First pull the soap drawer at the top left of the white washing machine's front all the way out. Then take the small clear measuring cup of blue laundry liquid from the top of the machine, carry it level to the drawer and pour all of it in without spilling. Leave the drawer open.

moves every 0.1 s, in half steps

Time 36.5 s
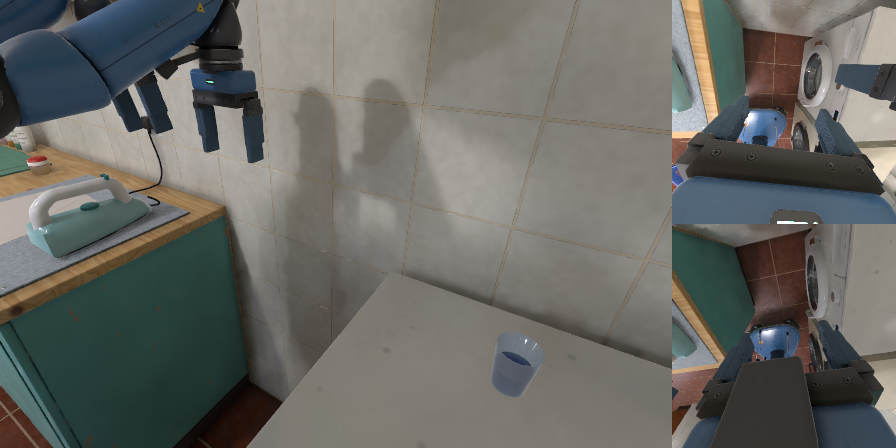C528 R457543395500600500585500447094e417509330 L421535403518598502578487439094e348511363

R500500500500500500466
R504500499499500496500 L499498503
R510502499499498490500 L497494509500498500500
R524506496497494478500 L493486523500496500500
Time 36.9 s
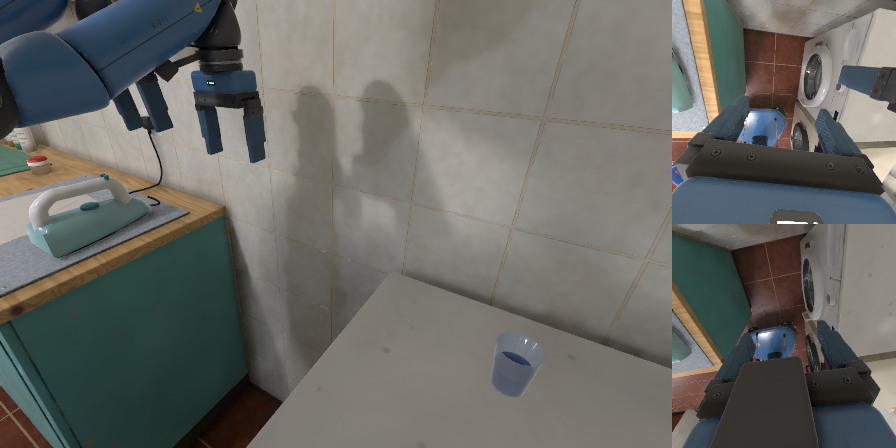C528 R459543395503600499585497448090e417509330 L420535404518598502579487440094e348510363

R542510494493490460500 L490478539500494500500
R556508490489488447500 L488470552502490499500
R563504488486486439500 L488462559501490497500
R566504484483484436500 L491454556499492498500
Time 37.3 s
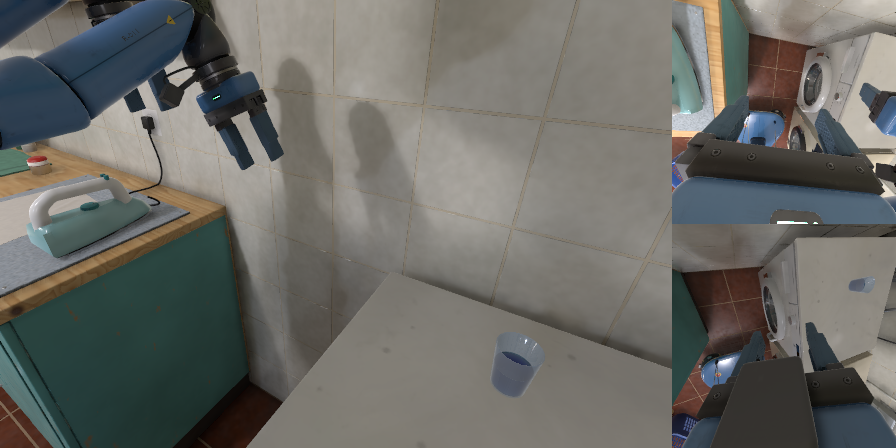C528 R472546392544589493580457459060e411514329 L418527416519598504583486445094e349505369

R564502483482484434500 L499444549502492499500
R563498481480482433500 L513438532502496499500
R561496482480482433500 L525438513501500497500
R561494482481480435500 L533442498501504497500
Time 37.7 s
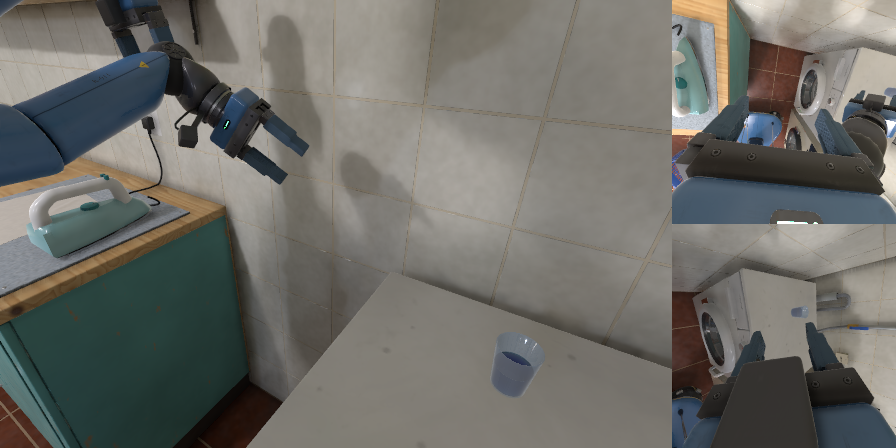C528 R486545388582556490553418477060e404523323 L421514422520598505583486447094e352493375

R557492481481480437500 L535452484502506499500
R553492482481480441500 L528466482
R547492484480480446500 L516480486500504500500
R536494488484482459500 L506490494
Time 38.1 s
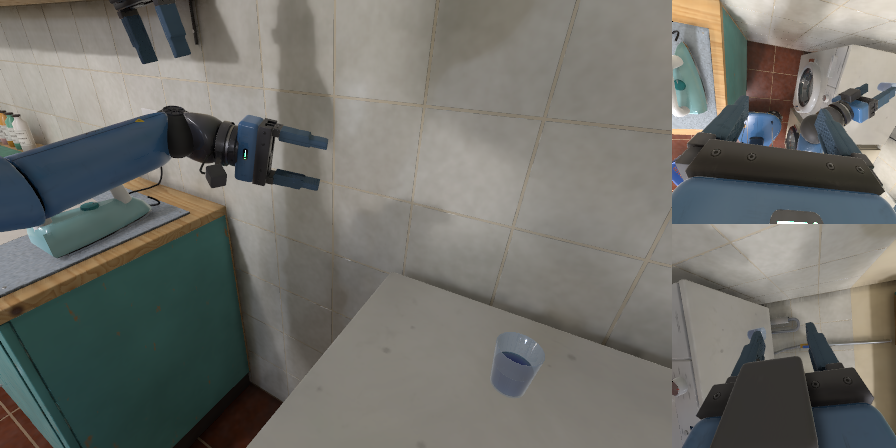C528 R497544385599517498517401497060e402529316 L427508419520598505582486444094e356486374

R520498496492488475500
R508498497496494487500
hold
hold
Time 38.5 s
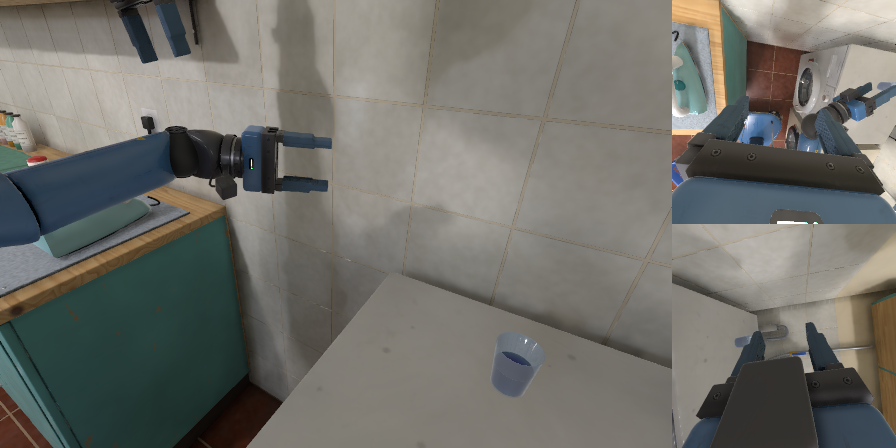C528 R499543384600509502509400500060e403531313 L427507419520598505581486444094e357485374

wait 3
R500500500
R500504500 L500504500
R500510500e500510500 L500510500e500512500
R500516500e500520500 L500516500e500520500
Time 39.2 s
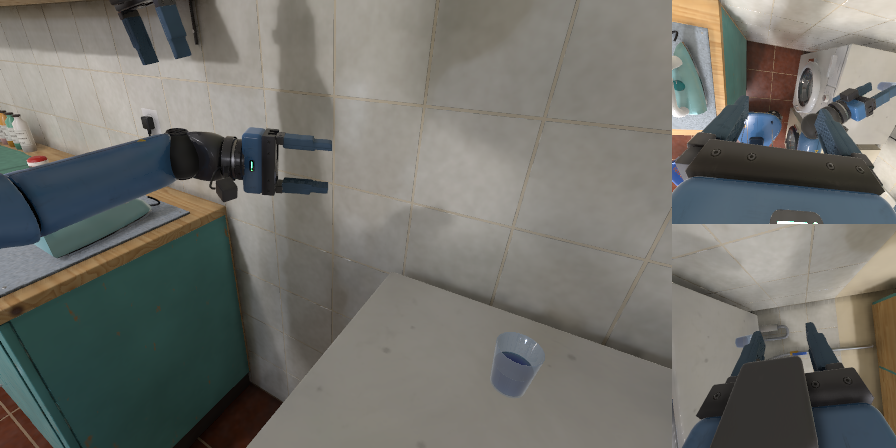C528 R499545384600509502509400500060e403532313 L427509419520598505581486444094e357486374

R500522500e500526500 L500522500e500526500
R500528500e500530500 L500528500e500532500
R500536500e500538500 L500536500e500538500
R500540500e500542500 L500540500e500544500
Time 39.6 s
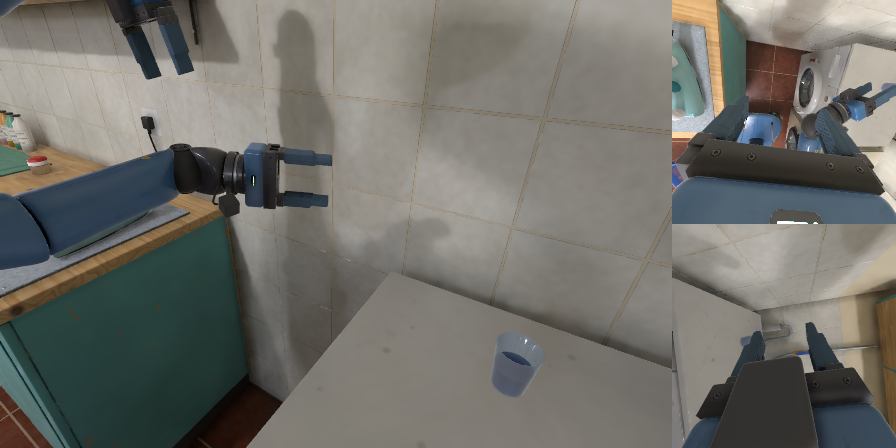C528 R499552384600509502509400500060e403539313 L427515419520598505581486444094e357493374

R500546500e500542500 L500546500e499548498
R499552498e500542500 L499552498e497550499
R499548498e500540500 L499548498e497548499
R500544500e500540500 L500544500e499544498
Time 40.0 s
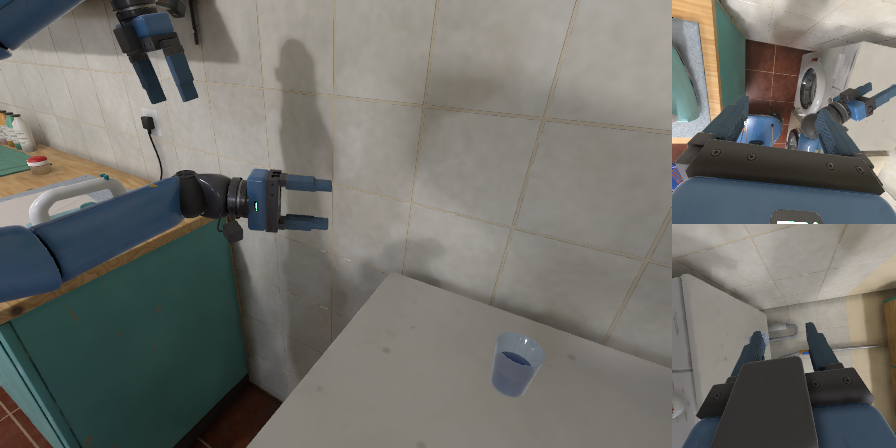C528 R499562384600509502509400500060e403548313 L427526419520598505581486444094e356503374

R500540500e500540500 L500540500e500542500
R500540500e500542500 L497540499e500542500
R500540500e500542500 L497540499e500544500
R497540499e500542500 L500542500e500544500
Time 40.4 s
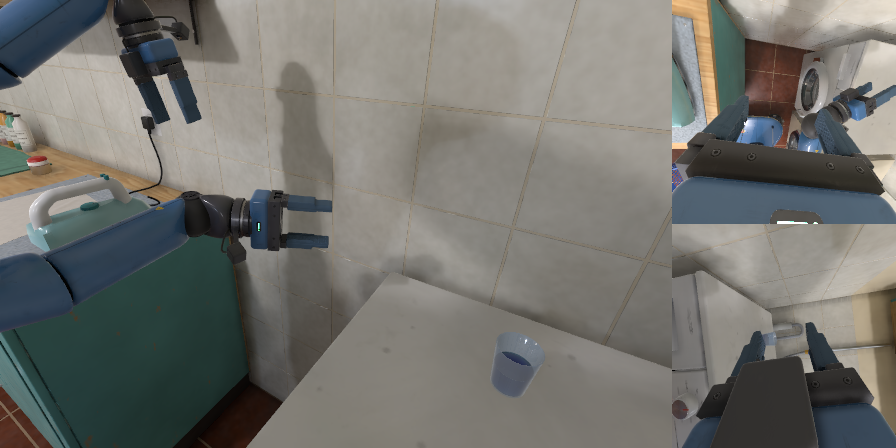C528 R499572384600509502509400500060e403557313 L427536419520598505581486444094e356513374

R497542499e500542500 L500542500e500542500
R500540500e500540500 L500538500e500542500
R500540500e500540500 L500540500e500542500
R500540500e500540500 L500540500e500542500
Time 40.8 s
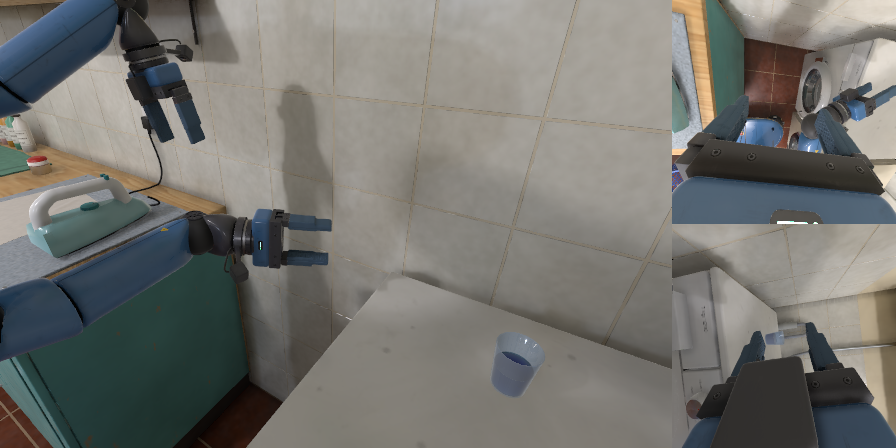C528 R499580384600509502509400500060e403566313 L427544419520598505581486444094e356522374

R500538500e500542500 L499538498e500542500
R500540500e500542500 L499540498e500544500
R499544498e500542500 L500544500e499546498
R499542498e500542500 L500542500e500544500
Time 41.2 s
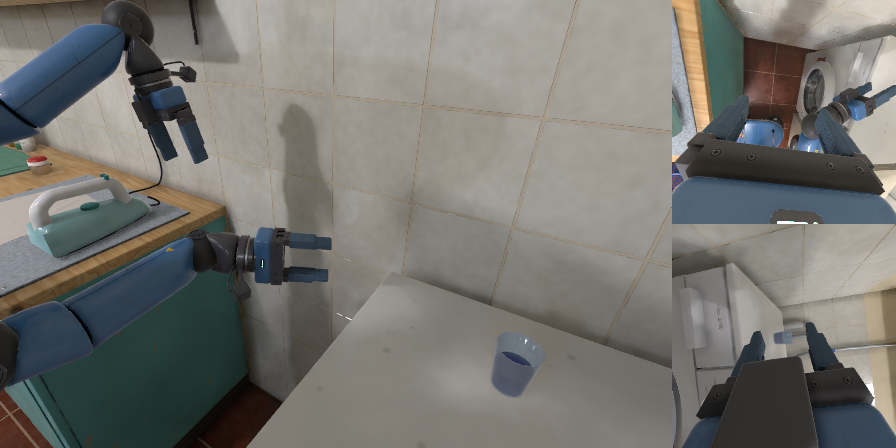C528 R499589384600509502509400500060e403576313 L427553419520598505581486444094e356531374

R500538500e500542500 L500538500e500542500
R500540500e500542500 L500540500e500544500
R500544500e500542500 L500544500e499546498
R500542500e500542500 L500542500e500544500
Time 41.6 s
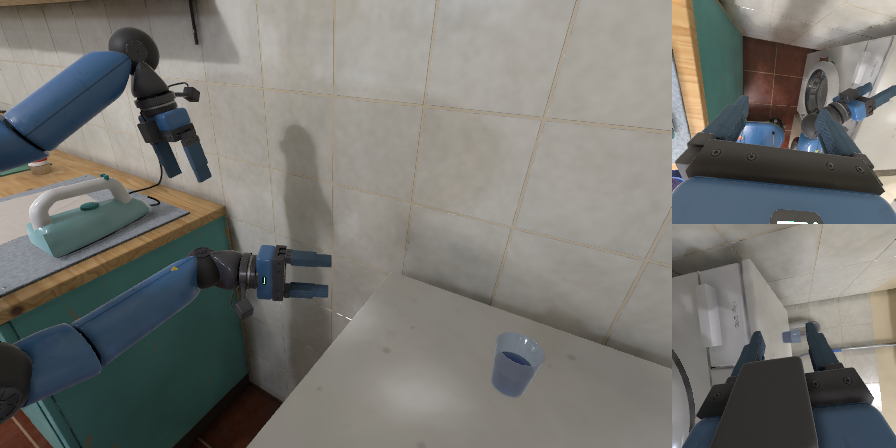C528 R499600384600509502509400500060e403585313 L427564419520598505581486444094e356541374

R500540500e500542500 L499542498e500544500
R497542499e500542500 L497542499e499544498
R497540499e500540500 L500540500e500542500
R500540500e500540500 L500538500e500540500
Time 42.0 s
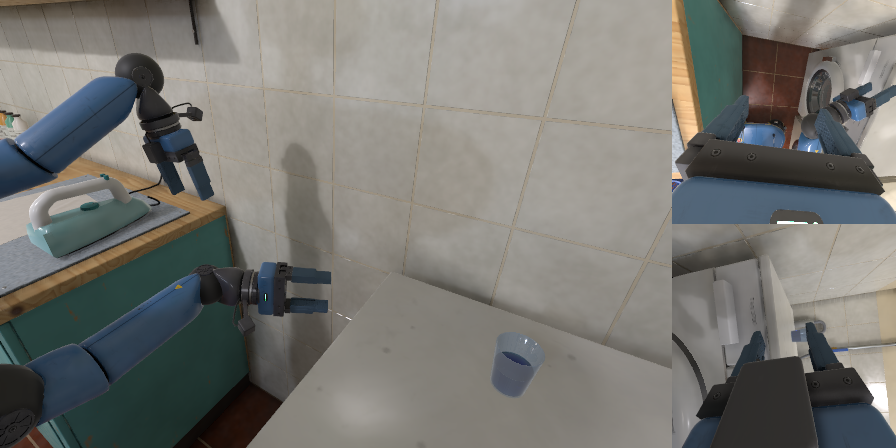C528 R499609384600509502509400500060e403595313 L427573419520598505581486444094e356550374

R500540500e500540500 L500540500e500542500
R500540500e500540500 L500540500e500542500
R500538500e500540500 L500538500e500542500
R500540500e500542500 L499540498e500542500
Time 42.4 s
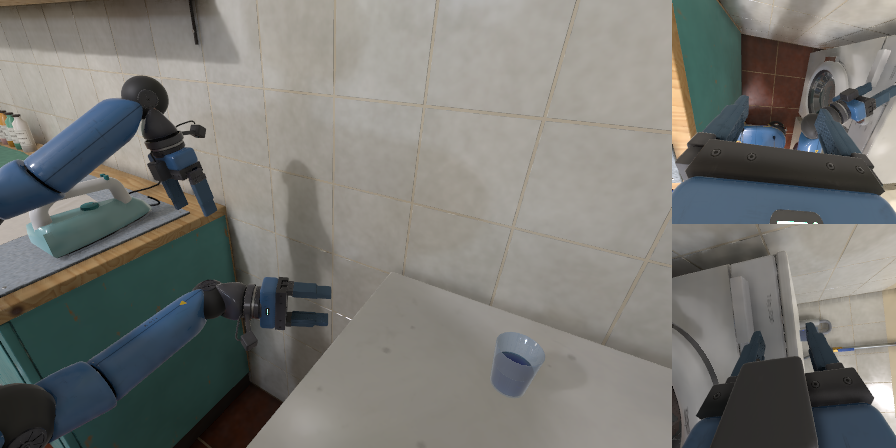C528 R499617384600509502509400500060e403604313 L427581419520598505581486444094e356559374

R499540498e500542500 L499540498e500544500
R499540498e500542500 L500542500e500544500
R500540500e500542500 L500542500e500544500
R500542500e500542500 L498540501e500544500
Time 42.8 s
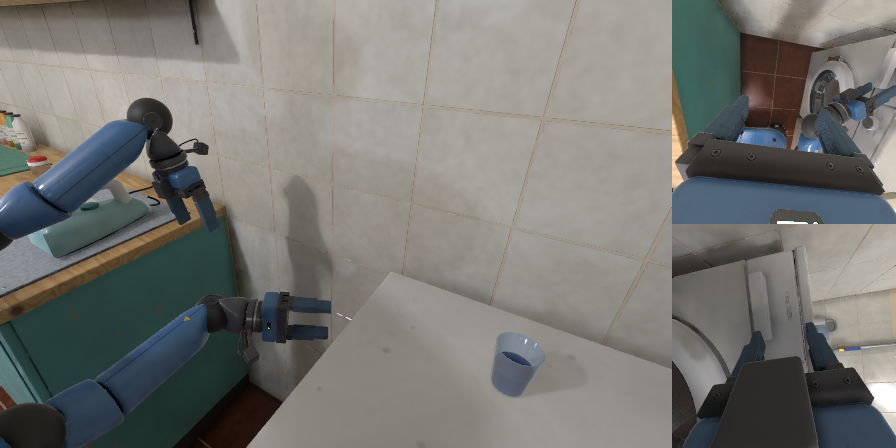C528 R499627384600509502509400500060e403613313 L427591419520598505581486444094e356569374

R500540500e500542500 L500538500e500542500
R500538500e500542500 L500536500e500540500
R500532500e499542498 L500532500e502538499
R499524498e499536498 L500526500e500532500
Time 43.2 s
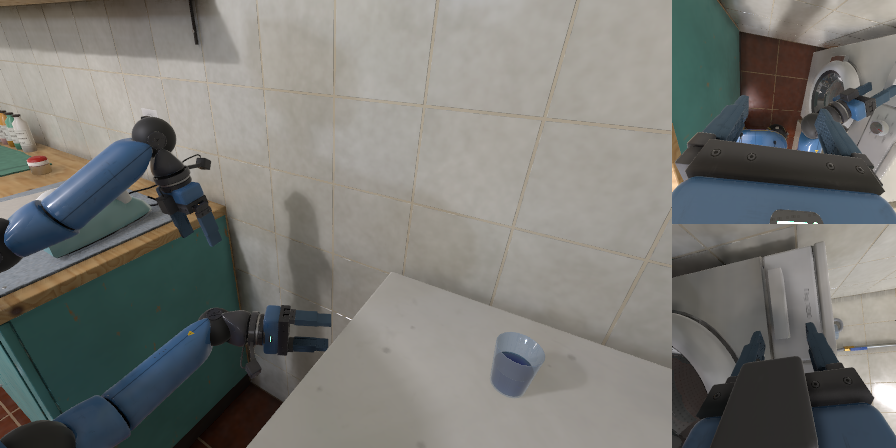C528 R499636384600509502509400500060e403623313 L427600419520598505581486444094e357577374

R499516498e499522498 L500518500e500522500
R498510501e500510500 L499510498e500512500
R498506501
hold
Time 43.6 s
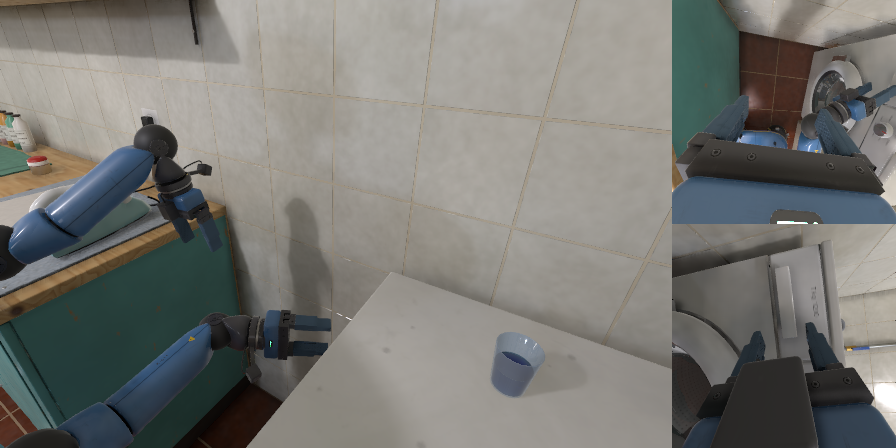C528 R499638384600509502509400500060e403626313 L427602419520598505581486444094e357580374

hold
hold
R506500498
R513498500
R525498500
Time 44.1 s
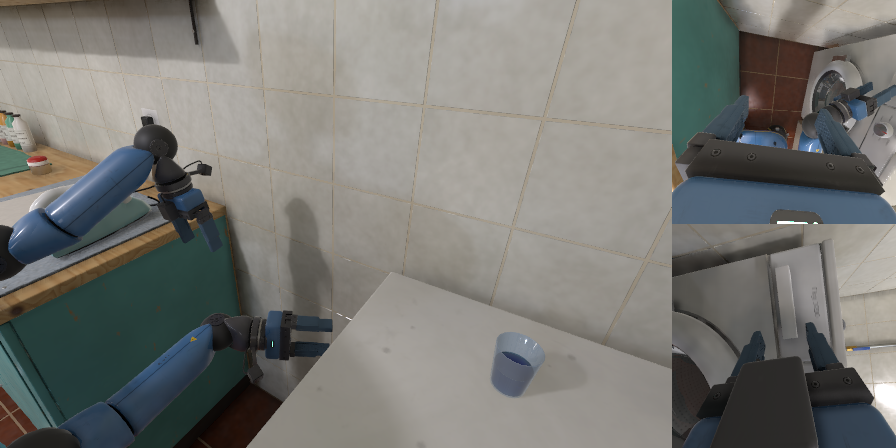C528 R500638384600509502509400500060e403625314 L427602419520598505581486444094e357580374

R538498500
R544500500
R542498501
R530498501
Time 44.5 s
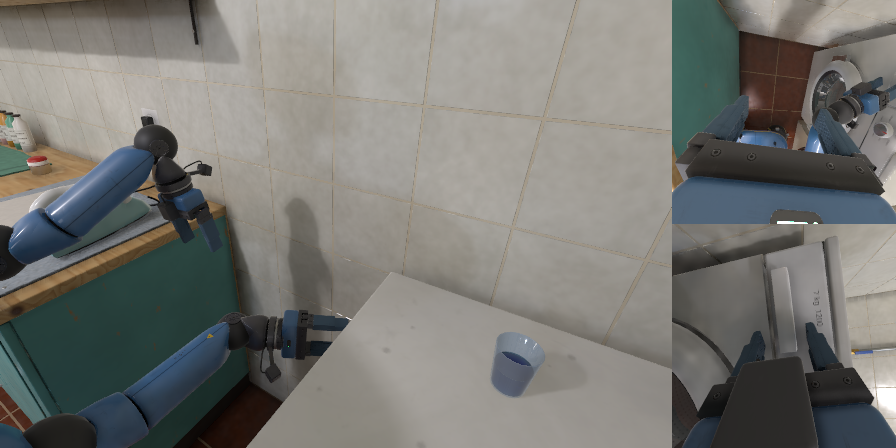C528 R509638384600509502509400500060e409621316 L427602419520598505581486444094e357580374

R517498501
hold
hold
hold
R500500500500500500460
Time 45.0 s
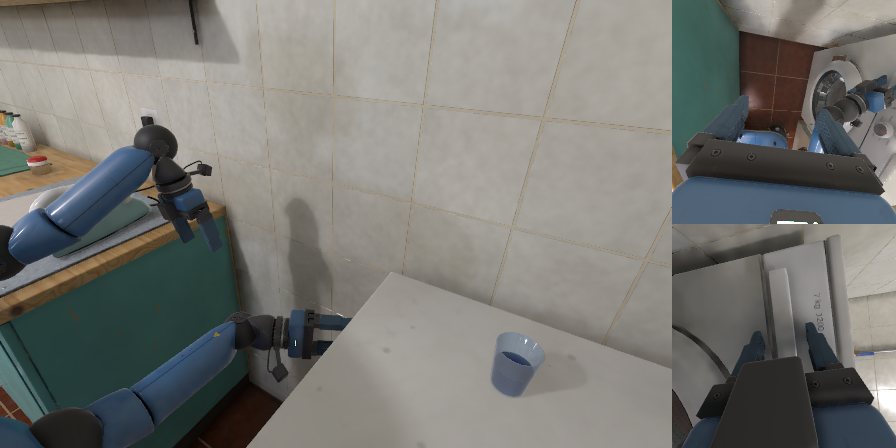C528 R511638385600509502509400500060e410620317 L427602419520598505581486444094e357580374

R500500500500500500460
R500498500500500500460
hold
R500500500500500500460
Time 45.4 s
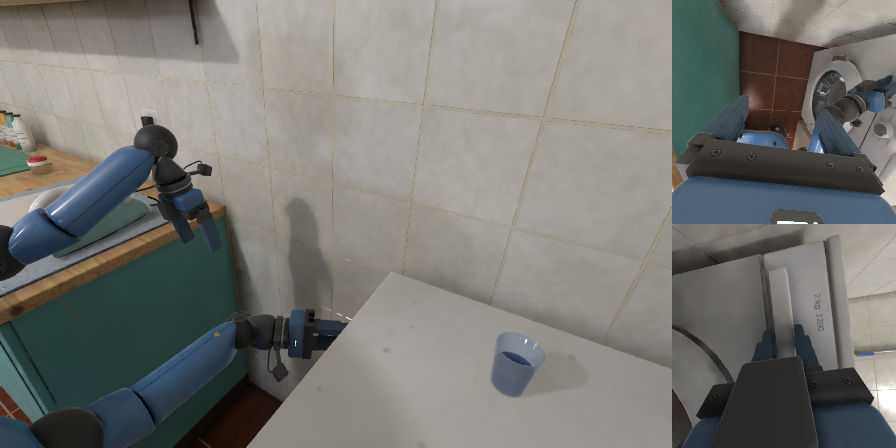C528 R512638385600509502509400500026e410620317 L427602419520598505581486444094e357580374

R500500500500500500470
hold
hold
R498502501
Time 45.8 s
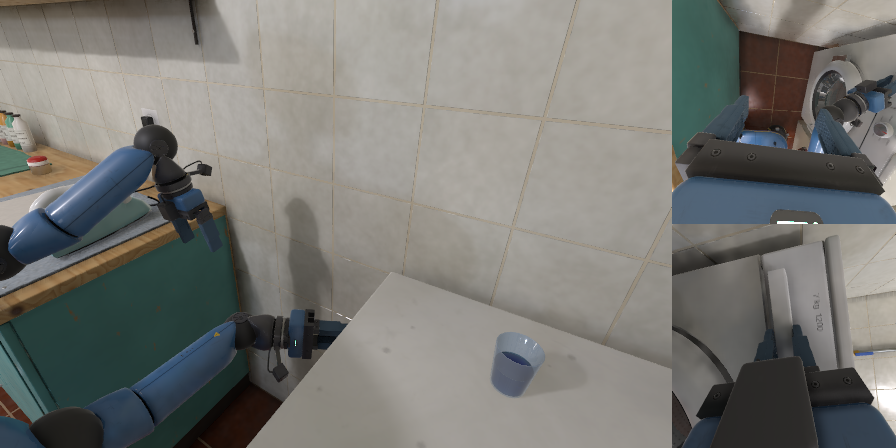C528 R512638385600508502508400500026e410620317 L427602419520598505581486444094e357580374

R493502504
R480502511
R458502525
R439502537
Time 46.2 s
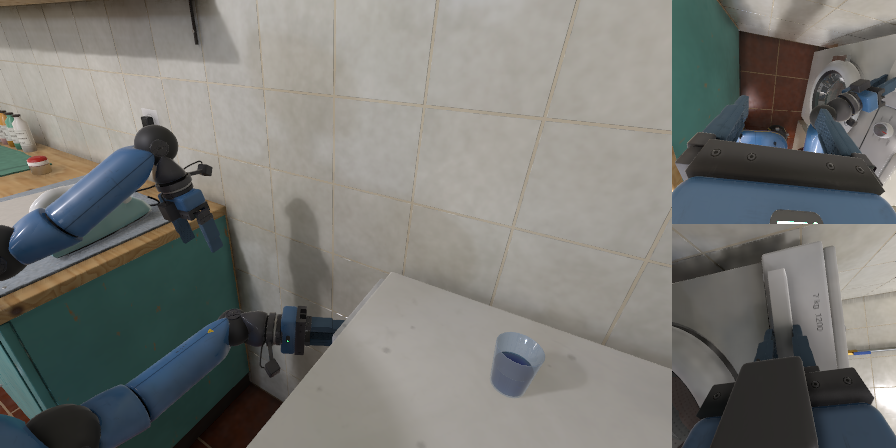C528 R506638388600508502508400500025e408620318 L427602419520598505581486444094e357580374

R428502543
R425502546
R423502547 L500500500
R423502547
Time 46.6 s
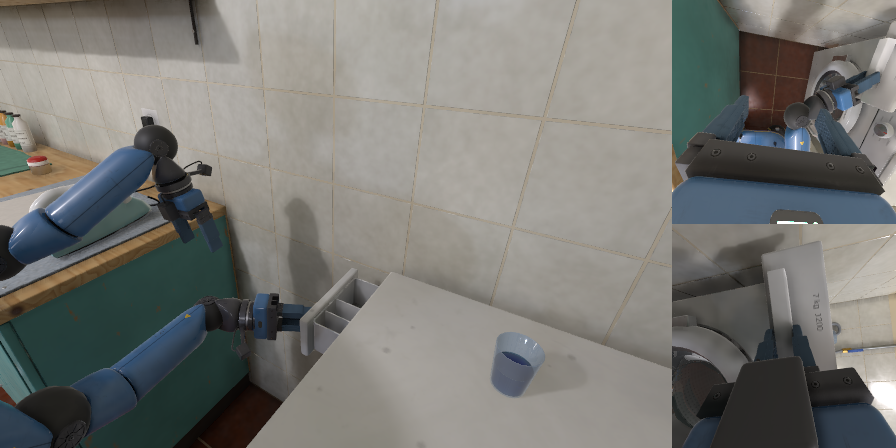C528 R489638399600507502507400500025e402618324 L427602419520598505581486444094e357580374

R423502547
R426502545
R433502541
R444502535
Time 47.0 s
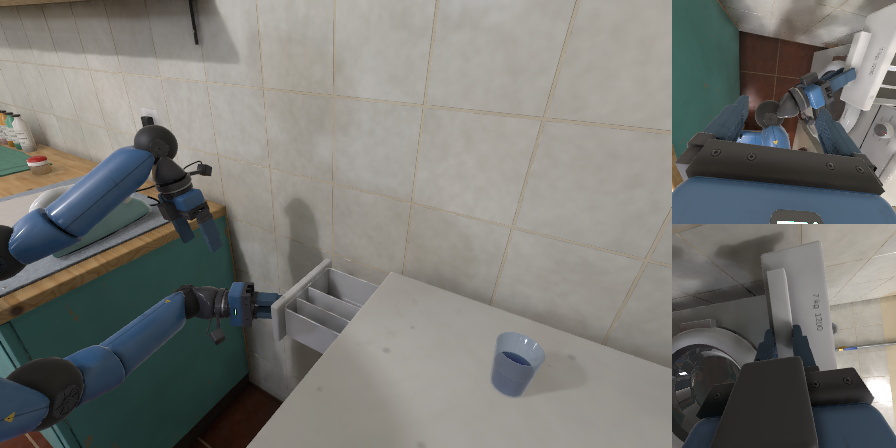C528 R474638408600507501507400500025e396612332 L427602419520598505581486444094e357580374

R458502526
R472502518
R482502510
R491502505
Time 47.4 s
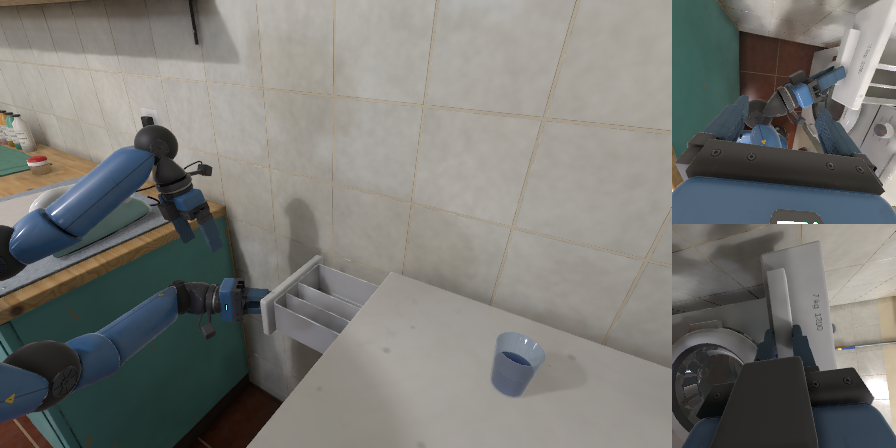C528 R469638411600507501507400500025e394608336 L427603419520598505581486444094e357580374

hold
L498498501
R493502504
hold
R498498501500500500500
hold
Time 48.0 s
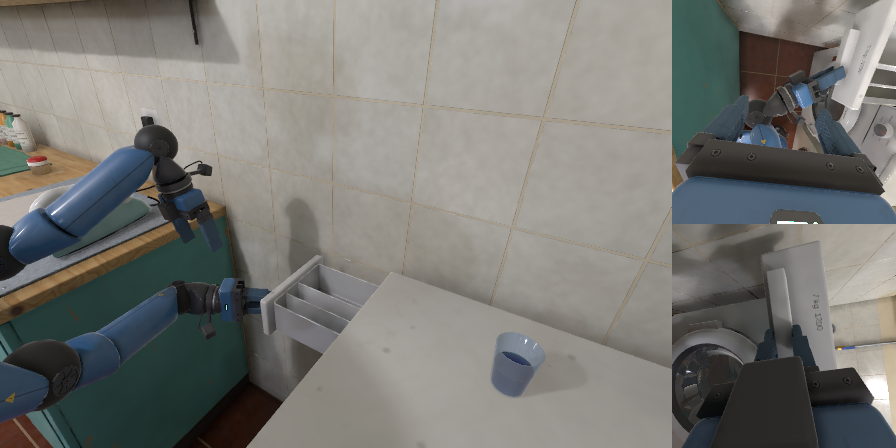C528 R469638411600506501506400500025e394608337 L427602419520598505582486444094e357580374

hold
hold
R500498500500500500500 L499498498
hold
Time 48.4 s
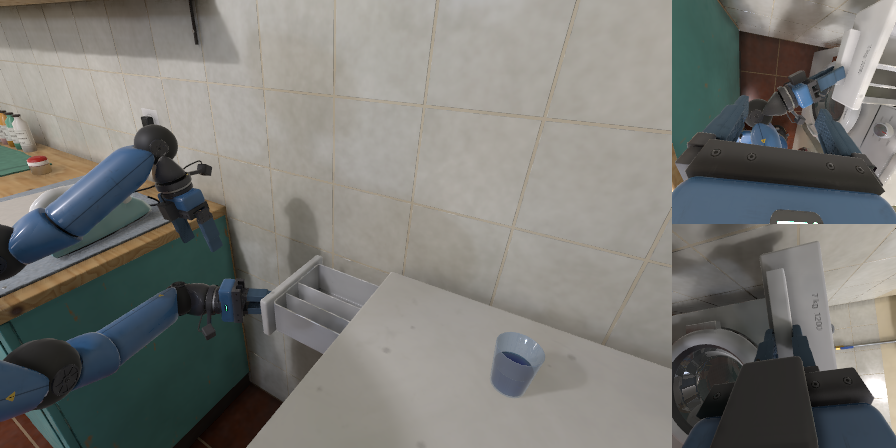C528 R469638411600505501505400500025e394608337 L427602419520598505581486444094e357580374

hold
hold
R500498500500500500500
hold
hold
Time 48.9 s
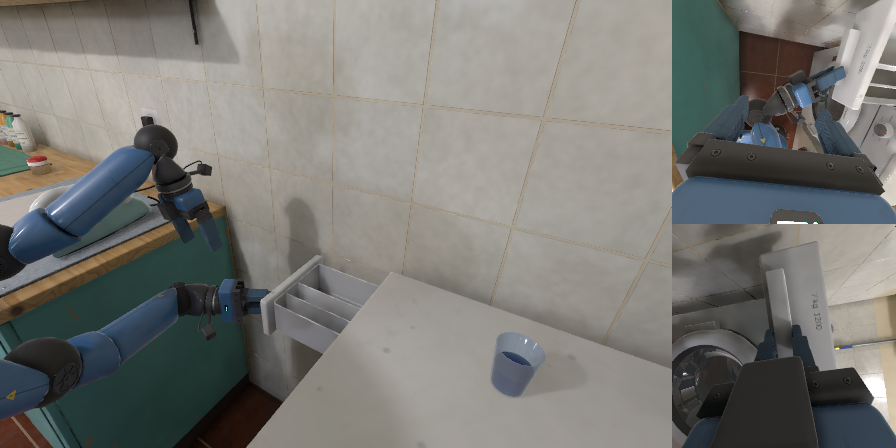C528 R469638411600504501504400500025e394607337 L427602419520598505581486444094e357580374

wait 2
R499498498501500502540
R499498498501500502540
R499498498501500502540
R500498500501500502540
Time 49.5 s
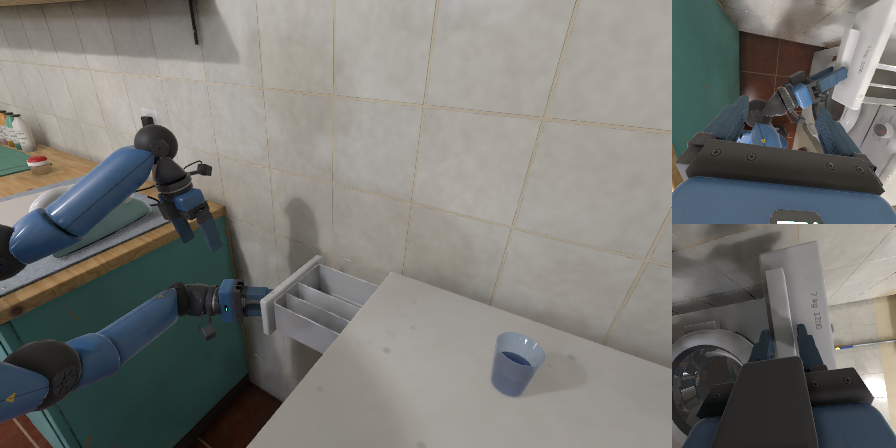C528 R469638411600504501504400499037e394608336 L427602419520598505581486444094e357580374

R500500500498500501540
R501500502498500501536
L500500500
R500498500
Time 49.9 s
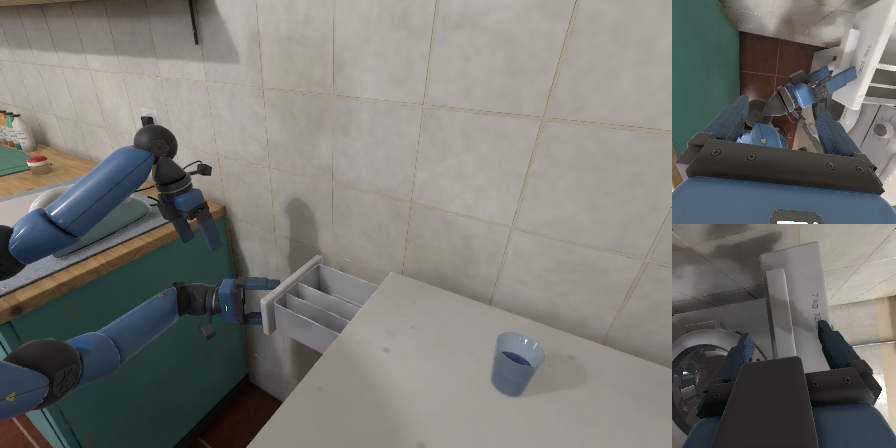C528 R469638411600505501505400500094e394608337 L427602419520598505581486444094e357580374

hold
hold
R496500501501500502500
R487502504500500506500 L500500500
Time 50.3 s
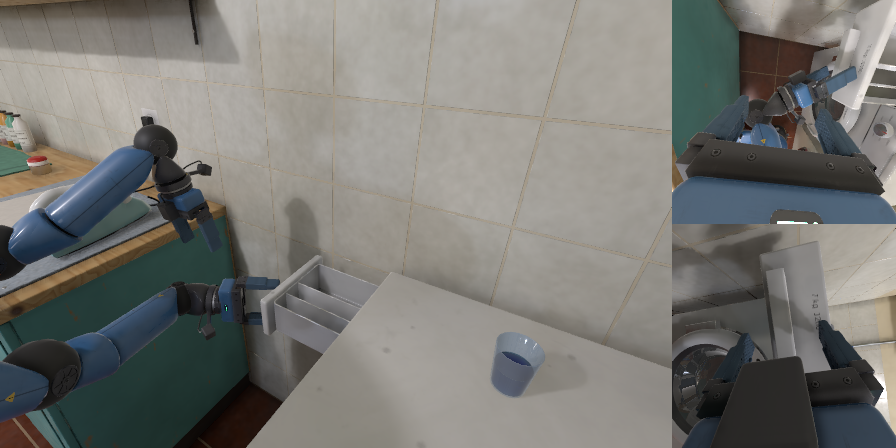C528 R469638411600505501505400500094e393608337 L427602419520598505581486444094e357580374

R474500504499500509500
R460492499501502504500
R454482482503504501500
R453468459505508503500
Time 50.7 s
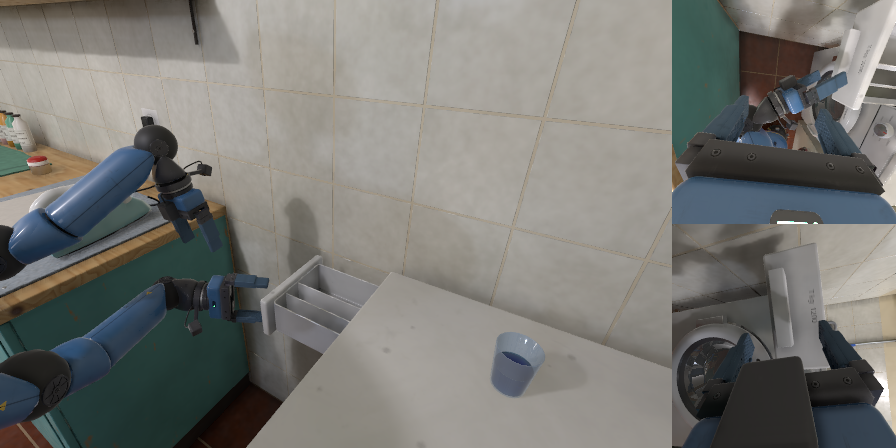C528 R461636410600509500509400499094e389613333 L427602419520598505581486444094e357580374

R460458435509514503500
R474454420513516508500
R490454411515514514500
R513452405520514521500
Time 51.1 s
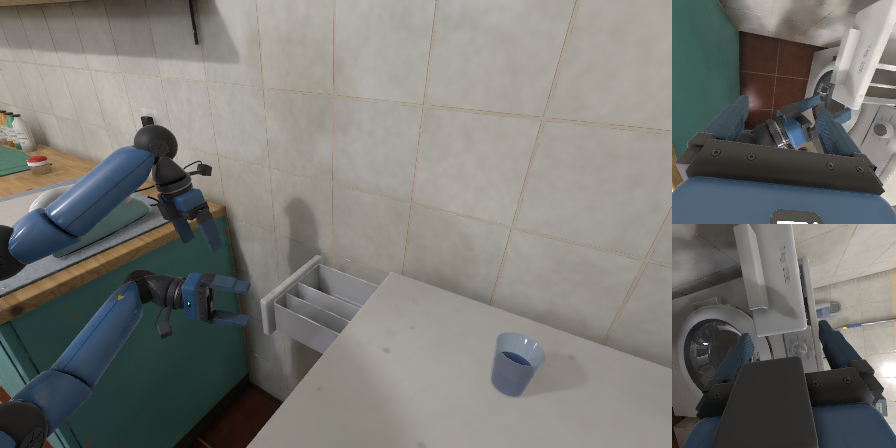C528 R454627394598517492516402489094e385625320 L427602419520598505581486444094e357580374

R536452404525514525500
R558454414531512530500
R574456425533512531500
R585454438535512530500
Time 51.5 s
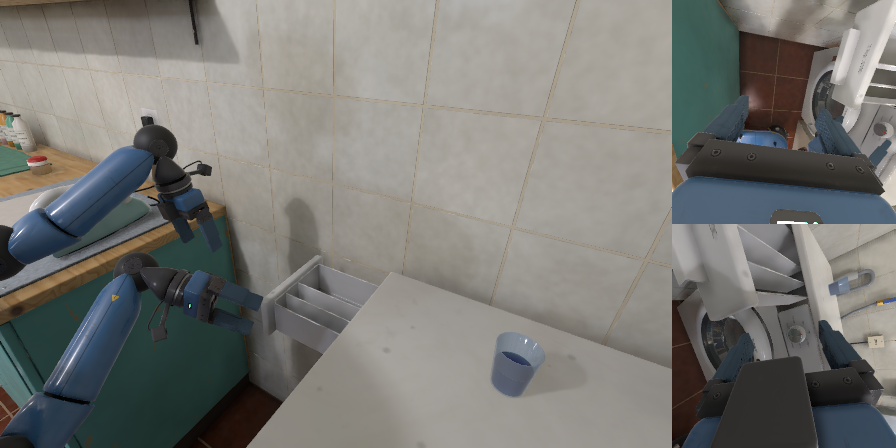C528 R466617375591540490535413466094e392629313 L427602419520598505581486444094e357580374

R592456448537510528500
R596456453535512524500
R599458455535514522500
R600460459534514520500
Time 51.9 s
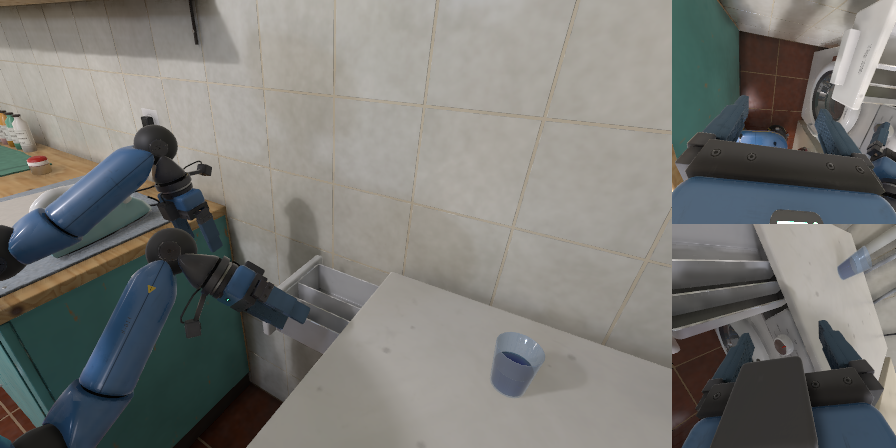C528 R487607364580559497546434441094e407623314 L427602419520598505581486444094e357580374

R602462458532514519500
R602466458527514518500
R602470458527514518500
R604472459527514517500
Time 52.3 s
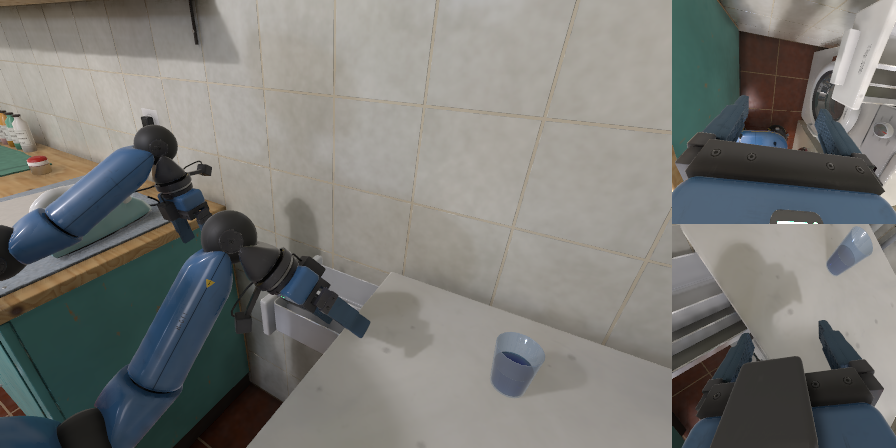C528 R510600355571571503547457423094e426613313 L427602419520598505581486444094e357580374

R607472460524512515500
R607476460523510513500
R610480462524510509500
R610482462527510506500
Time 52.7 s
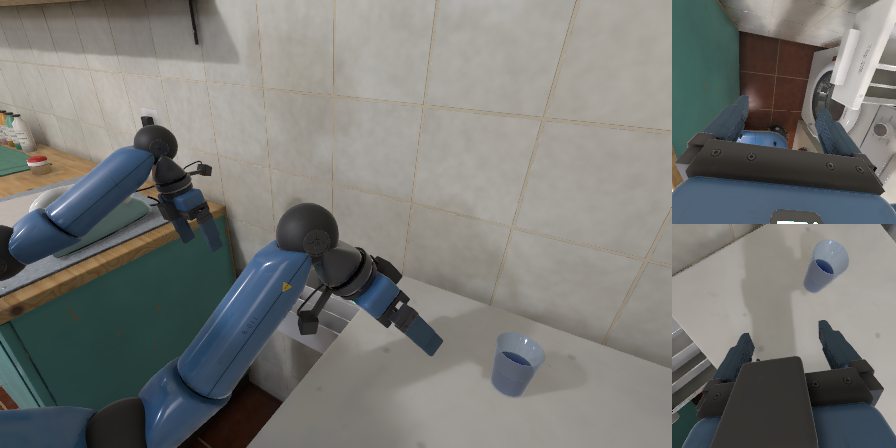C528 R534595346564576510543476413094e443600307 L427602419520598505581486444094e357580374

R608482462527508506500
R597484462527508504500
R584486466524508503500
R556492477517506501500
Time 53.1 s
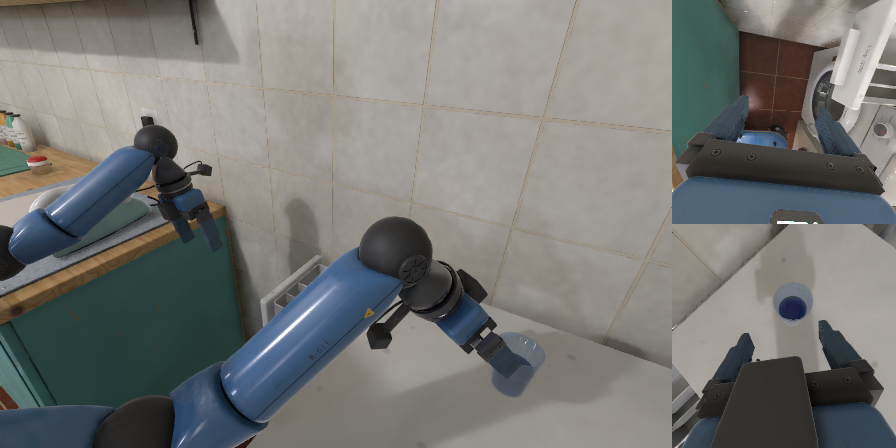C528 R555592338562576521537496407094e455587299 L427602419520598505581486444094e357580374

R530494488510502499500
R509498497
R502498499
hold
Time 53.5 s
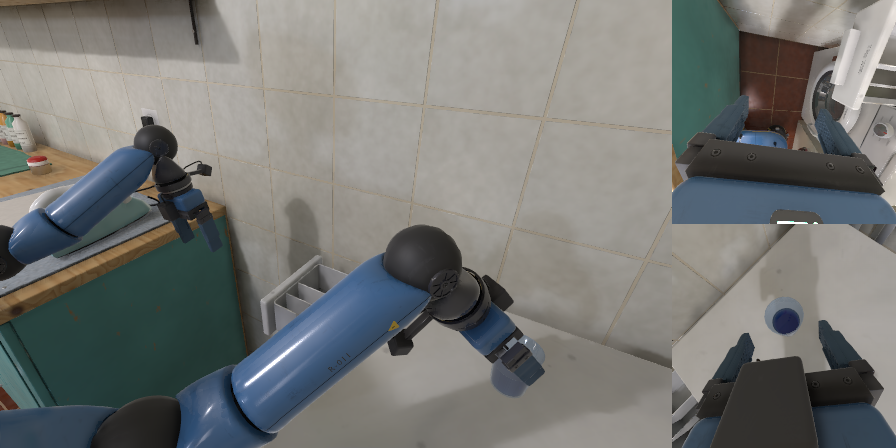C528 R559591336562575524536500407094e457585297 L427602419520598505581486444094e357580374

hold
R503504501
R508512504
R517524507
R526534508
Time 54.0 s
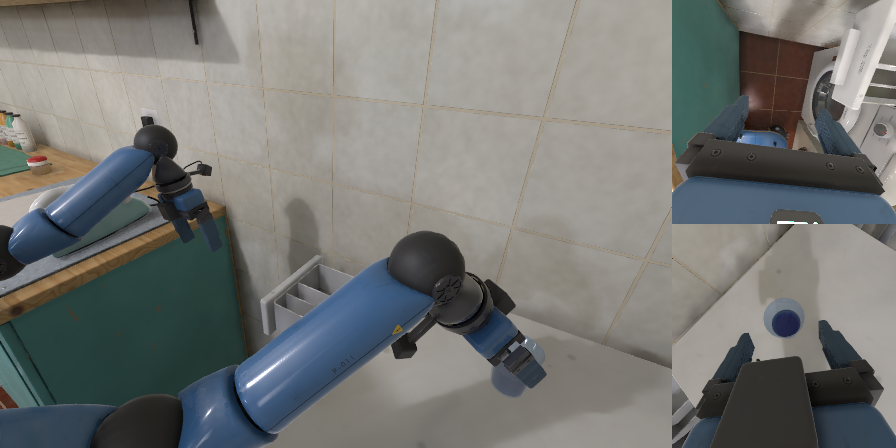C528 R561594337562574524536500407094e457584297 L427602419520598505581486444094e357580374

R533542510
R535544511
R533544512
R530538509
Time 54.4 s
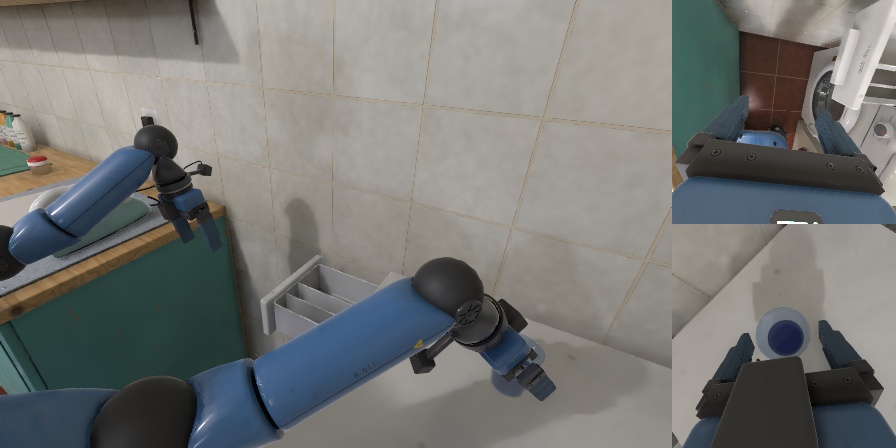C528 R569604339562575524536500407094e459577298 L427602419520598505581486444094e357580374

R519524506
R509512503
hold
R502500499
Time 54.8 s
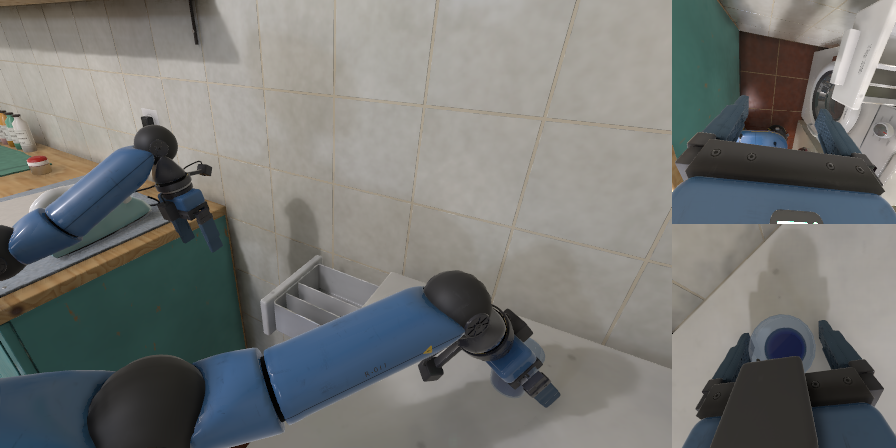C528 R572608340562575524536500407094e461572298 L427602419520598505581486444094e357580374

hold
hold
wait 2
R498498501500500500460
R498498501500500500460
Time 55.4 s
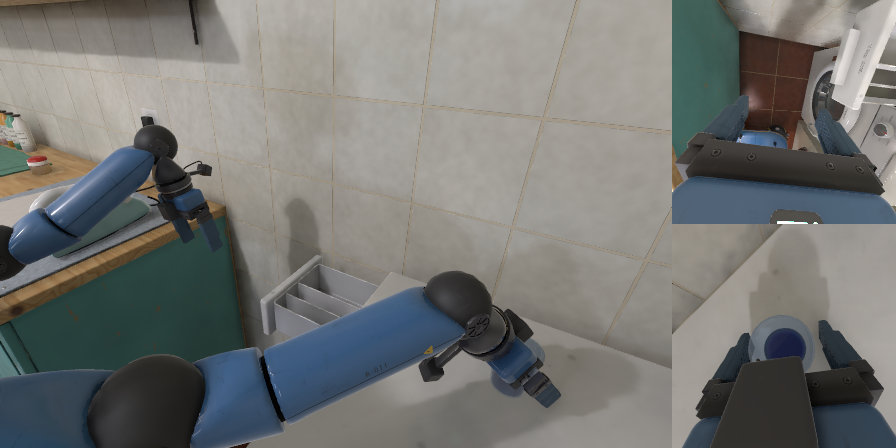C528 R572608340562574524536500407094e461572298 L427602419520598505581486444094e357580374

R500500500500500500460
R500500500500500500460
R500498500500500500460
R500498500500500500490
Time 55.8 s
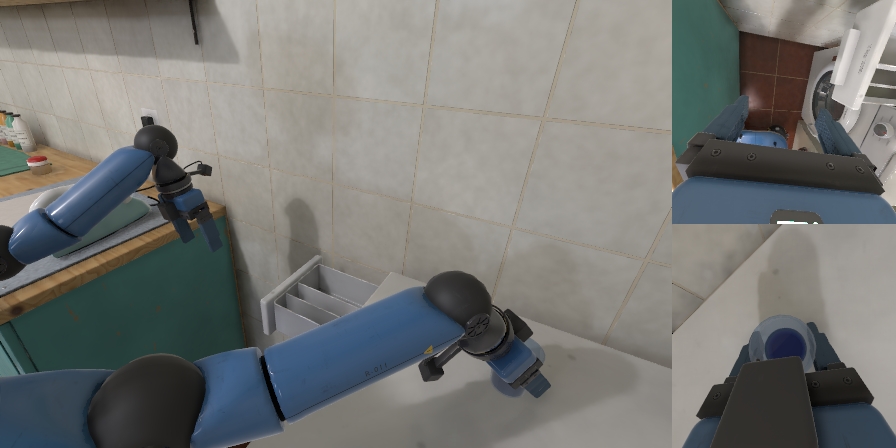C528 R572608340562575524536500407063e461571298 L427602419520598505581486444094e357580374

R500496500500500500490
R499492498500500500490
R499486498
R500476500
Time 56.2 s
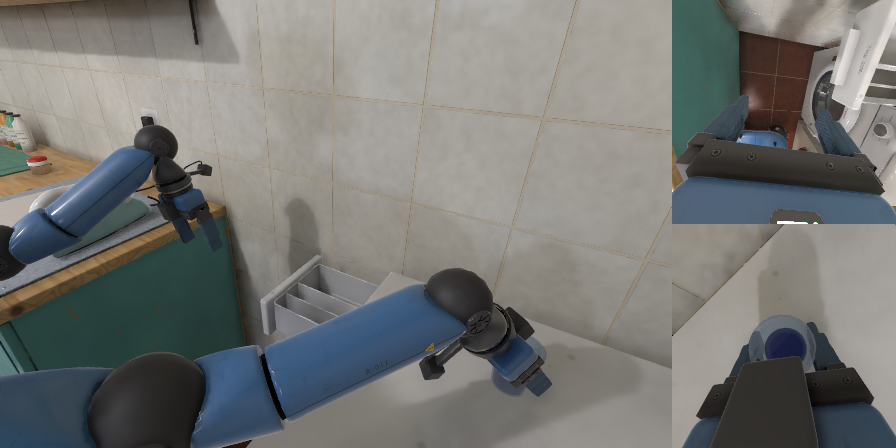C528 R572607340562575524536500407063e461571298 L427602419520598505581486444094e357580374

R498468501
R498466501
R500472500
R499482498
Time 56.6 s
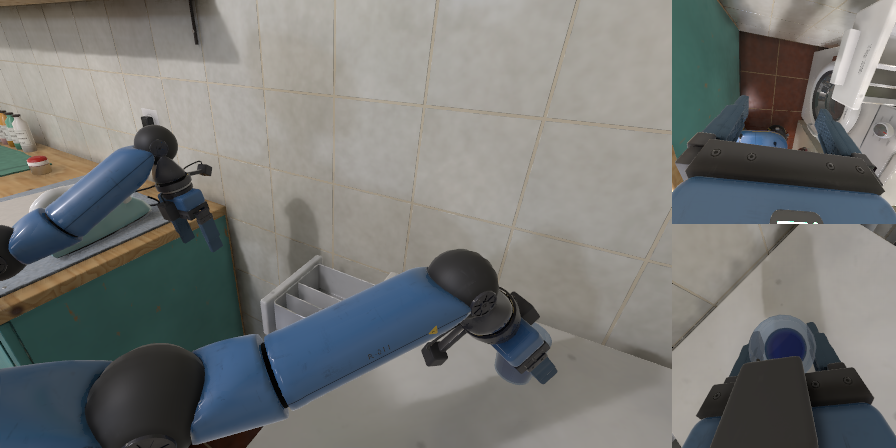C528 R572600340562575524536500407063e461568298 L427602419520598505581486444094e357580374

R499492498
hold
hold
R498498501
hold
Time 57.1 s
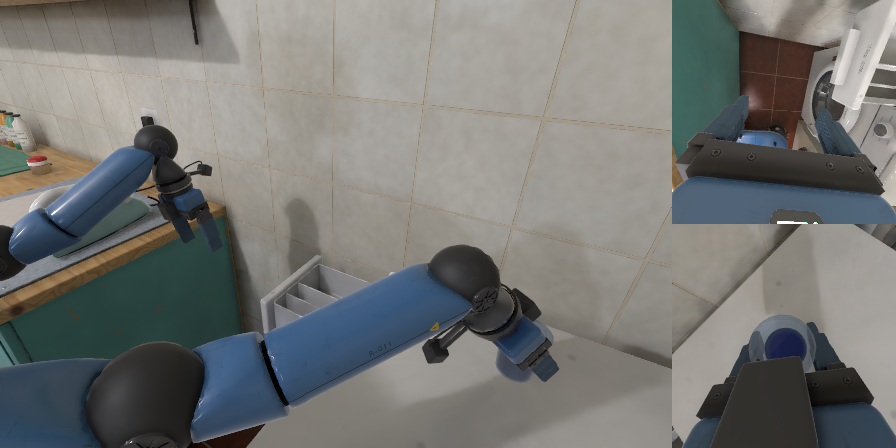C528 R572599340562575524536500407063e462568298 L427602419520598505581486444094e357580374

R496498501
R493498504
R482498516
R468498532502498499500
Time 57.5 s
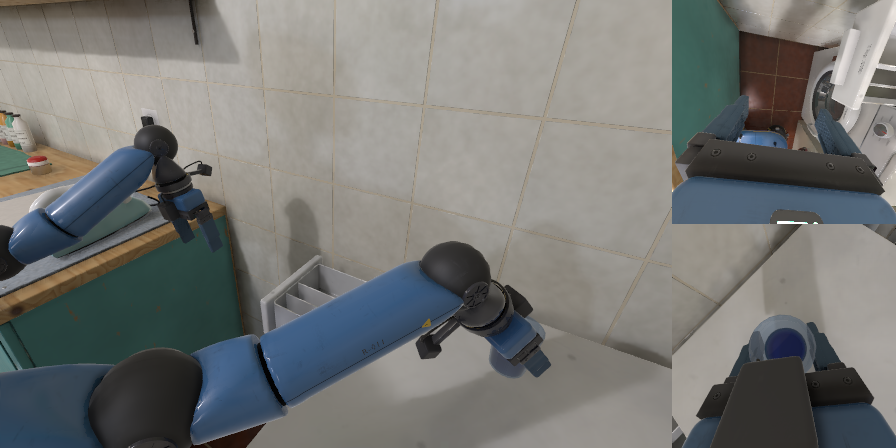C528 R569599343562575524536500407063e461571299 L427602419520598505581486444094e357580374

R451500548500496500500
R436500561500494500500
R428498568500494500500
R426498571500494500500
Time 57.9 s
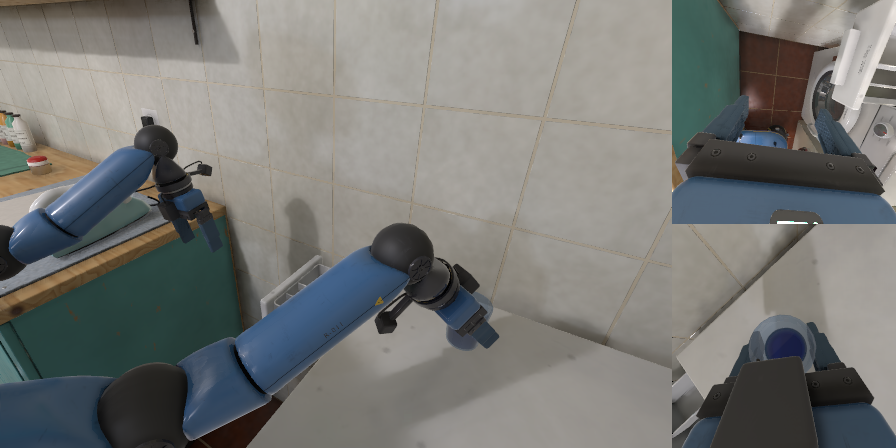C528 R555599357561574527540500408063e454583305 L427602419520598505581486444094e357580374

R425498571500494500500
R423500572500494500500
R423498574500494500500
R425498573
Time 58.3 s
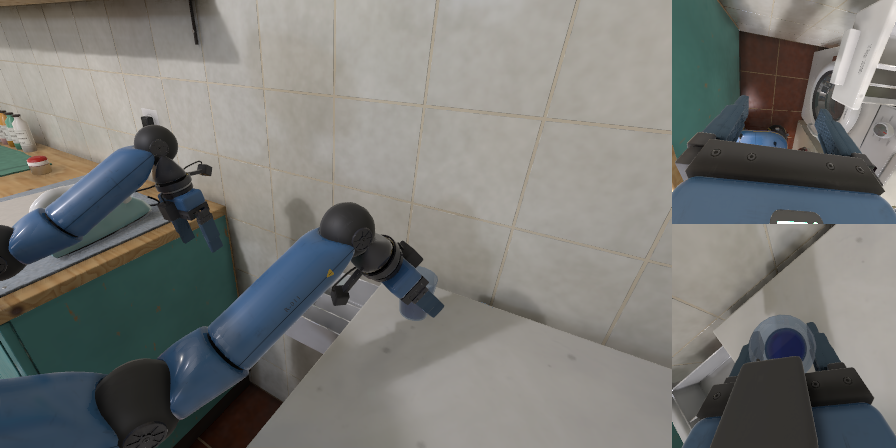C528 R539599373560574530544500410063e446591313 L427602419520598505581486444094e357580374

R425498571500496500500
R425498571500494500500
R425500571500492500500
R425498571500494500500
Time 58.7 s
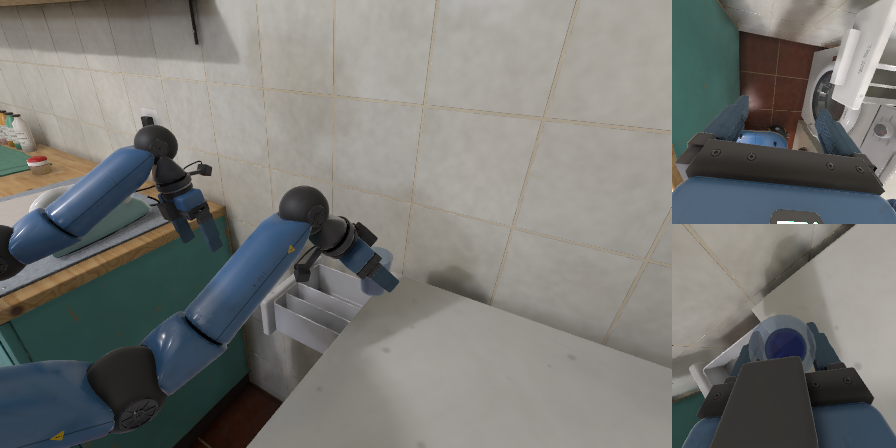C528 R522599389559574532548500412063e437594321 L427602419520598505581486444094e357580374

R426498569498494501500
R433500564496490501500
R447504551491484499500
R465508535484478497500
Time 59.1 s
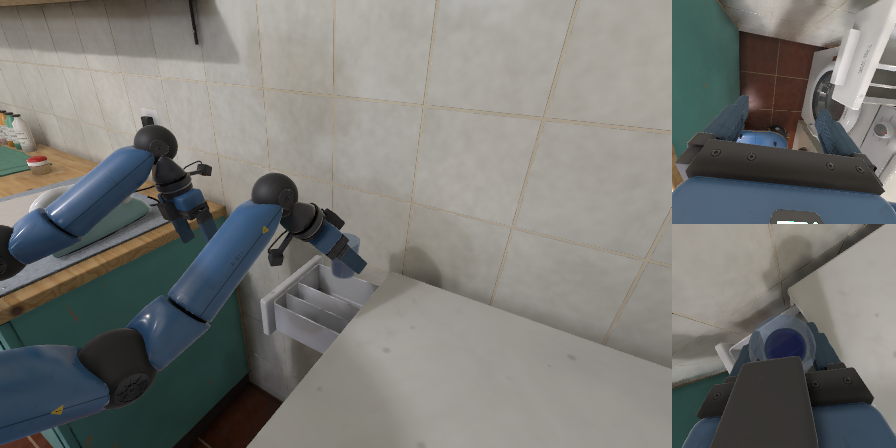C528 R509600402556576533556495417063e431594328 L427602419520598505581486444094e357580374

R483512518479470494500
R499514504472464492500
R509516497468460492500
R512518498467458490500
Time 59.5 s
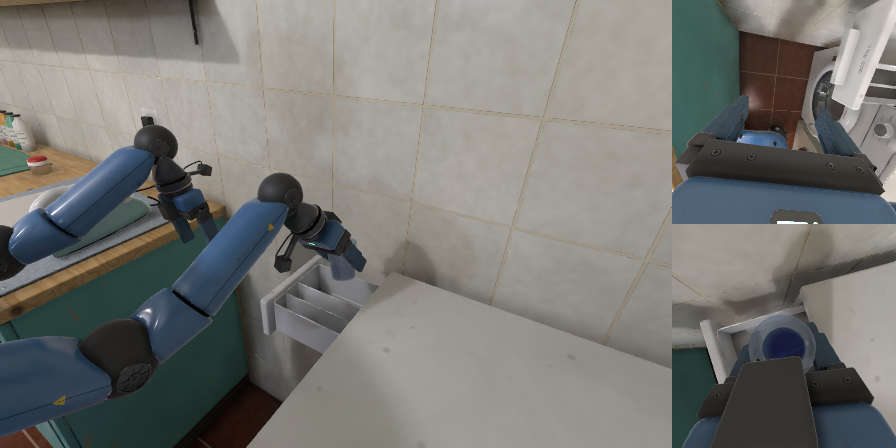C528 R509603403552579532573478436063e431591329 L427602419520598505581486444094e357580374

R513518500469456489500
R511518501469456489500
R511516503471456489500
R509516503472458490500
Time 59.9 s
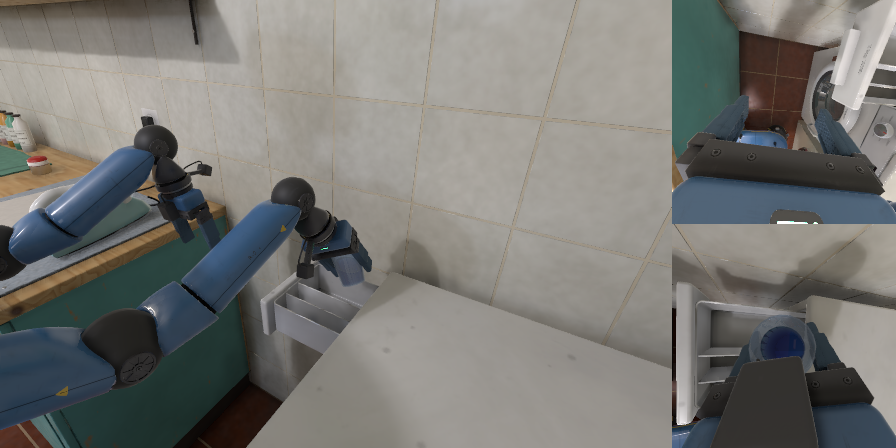C528 R512608403548583529588458476063e433586330 L427602419520598505581486444094e357580374

R509516503473460490500
R508512506477462489500
R506510506479464488500
R506506506481466487500
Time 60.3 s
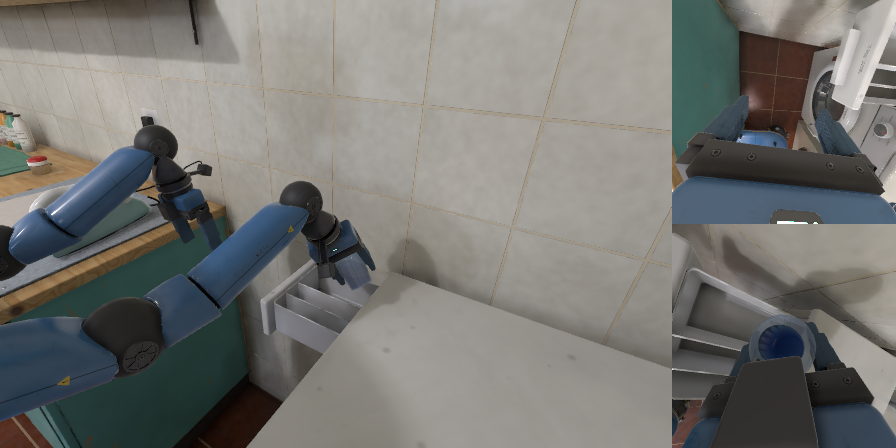C528 R514611405547584528586449509063e435582331 L427602419520598505581486444094e357580374

R504504507483466487500
R505502509482466485500
R505502509484466482500
R505498509484468482500
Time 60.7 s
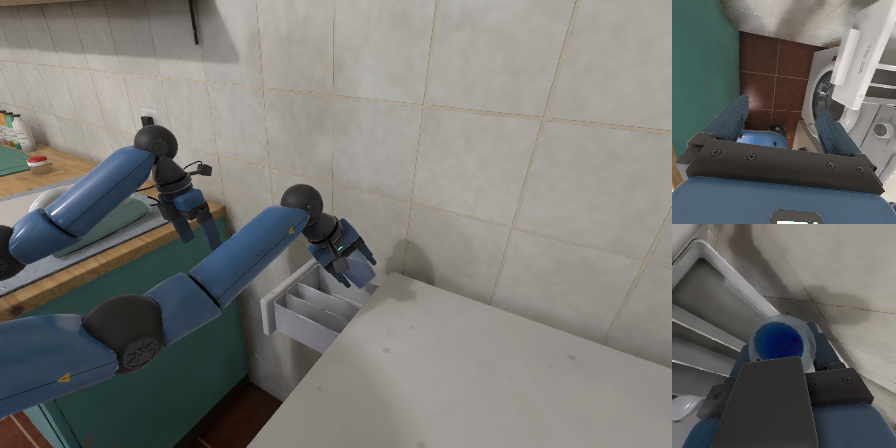C528 R515612407549582529573443538063e435582331 L427602419520598505581486444094e357580374

R503498509484468482500
R502496512485468480500
R501498510487470479500
R501496510486470477500
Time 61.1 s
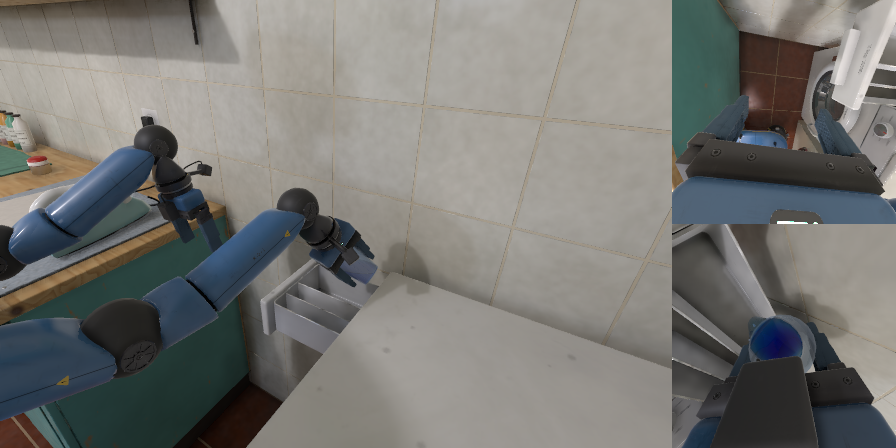C528 R516612409554578532552439560063e434583331 L427602419520598505581486444094e357580374

R499494509486470475500
R499496509486472475500
R499496509486474475500
R499496509487474473500
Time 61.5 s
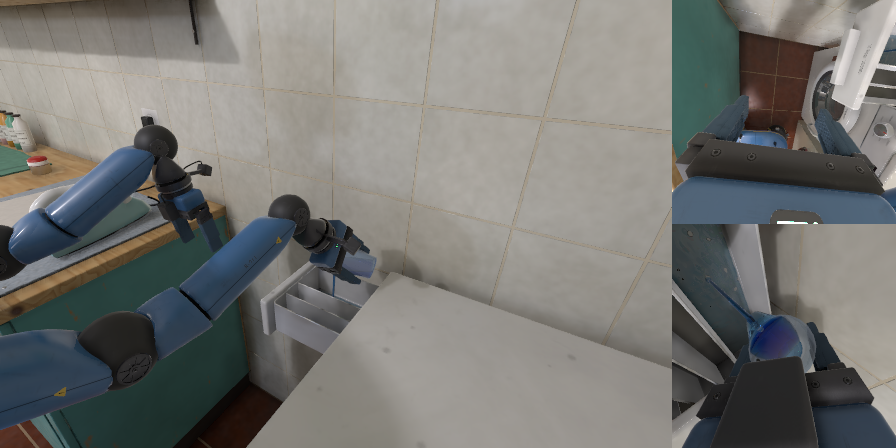C528 R516611411561571536526440576063e431589331 L427602419520598505581486444094e357580374

R497496509486474471500
R494496508486476469500
R494494506487478468500
R493492504487480468500
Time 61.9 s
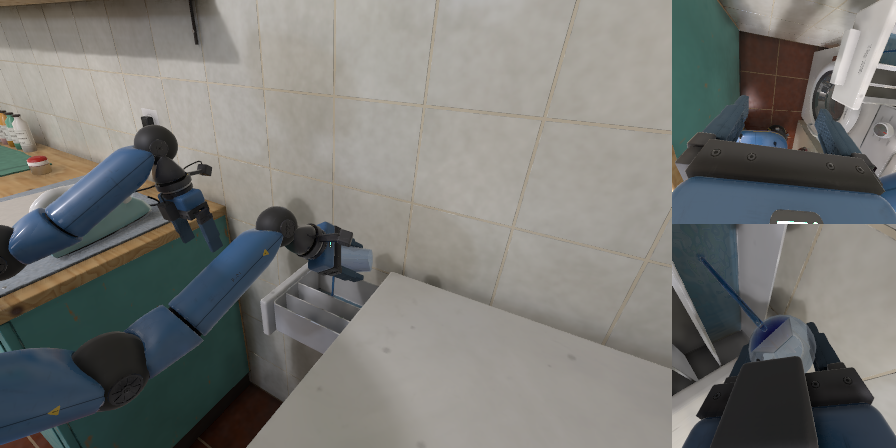C528 R515610413569560541497446584063e427596329 L427602419520598505581486444094e357580374

R493490504487480468500
R493490504487482466500
R493488504488484464500
R491488503491486465500
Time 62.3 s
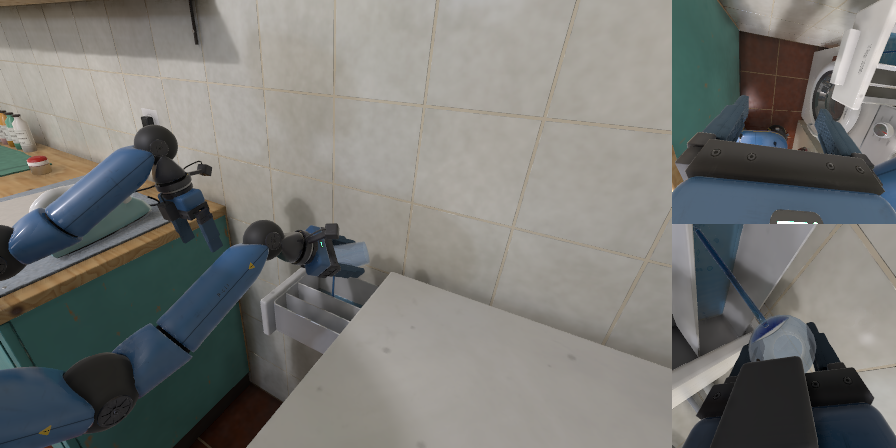C528 R513608414577545545473458587063e423604327 L427602419520598505581486444094e357580374

R492488501494490468500
R494490500495492472500
R496494499498494480500
R496496501501498489500
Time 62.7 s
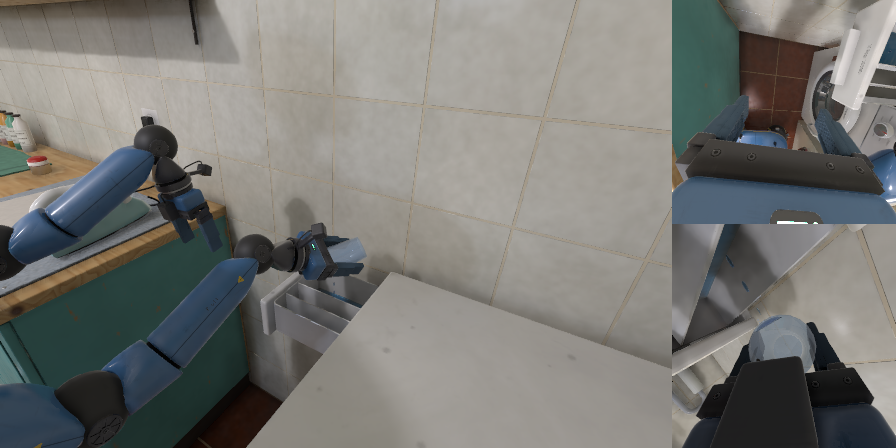C528 R512606414581532548462467586063e419609324 L427602419520598505581486444094e357580374

R498498501501500496500
hold
hold
hold
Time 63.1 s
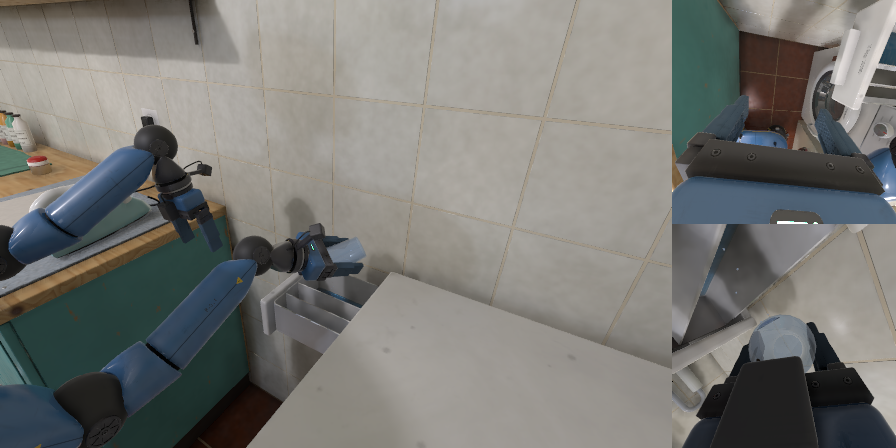C528 R512606414582531548461467586063e419610324 L427602419520598505581486444094e357580374

hold
hold
hold
hold
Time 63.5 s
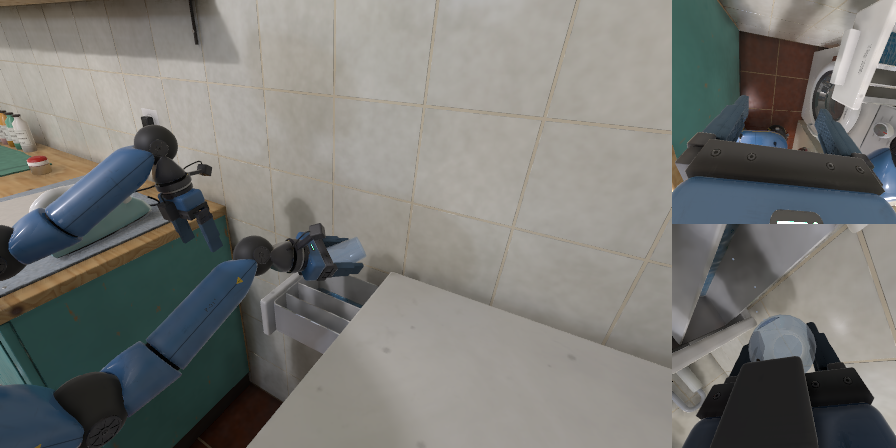C528 R512606414582531548461467586063e419610324 L427602419520598505581486444094e357580374

hold
R500498500500500506500
R502498499502502514500
R508496497505508528500
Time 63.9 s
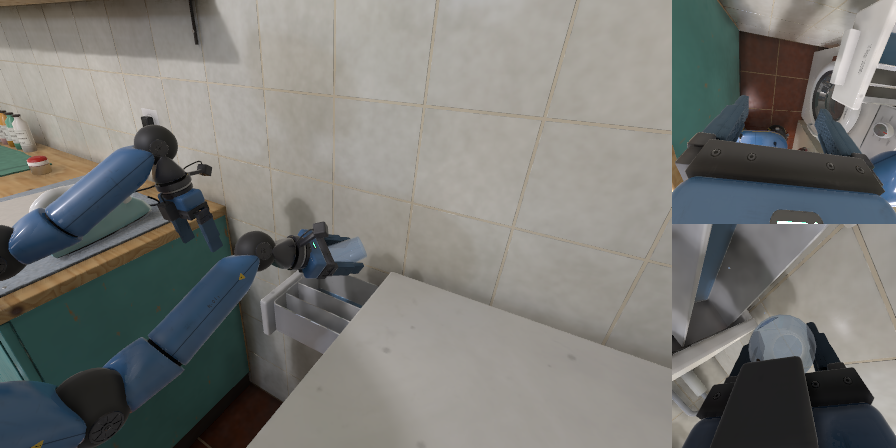C528 R512606414580537548465463586063e420608324 L427602419520598505581486444094e357580374

R511496496509514541500
R513494494514522550500
R511496490519528553500
R517490482523532549500
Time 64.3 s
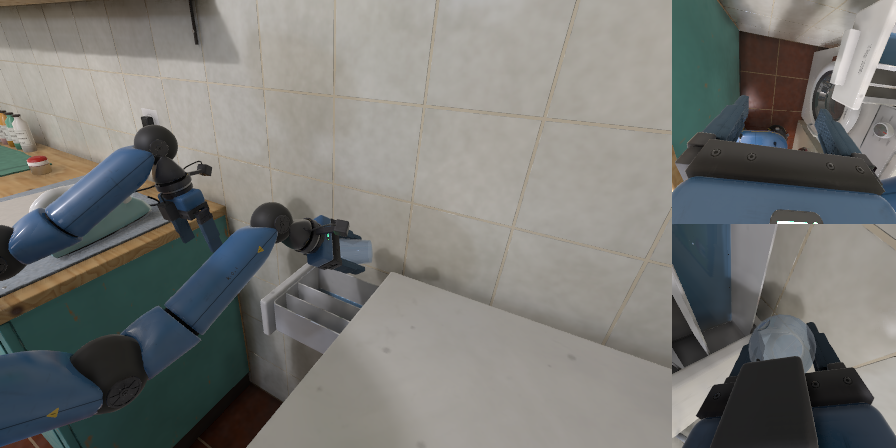C528 R515605413570559541498445583063e426597329 L427602419520598505581486444094e357580374

R526484470527538544500
R539478453531544536500
R548474440535548529500
R556474433538550525500
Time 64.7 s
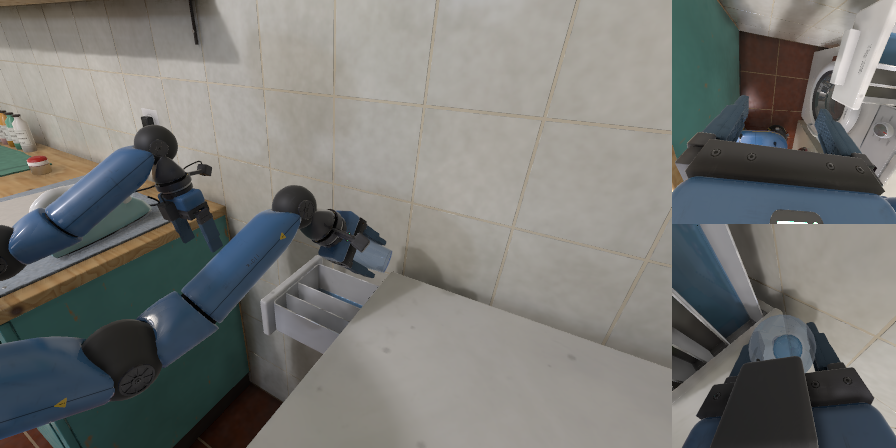C528 R523601403566567534535432565063e433590328 L427602419520598505581486444094e357580374

R557480431537550524500
R557486431537550524500
R557490431539550523500
R557494431540548520500
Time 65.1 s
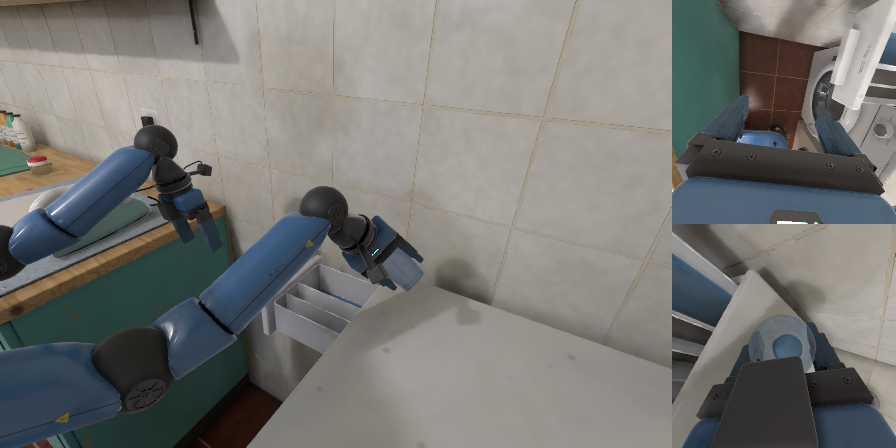C528 R537598386566570529568429518063e441587322 L427602419520598505581486444094e357580374

R559498430540548520500
R557498431539550523500
R555498429539550523500
R555500429541548522500
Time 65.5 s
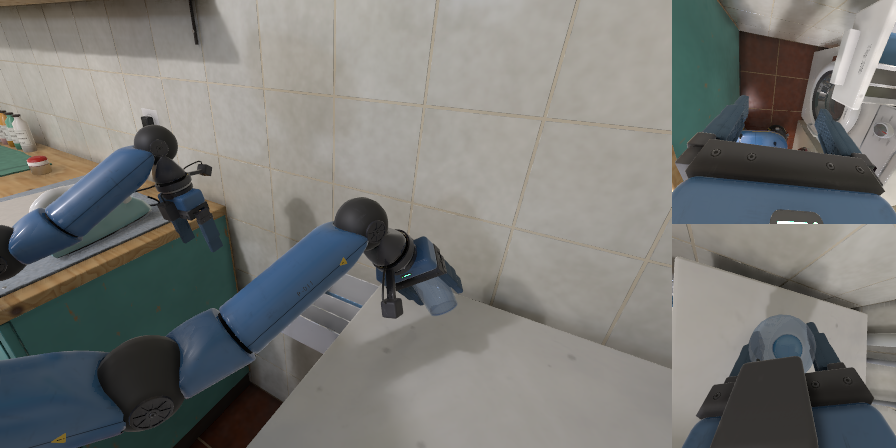C528 R550598371564572526576443469063e448583315 L427602419520598505581486444094e357580374

R555500429540548520500
R554500427540550520500
R554502427540550520500
R556504427542550518500
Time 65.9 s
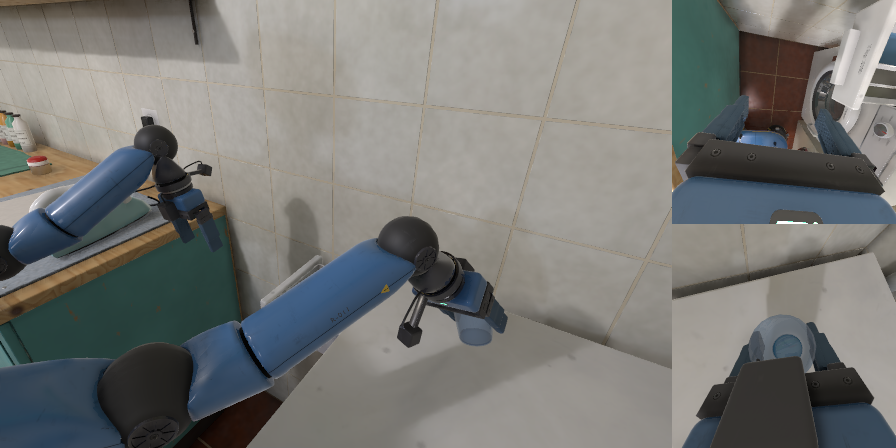C528 R562599355562574525563471428063e455577307 L427602419520598505581486444094e357580374

R552508428539550517500
R546514434535544516500
R537518448529536511500
R522522465519524506500
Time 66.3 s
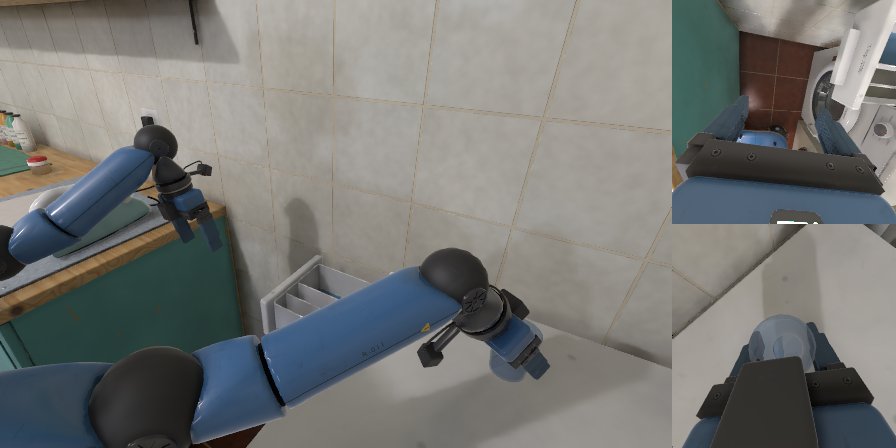C528 R571602341562574524539497408063e461571300 L427602419520598505581486444094e357580374

R509524482509512503500
R504524494
R502520499
R498512501500500500500
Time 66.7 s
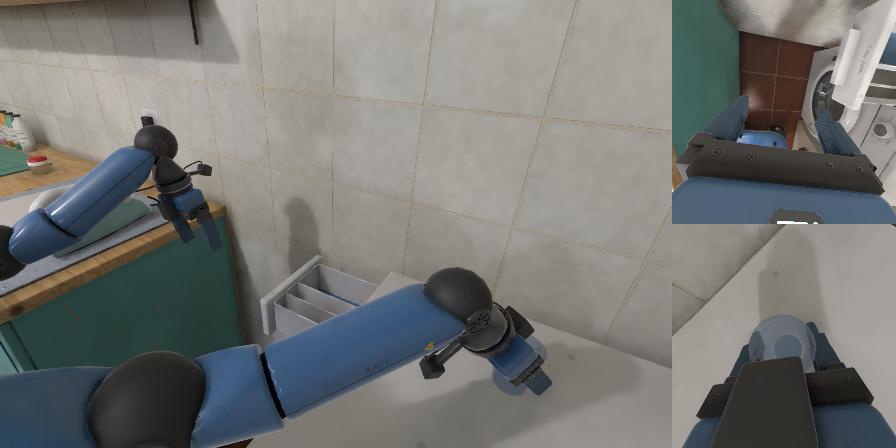C528 R572607340563574524536500407063e461571298 L427602419520598505581486444094e357580374

R497508499
hold
hold
R500500500500500500532
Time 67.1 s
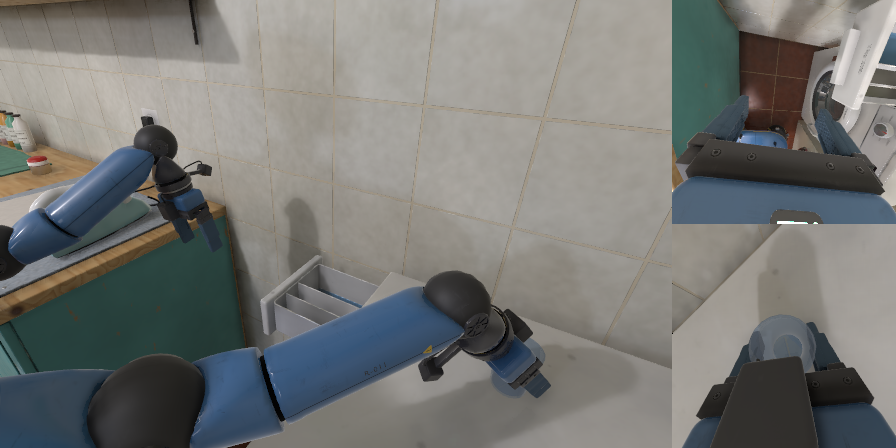C528 R572608340562574524536500407063e461572298 L427602419520598505581486444094e357580374

hold
hold
hold
hold
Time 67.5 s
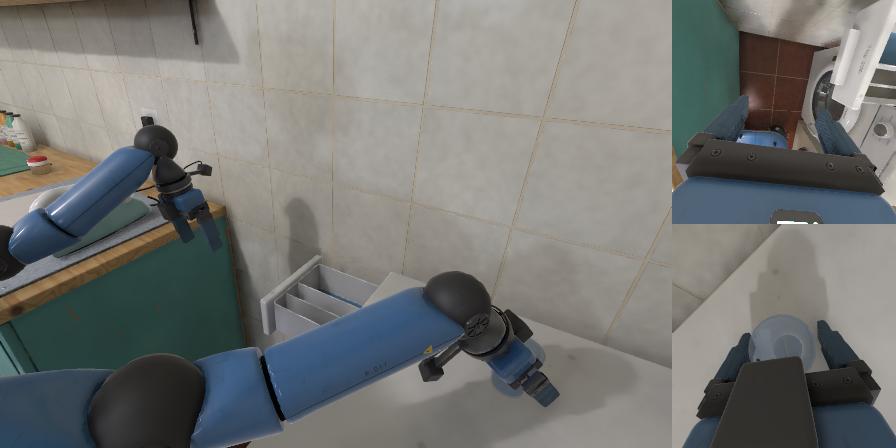C528 R572608340562574524536500407094e461572298 L427602419520598505581486444094e357580374

hold
hold
R495492497
R488484496
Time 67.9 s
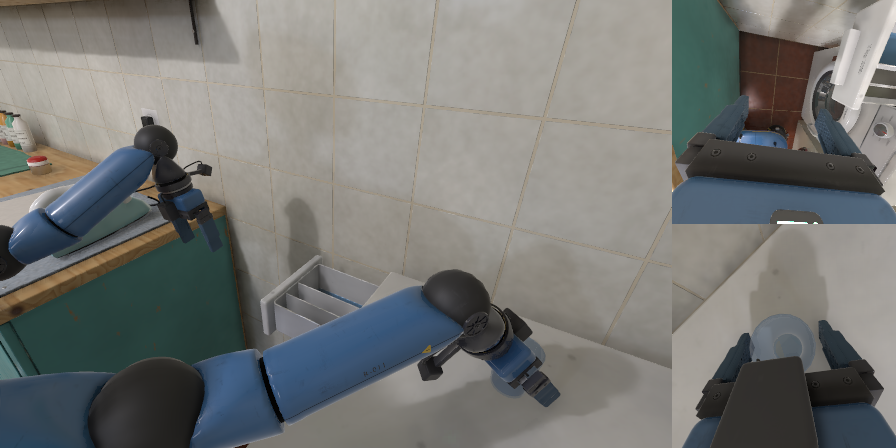C528 R571607340562574524536500407094e461573298 L427602419520598505581486444094e357580374

R476470491
R466456486
R456446483
R451440480
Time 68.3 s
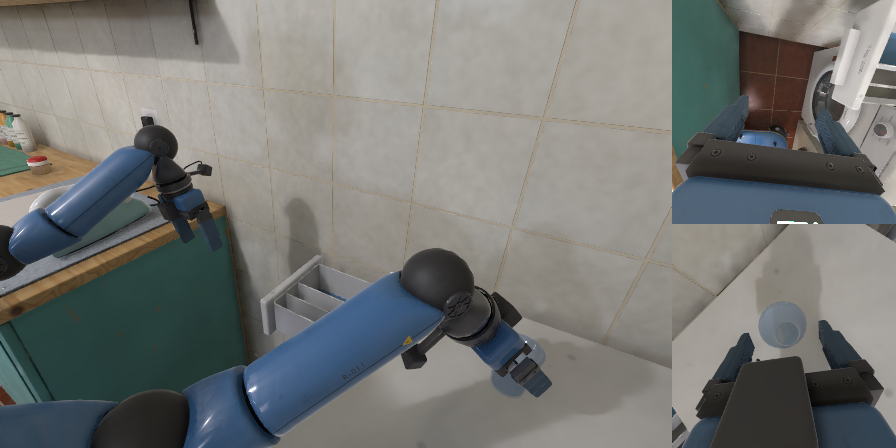C528 R563597337563574524536500407094e458583297 L427602419520598505581486444094e357580374

R451438480
R451436480
R454440482
R459448484
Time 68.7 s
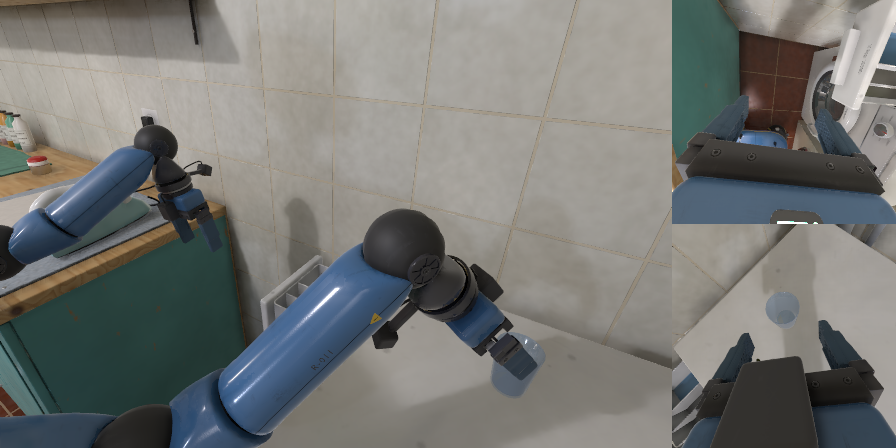C528 R553584333563574524536500407094e456588296 L427602419520598505581486444094e357580374

R471462489
R483478493
R493490498
hold
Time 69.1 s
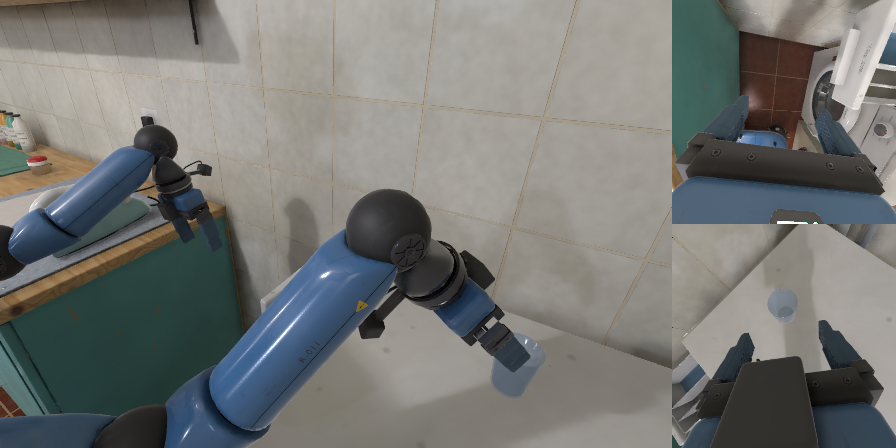C528 R550580332563574524536500407094e456588296 L427602419520598505581486444094e357580374

hold
hold
hold
hold
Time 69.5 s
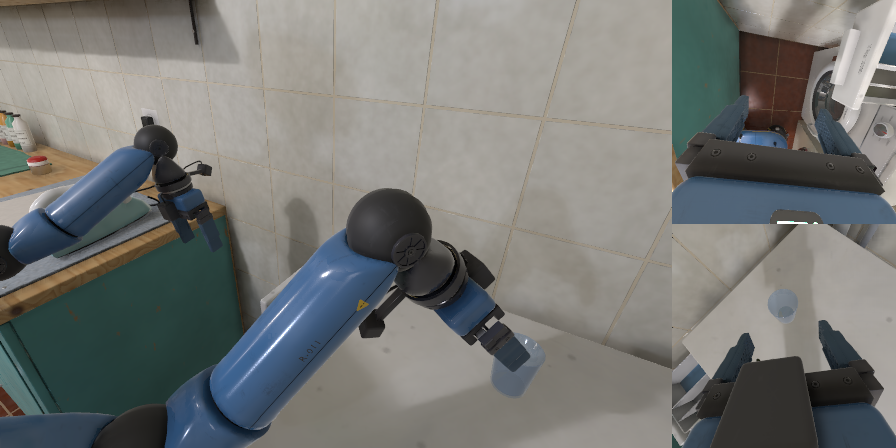C528 R550580332562574524536500407094e456588296 L427602419520598505581486444094e357580374

hold
hold
hold
hold
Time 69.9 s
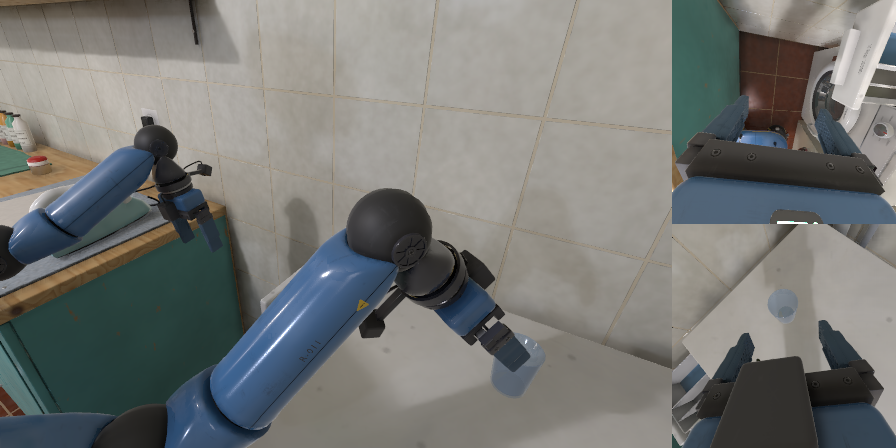C528 R550580332562574524536500407094e456588296 L427602419520598505581486444094e357580374

hold
hold
hold
hold
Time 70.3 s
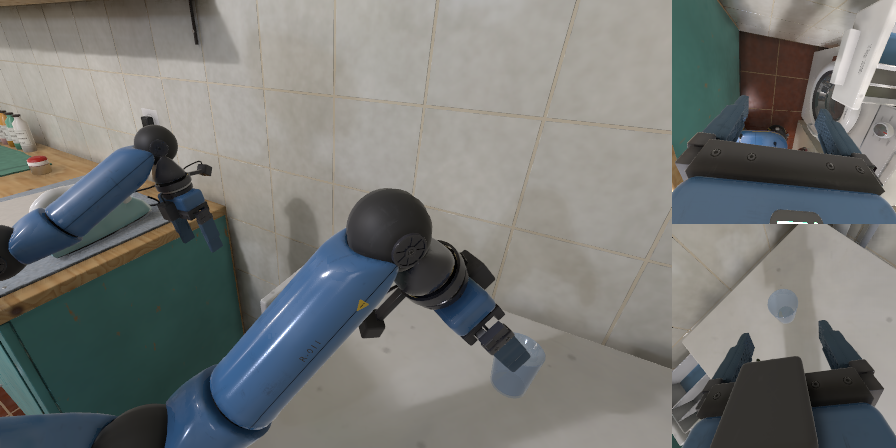C528 R550580332562574524536500407094e456588296 L427602419520598505581486444094e357580374

hold
hold
hold
hold
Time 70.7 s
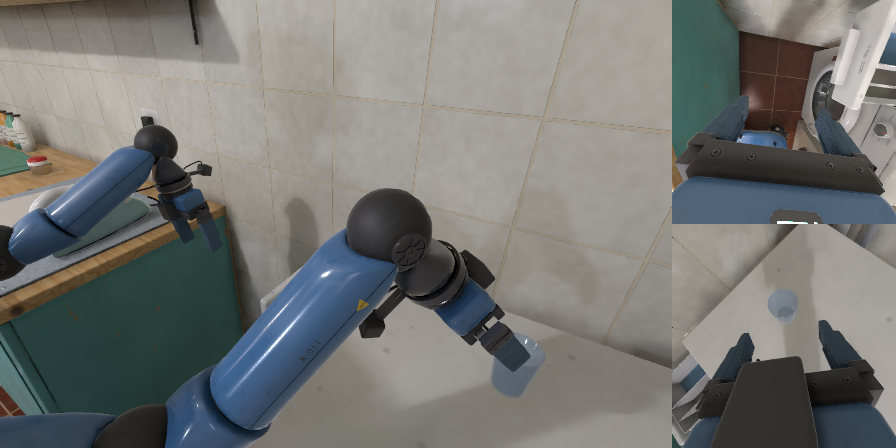C528 R550580332562574524536500407094e456588296 L427602419520598505581486444094e357580374

done
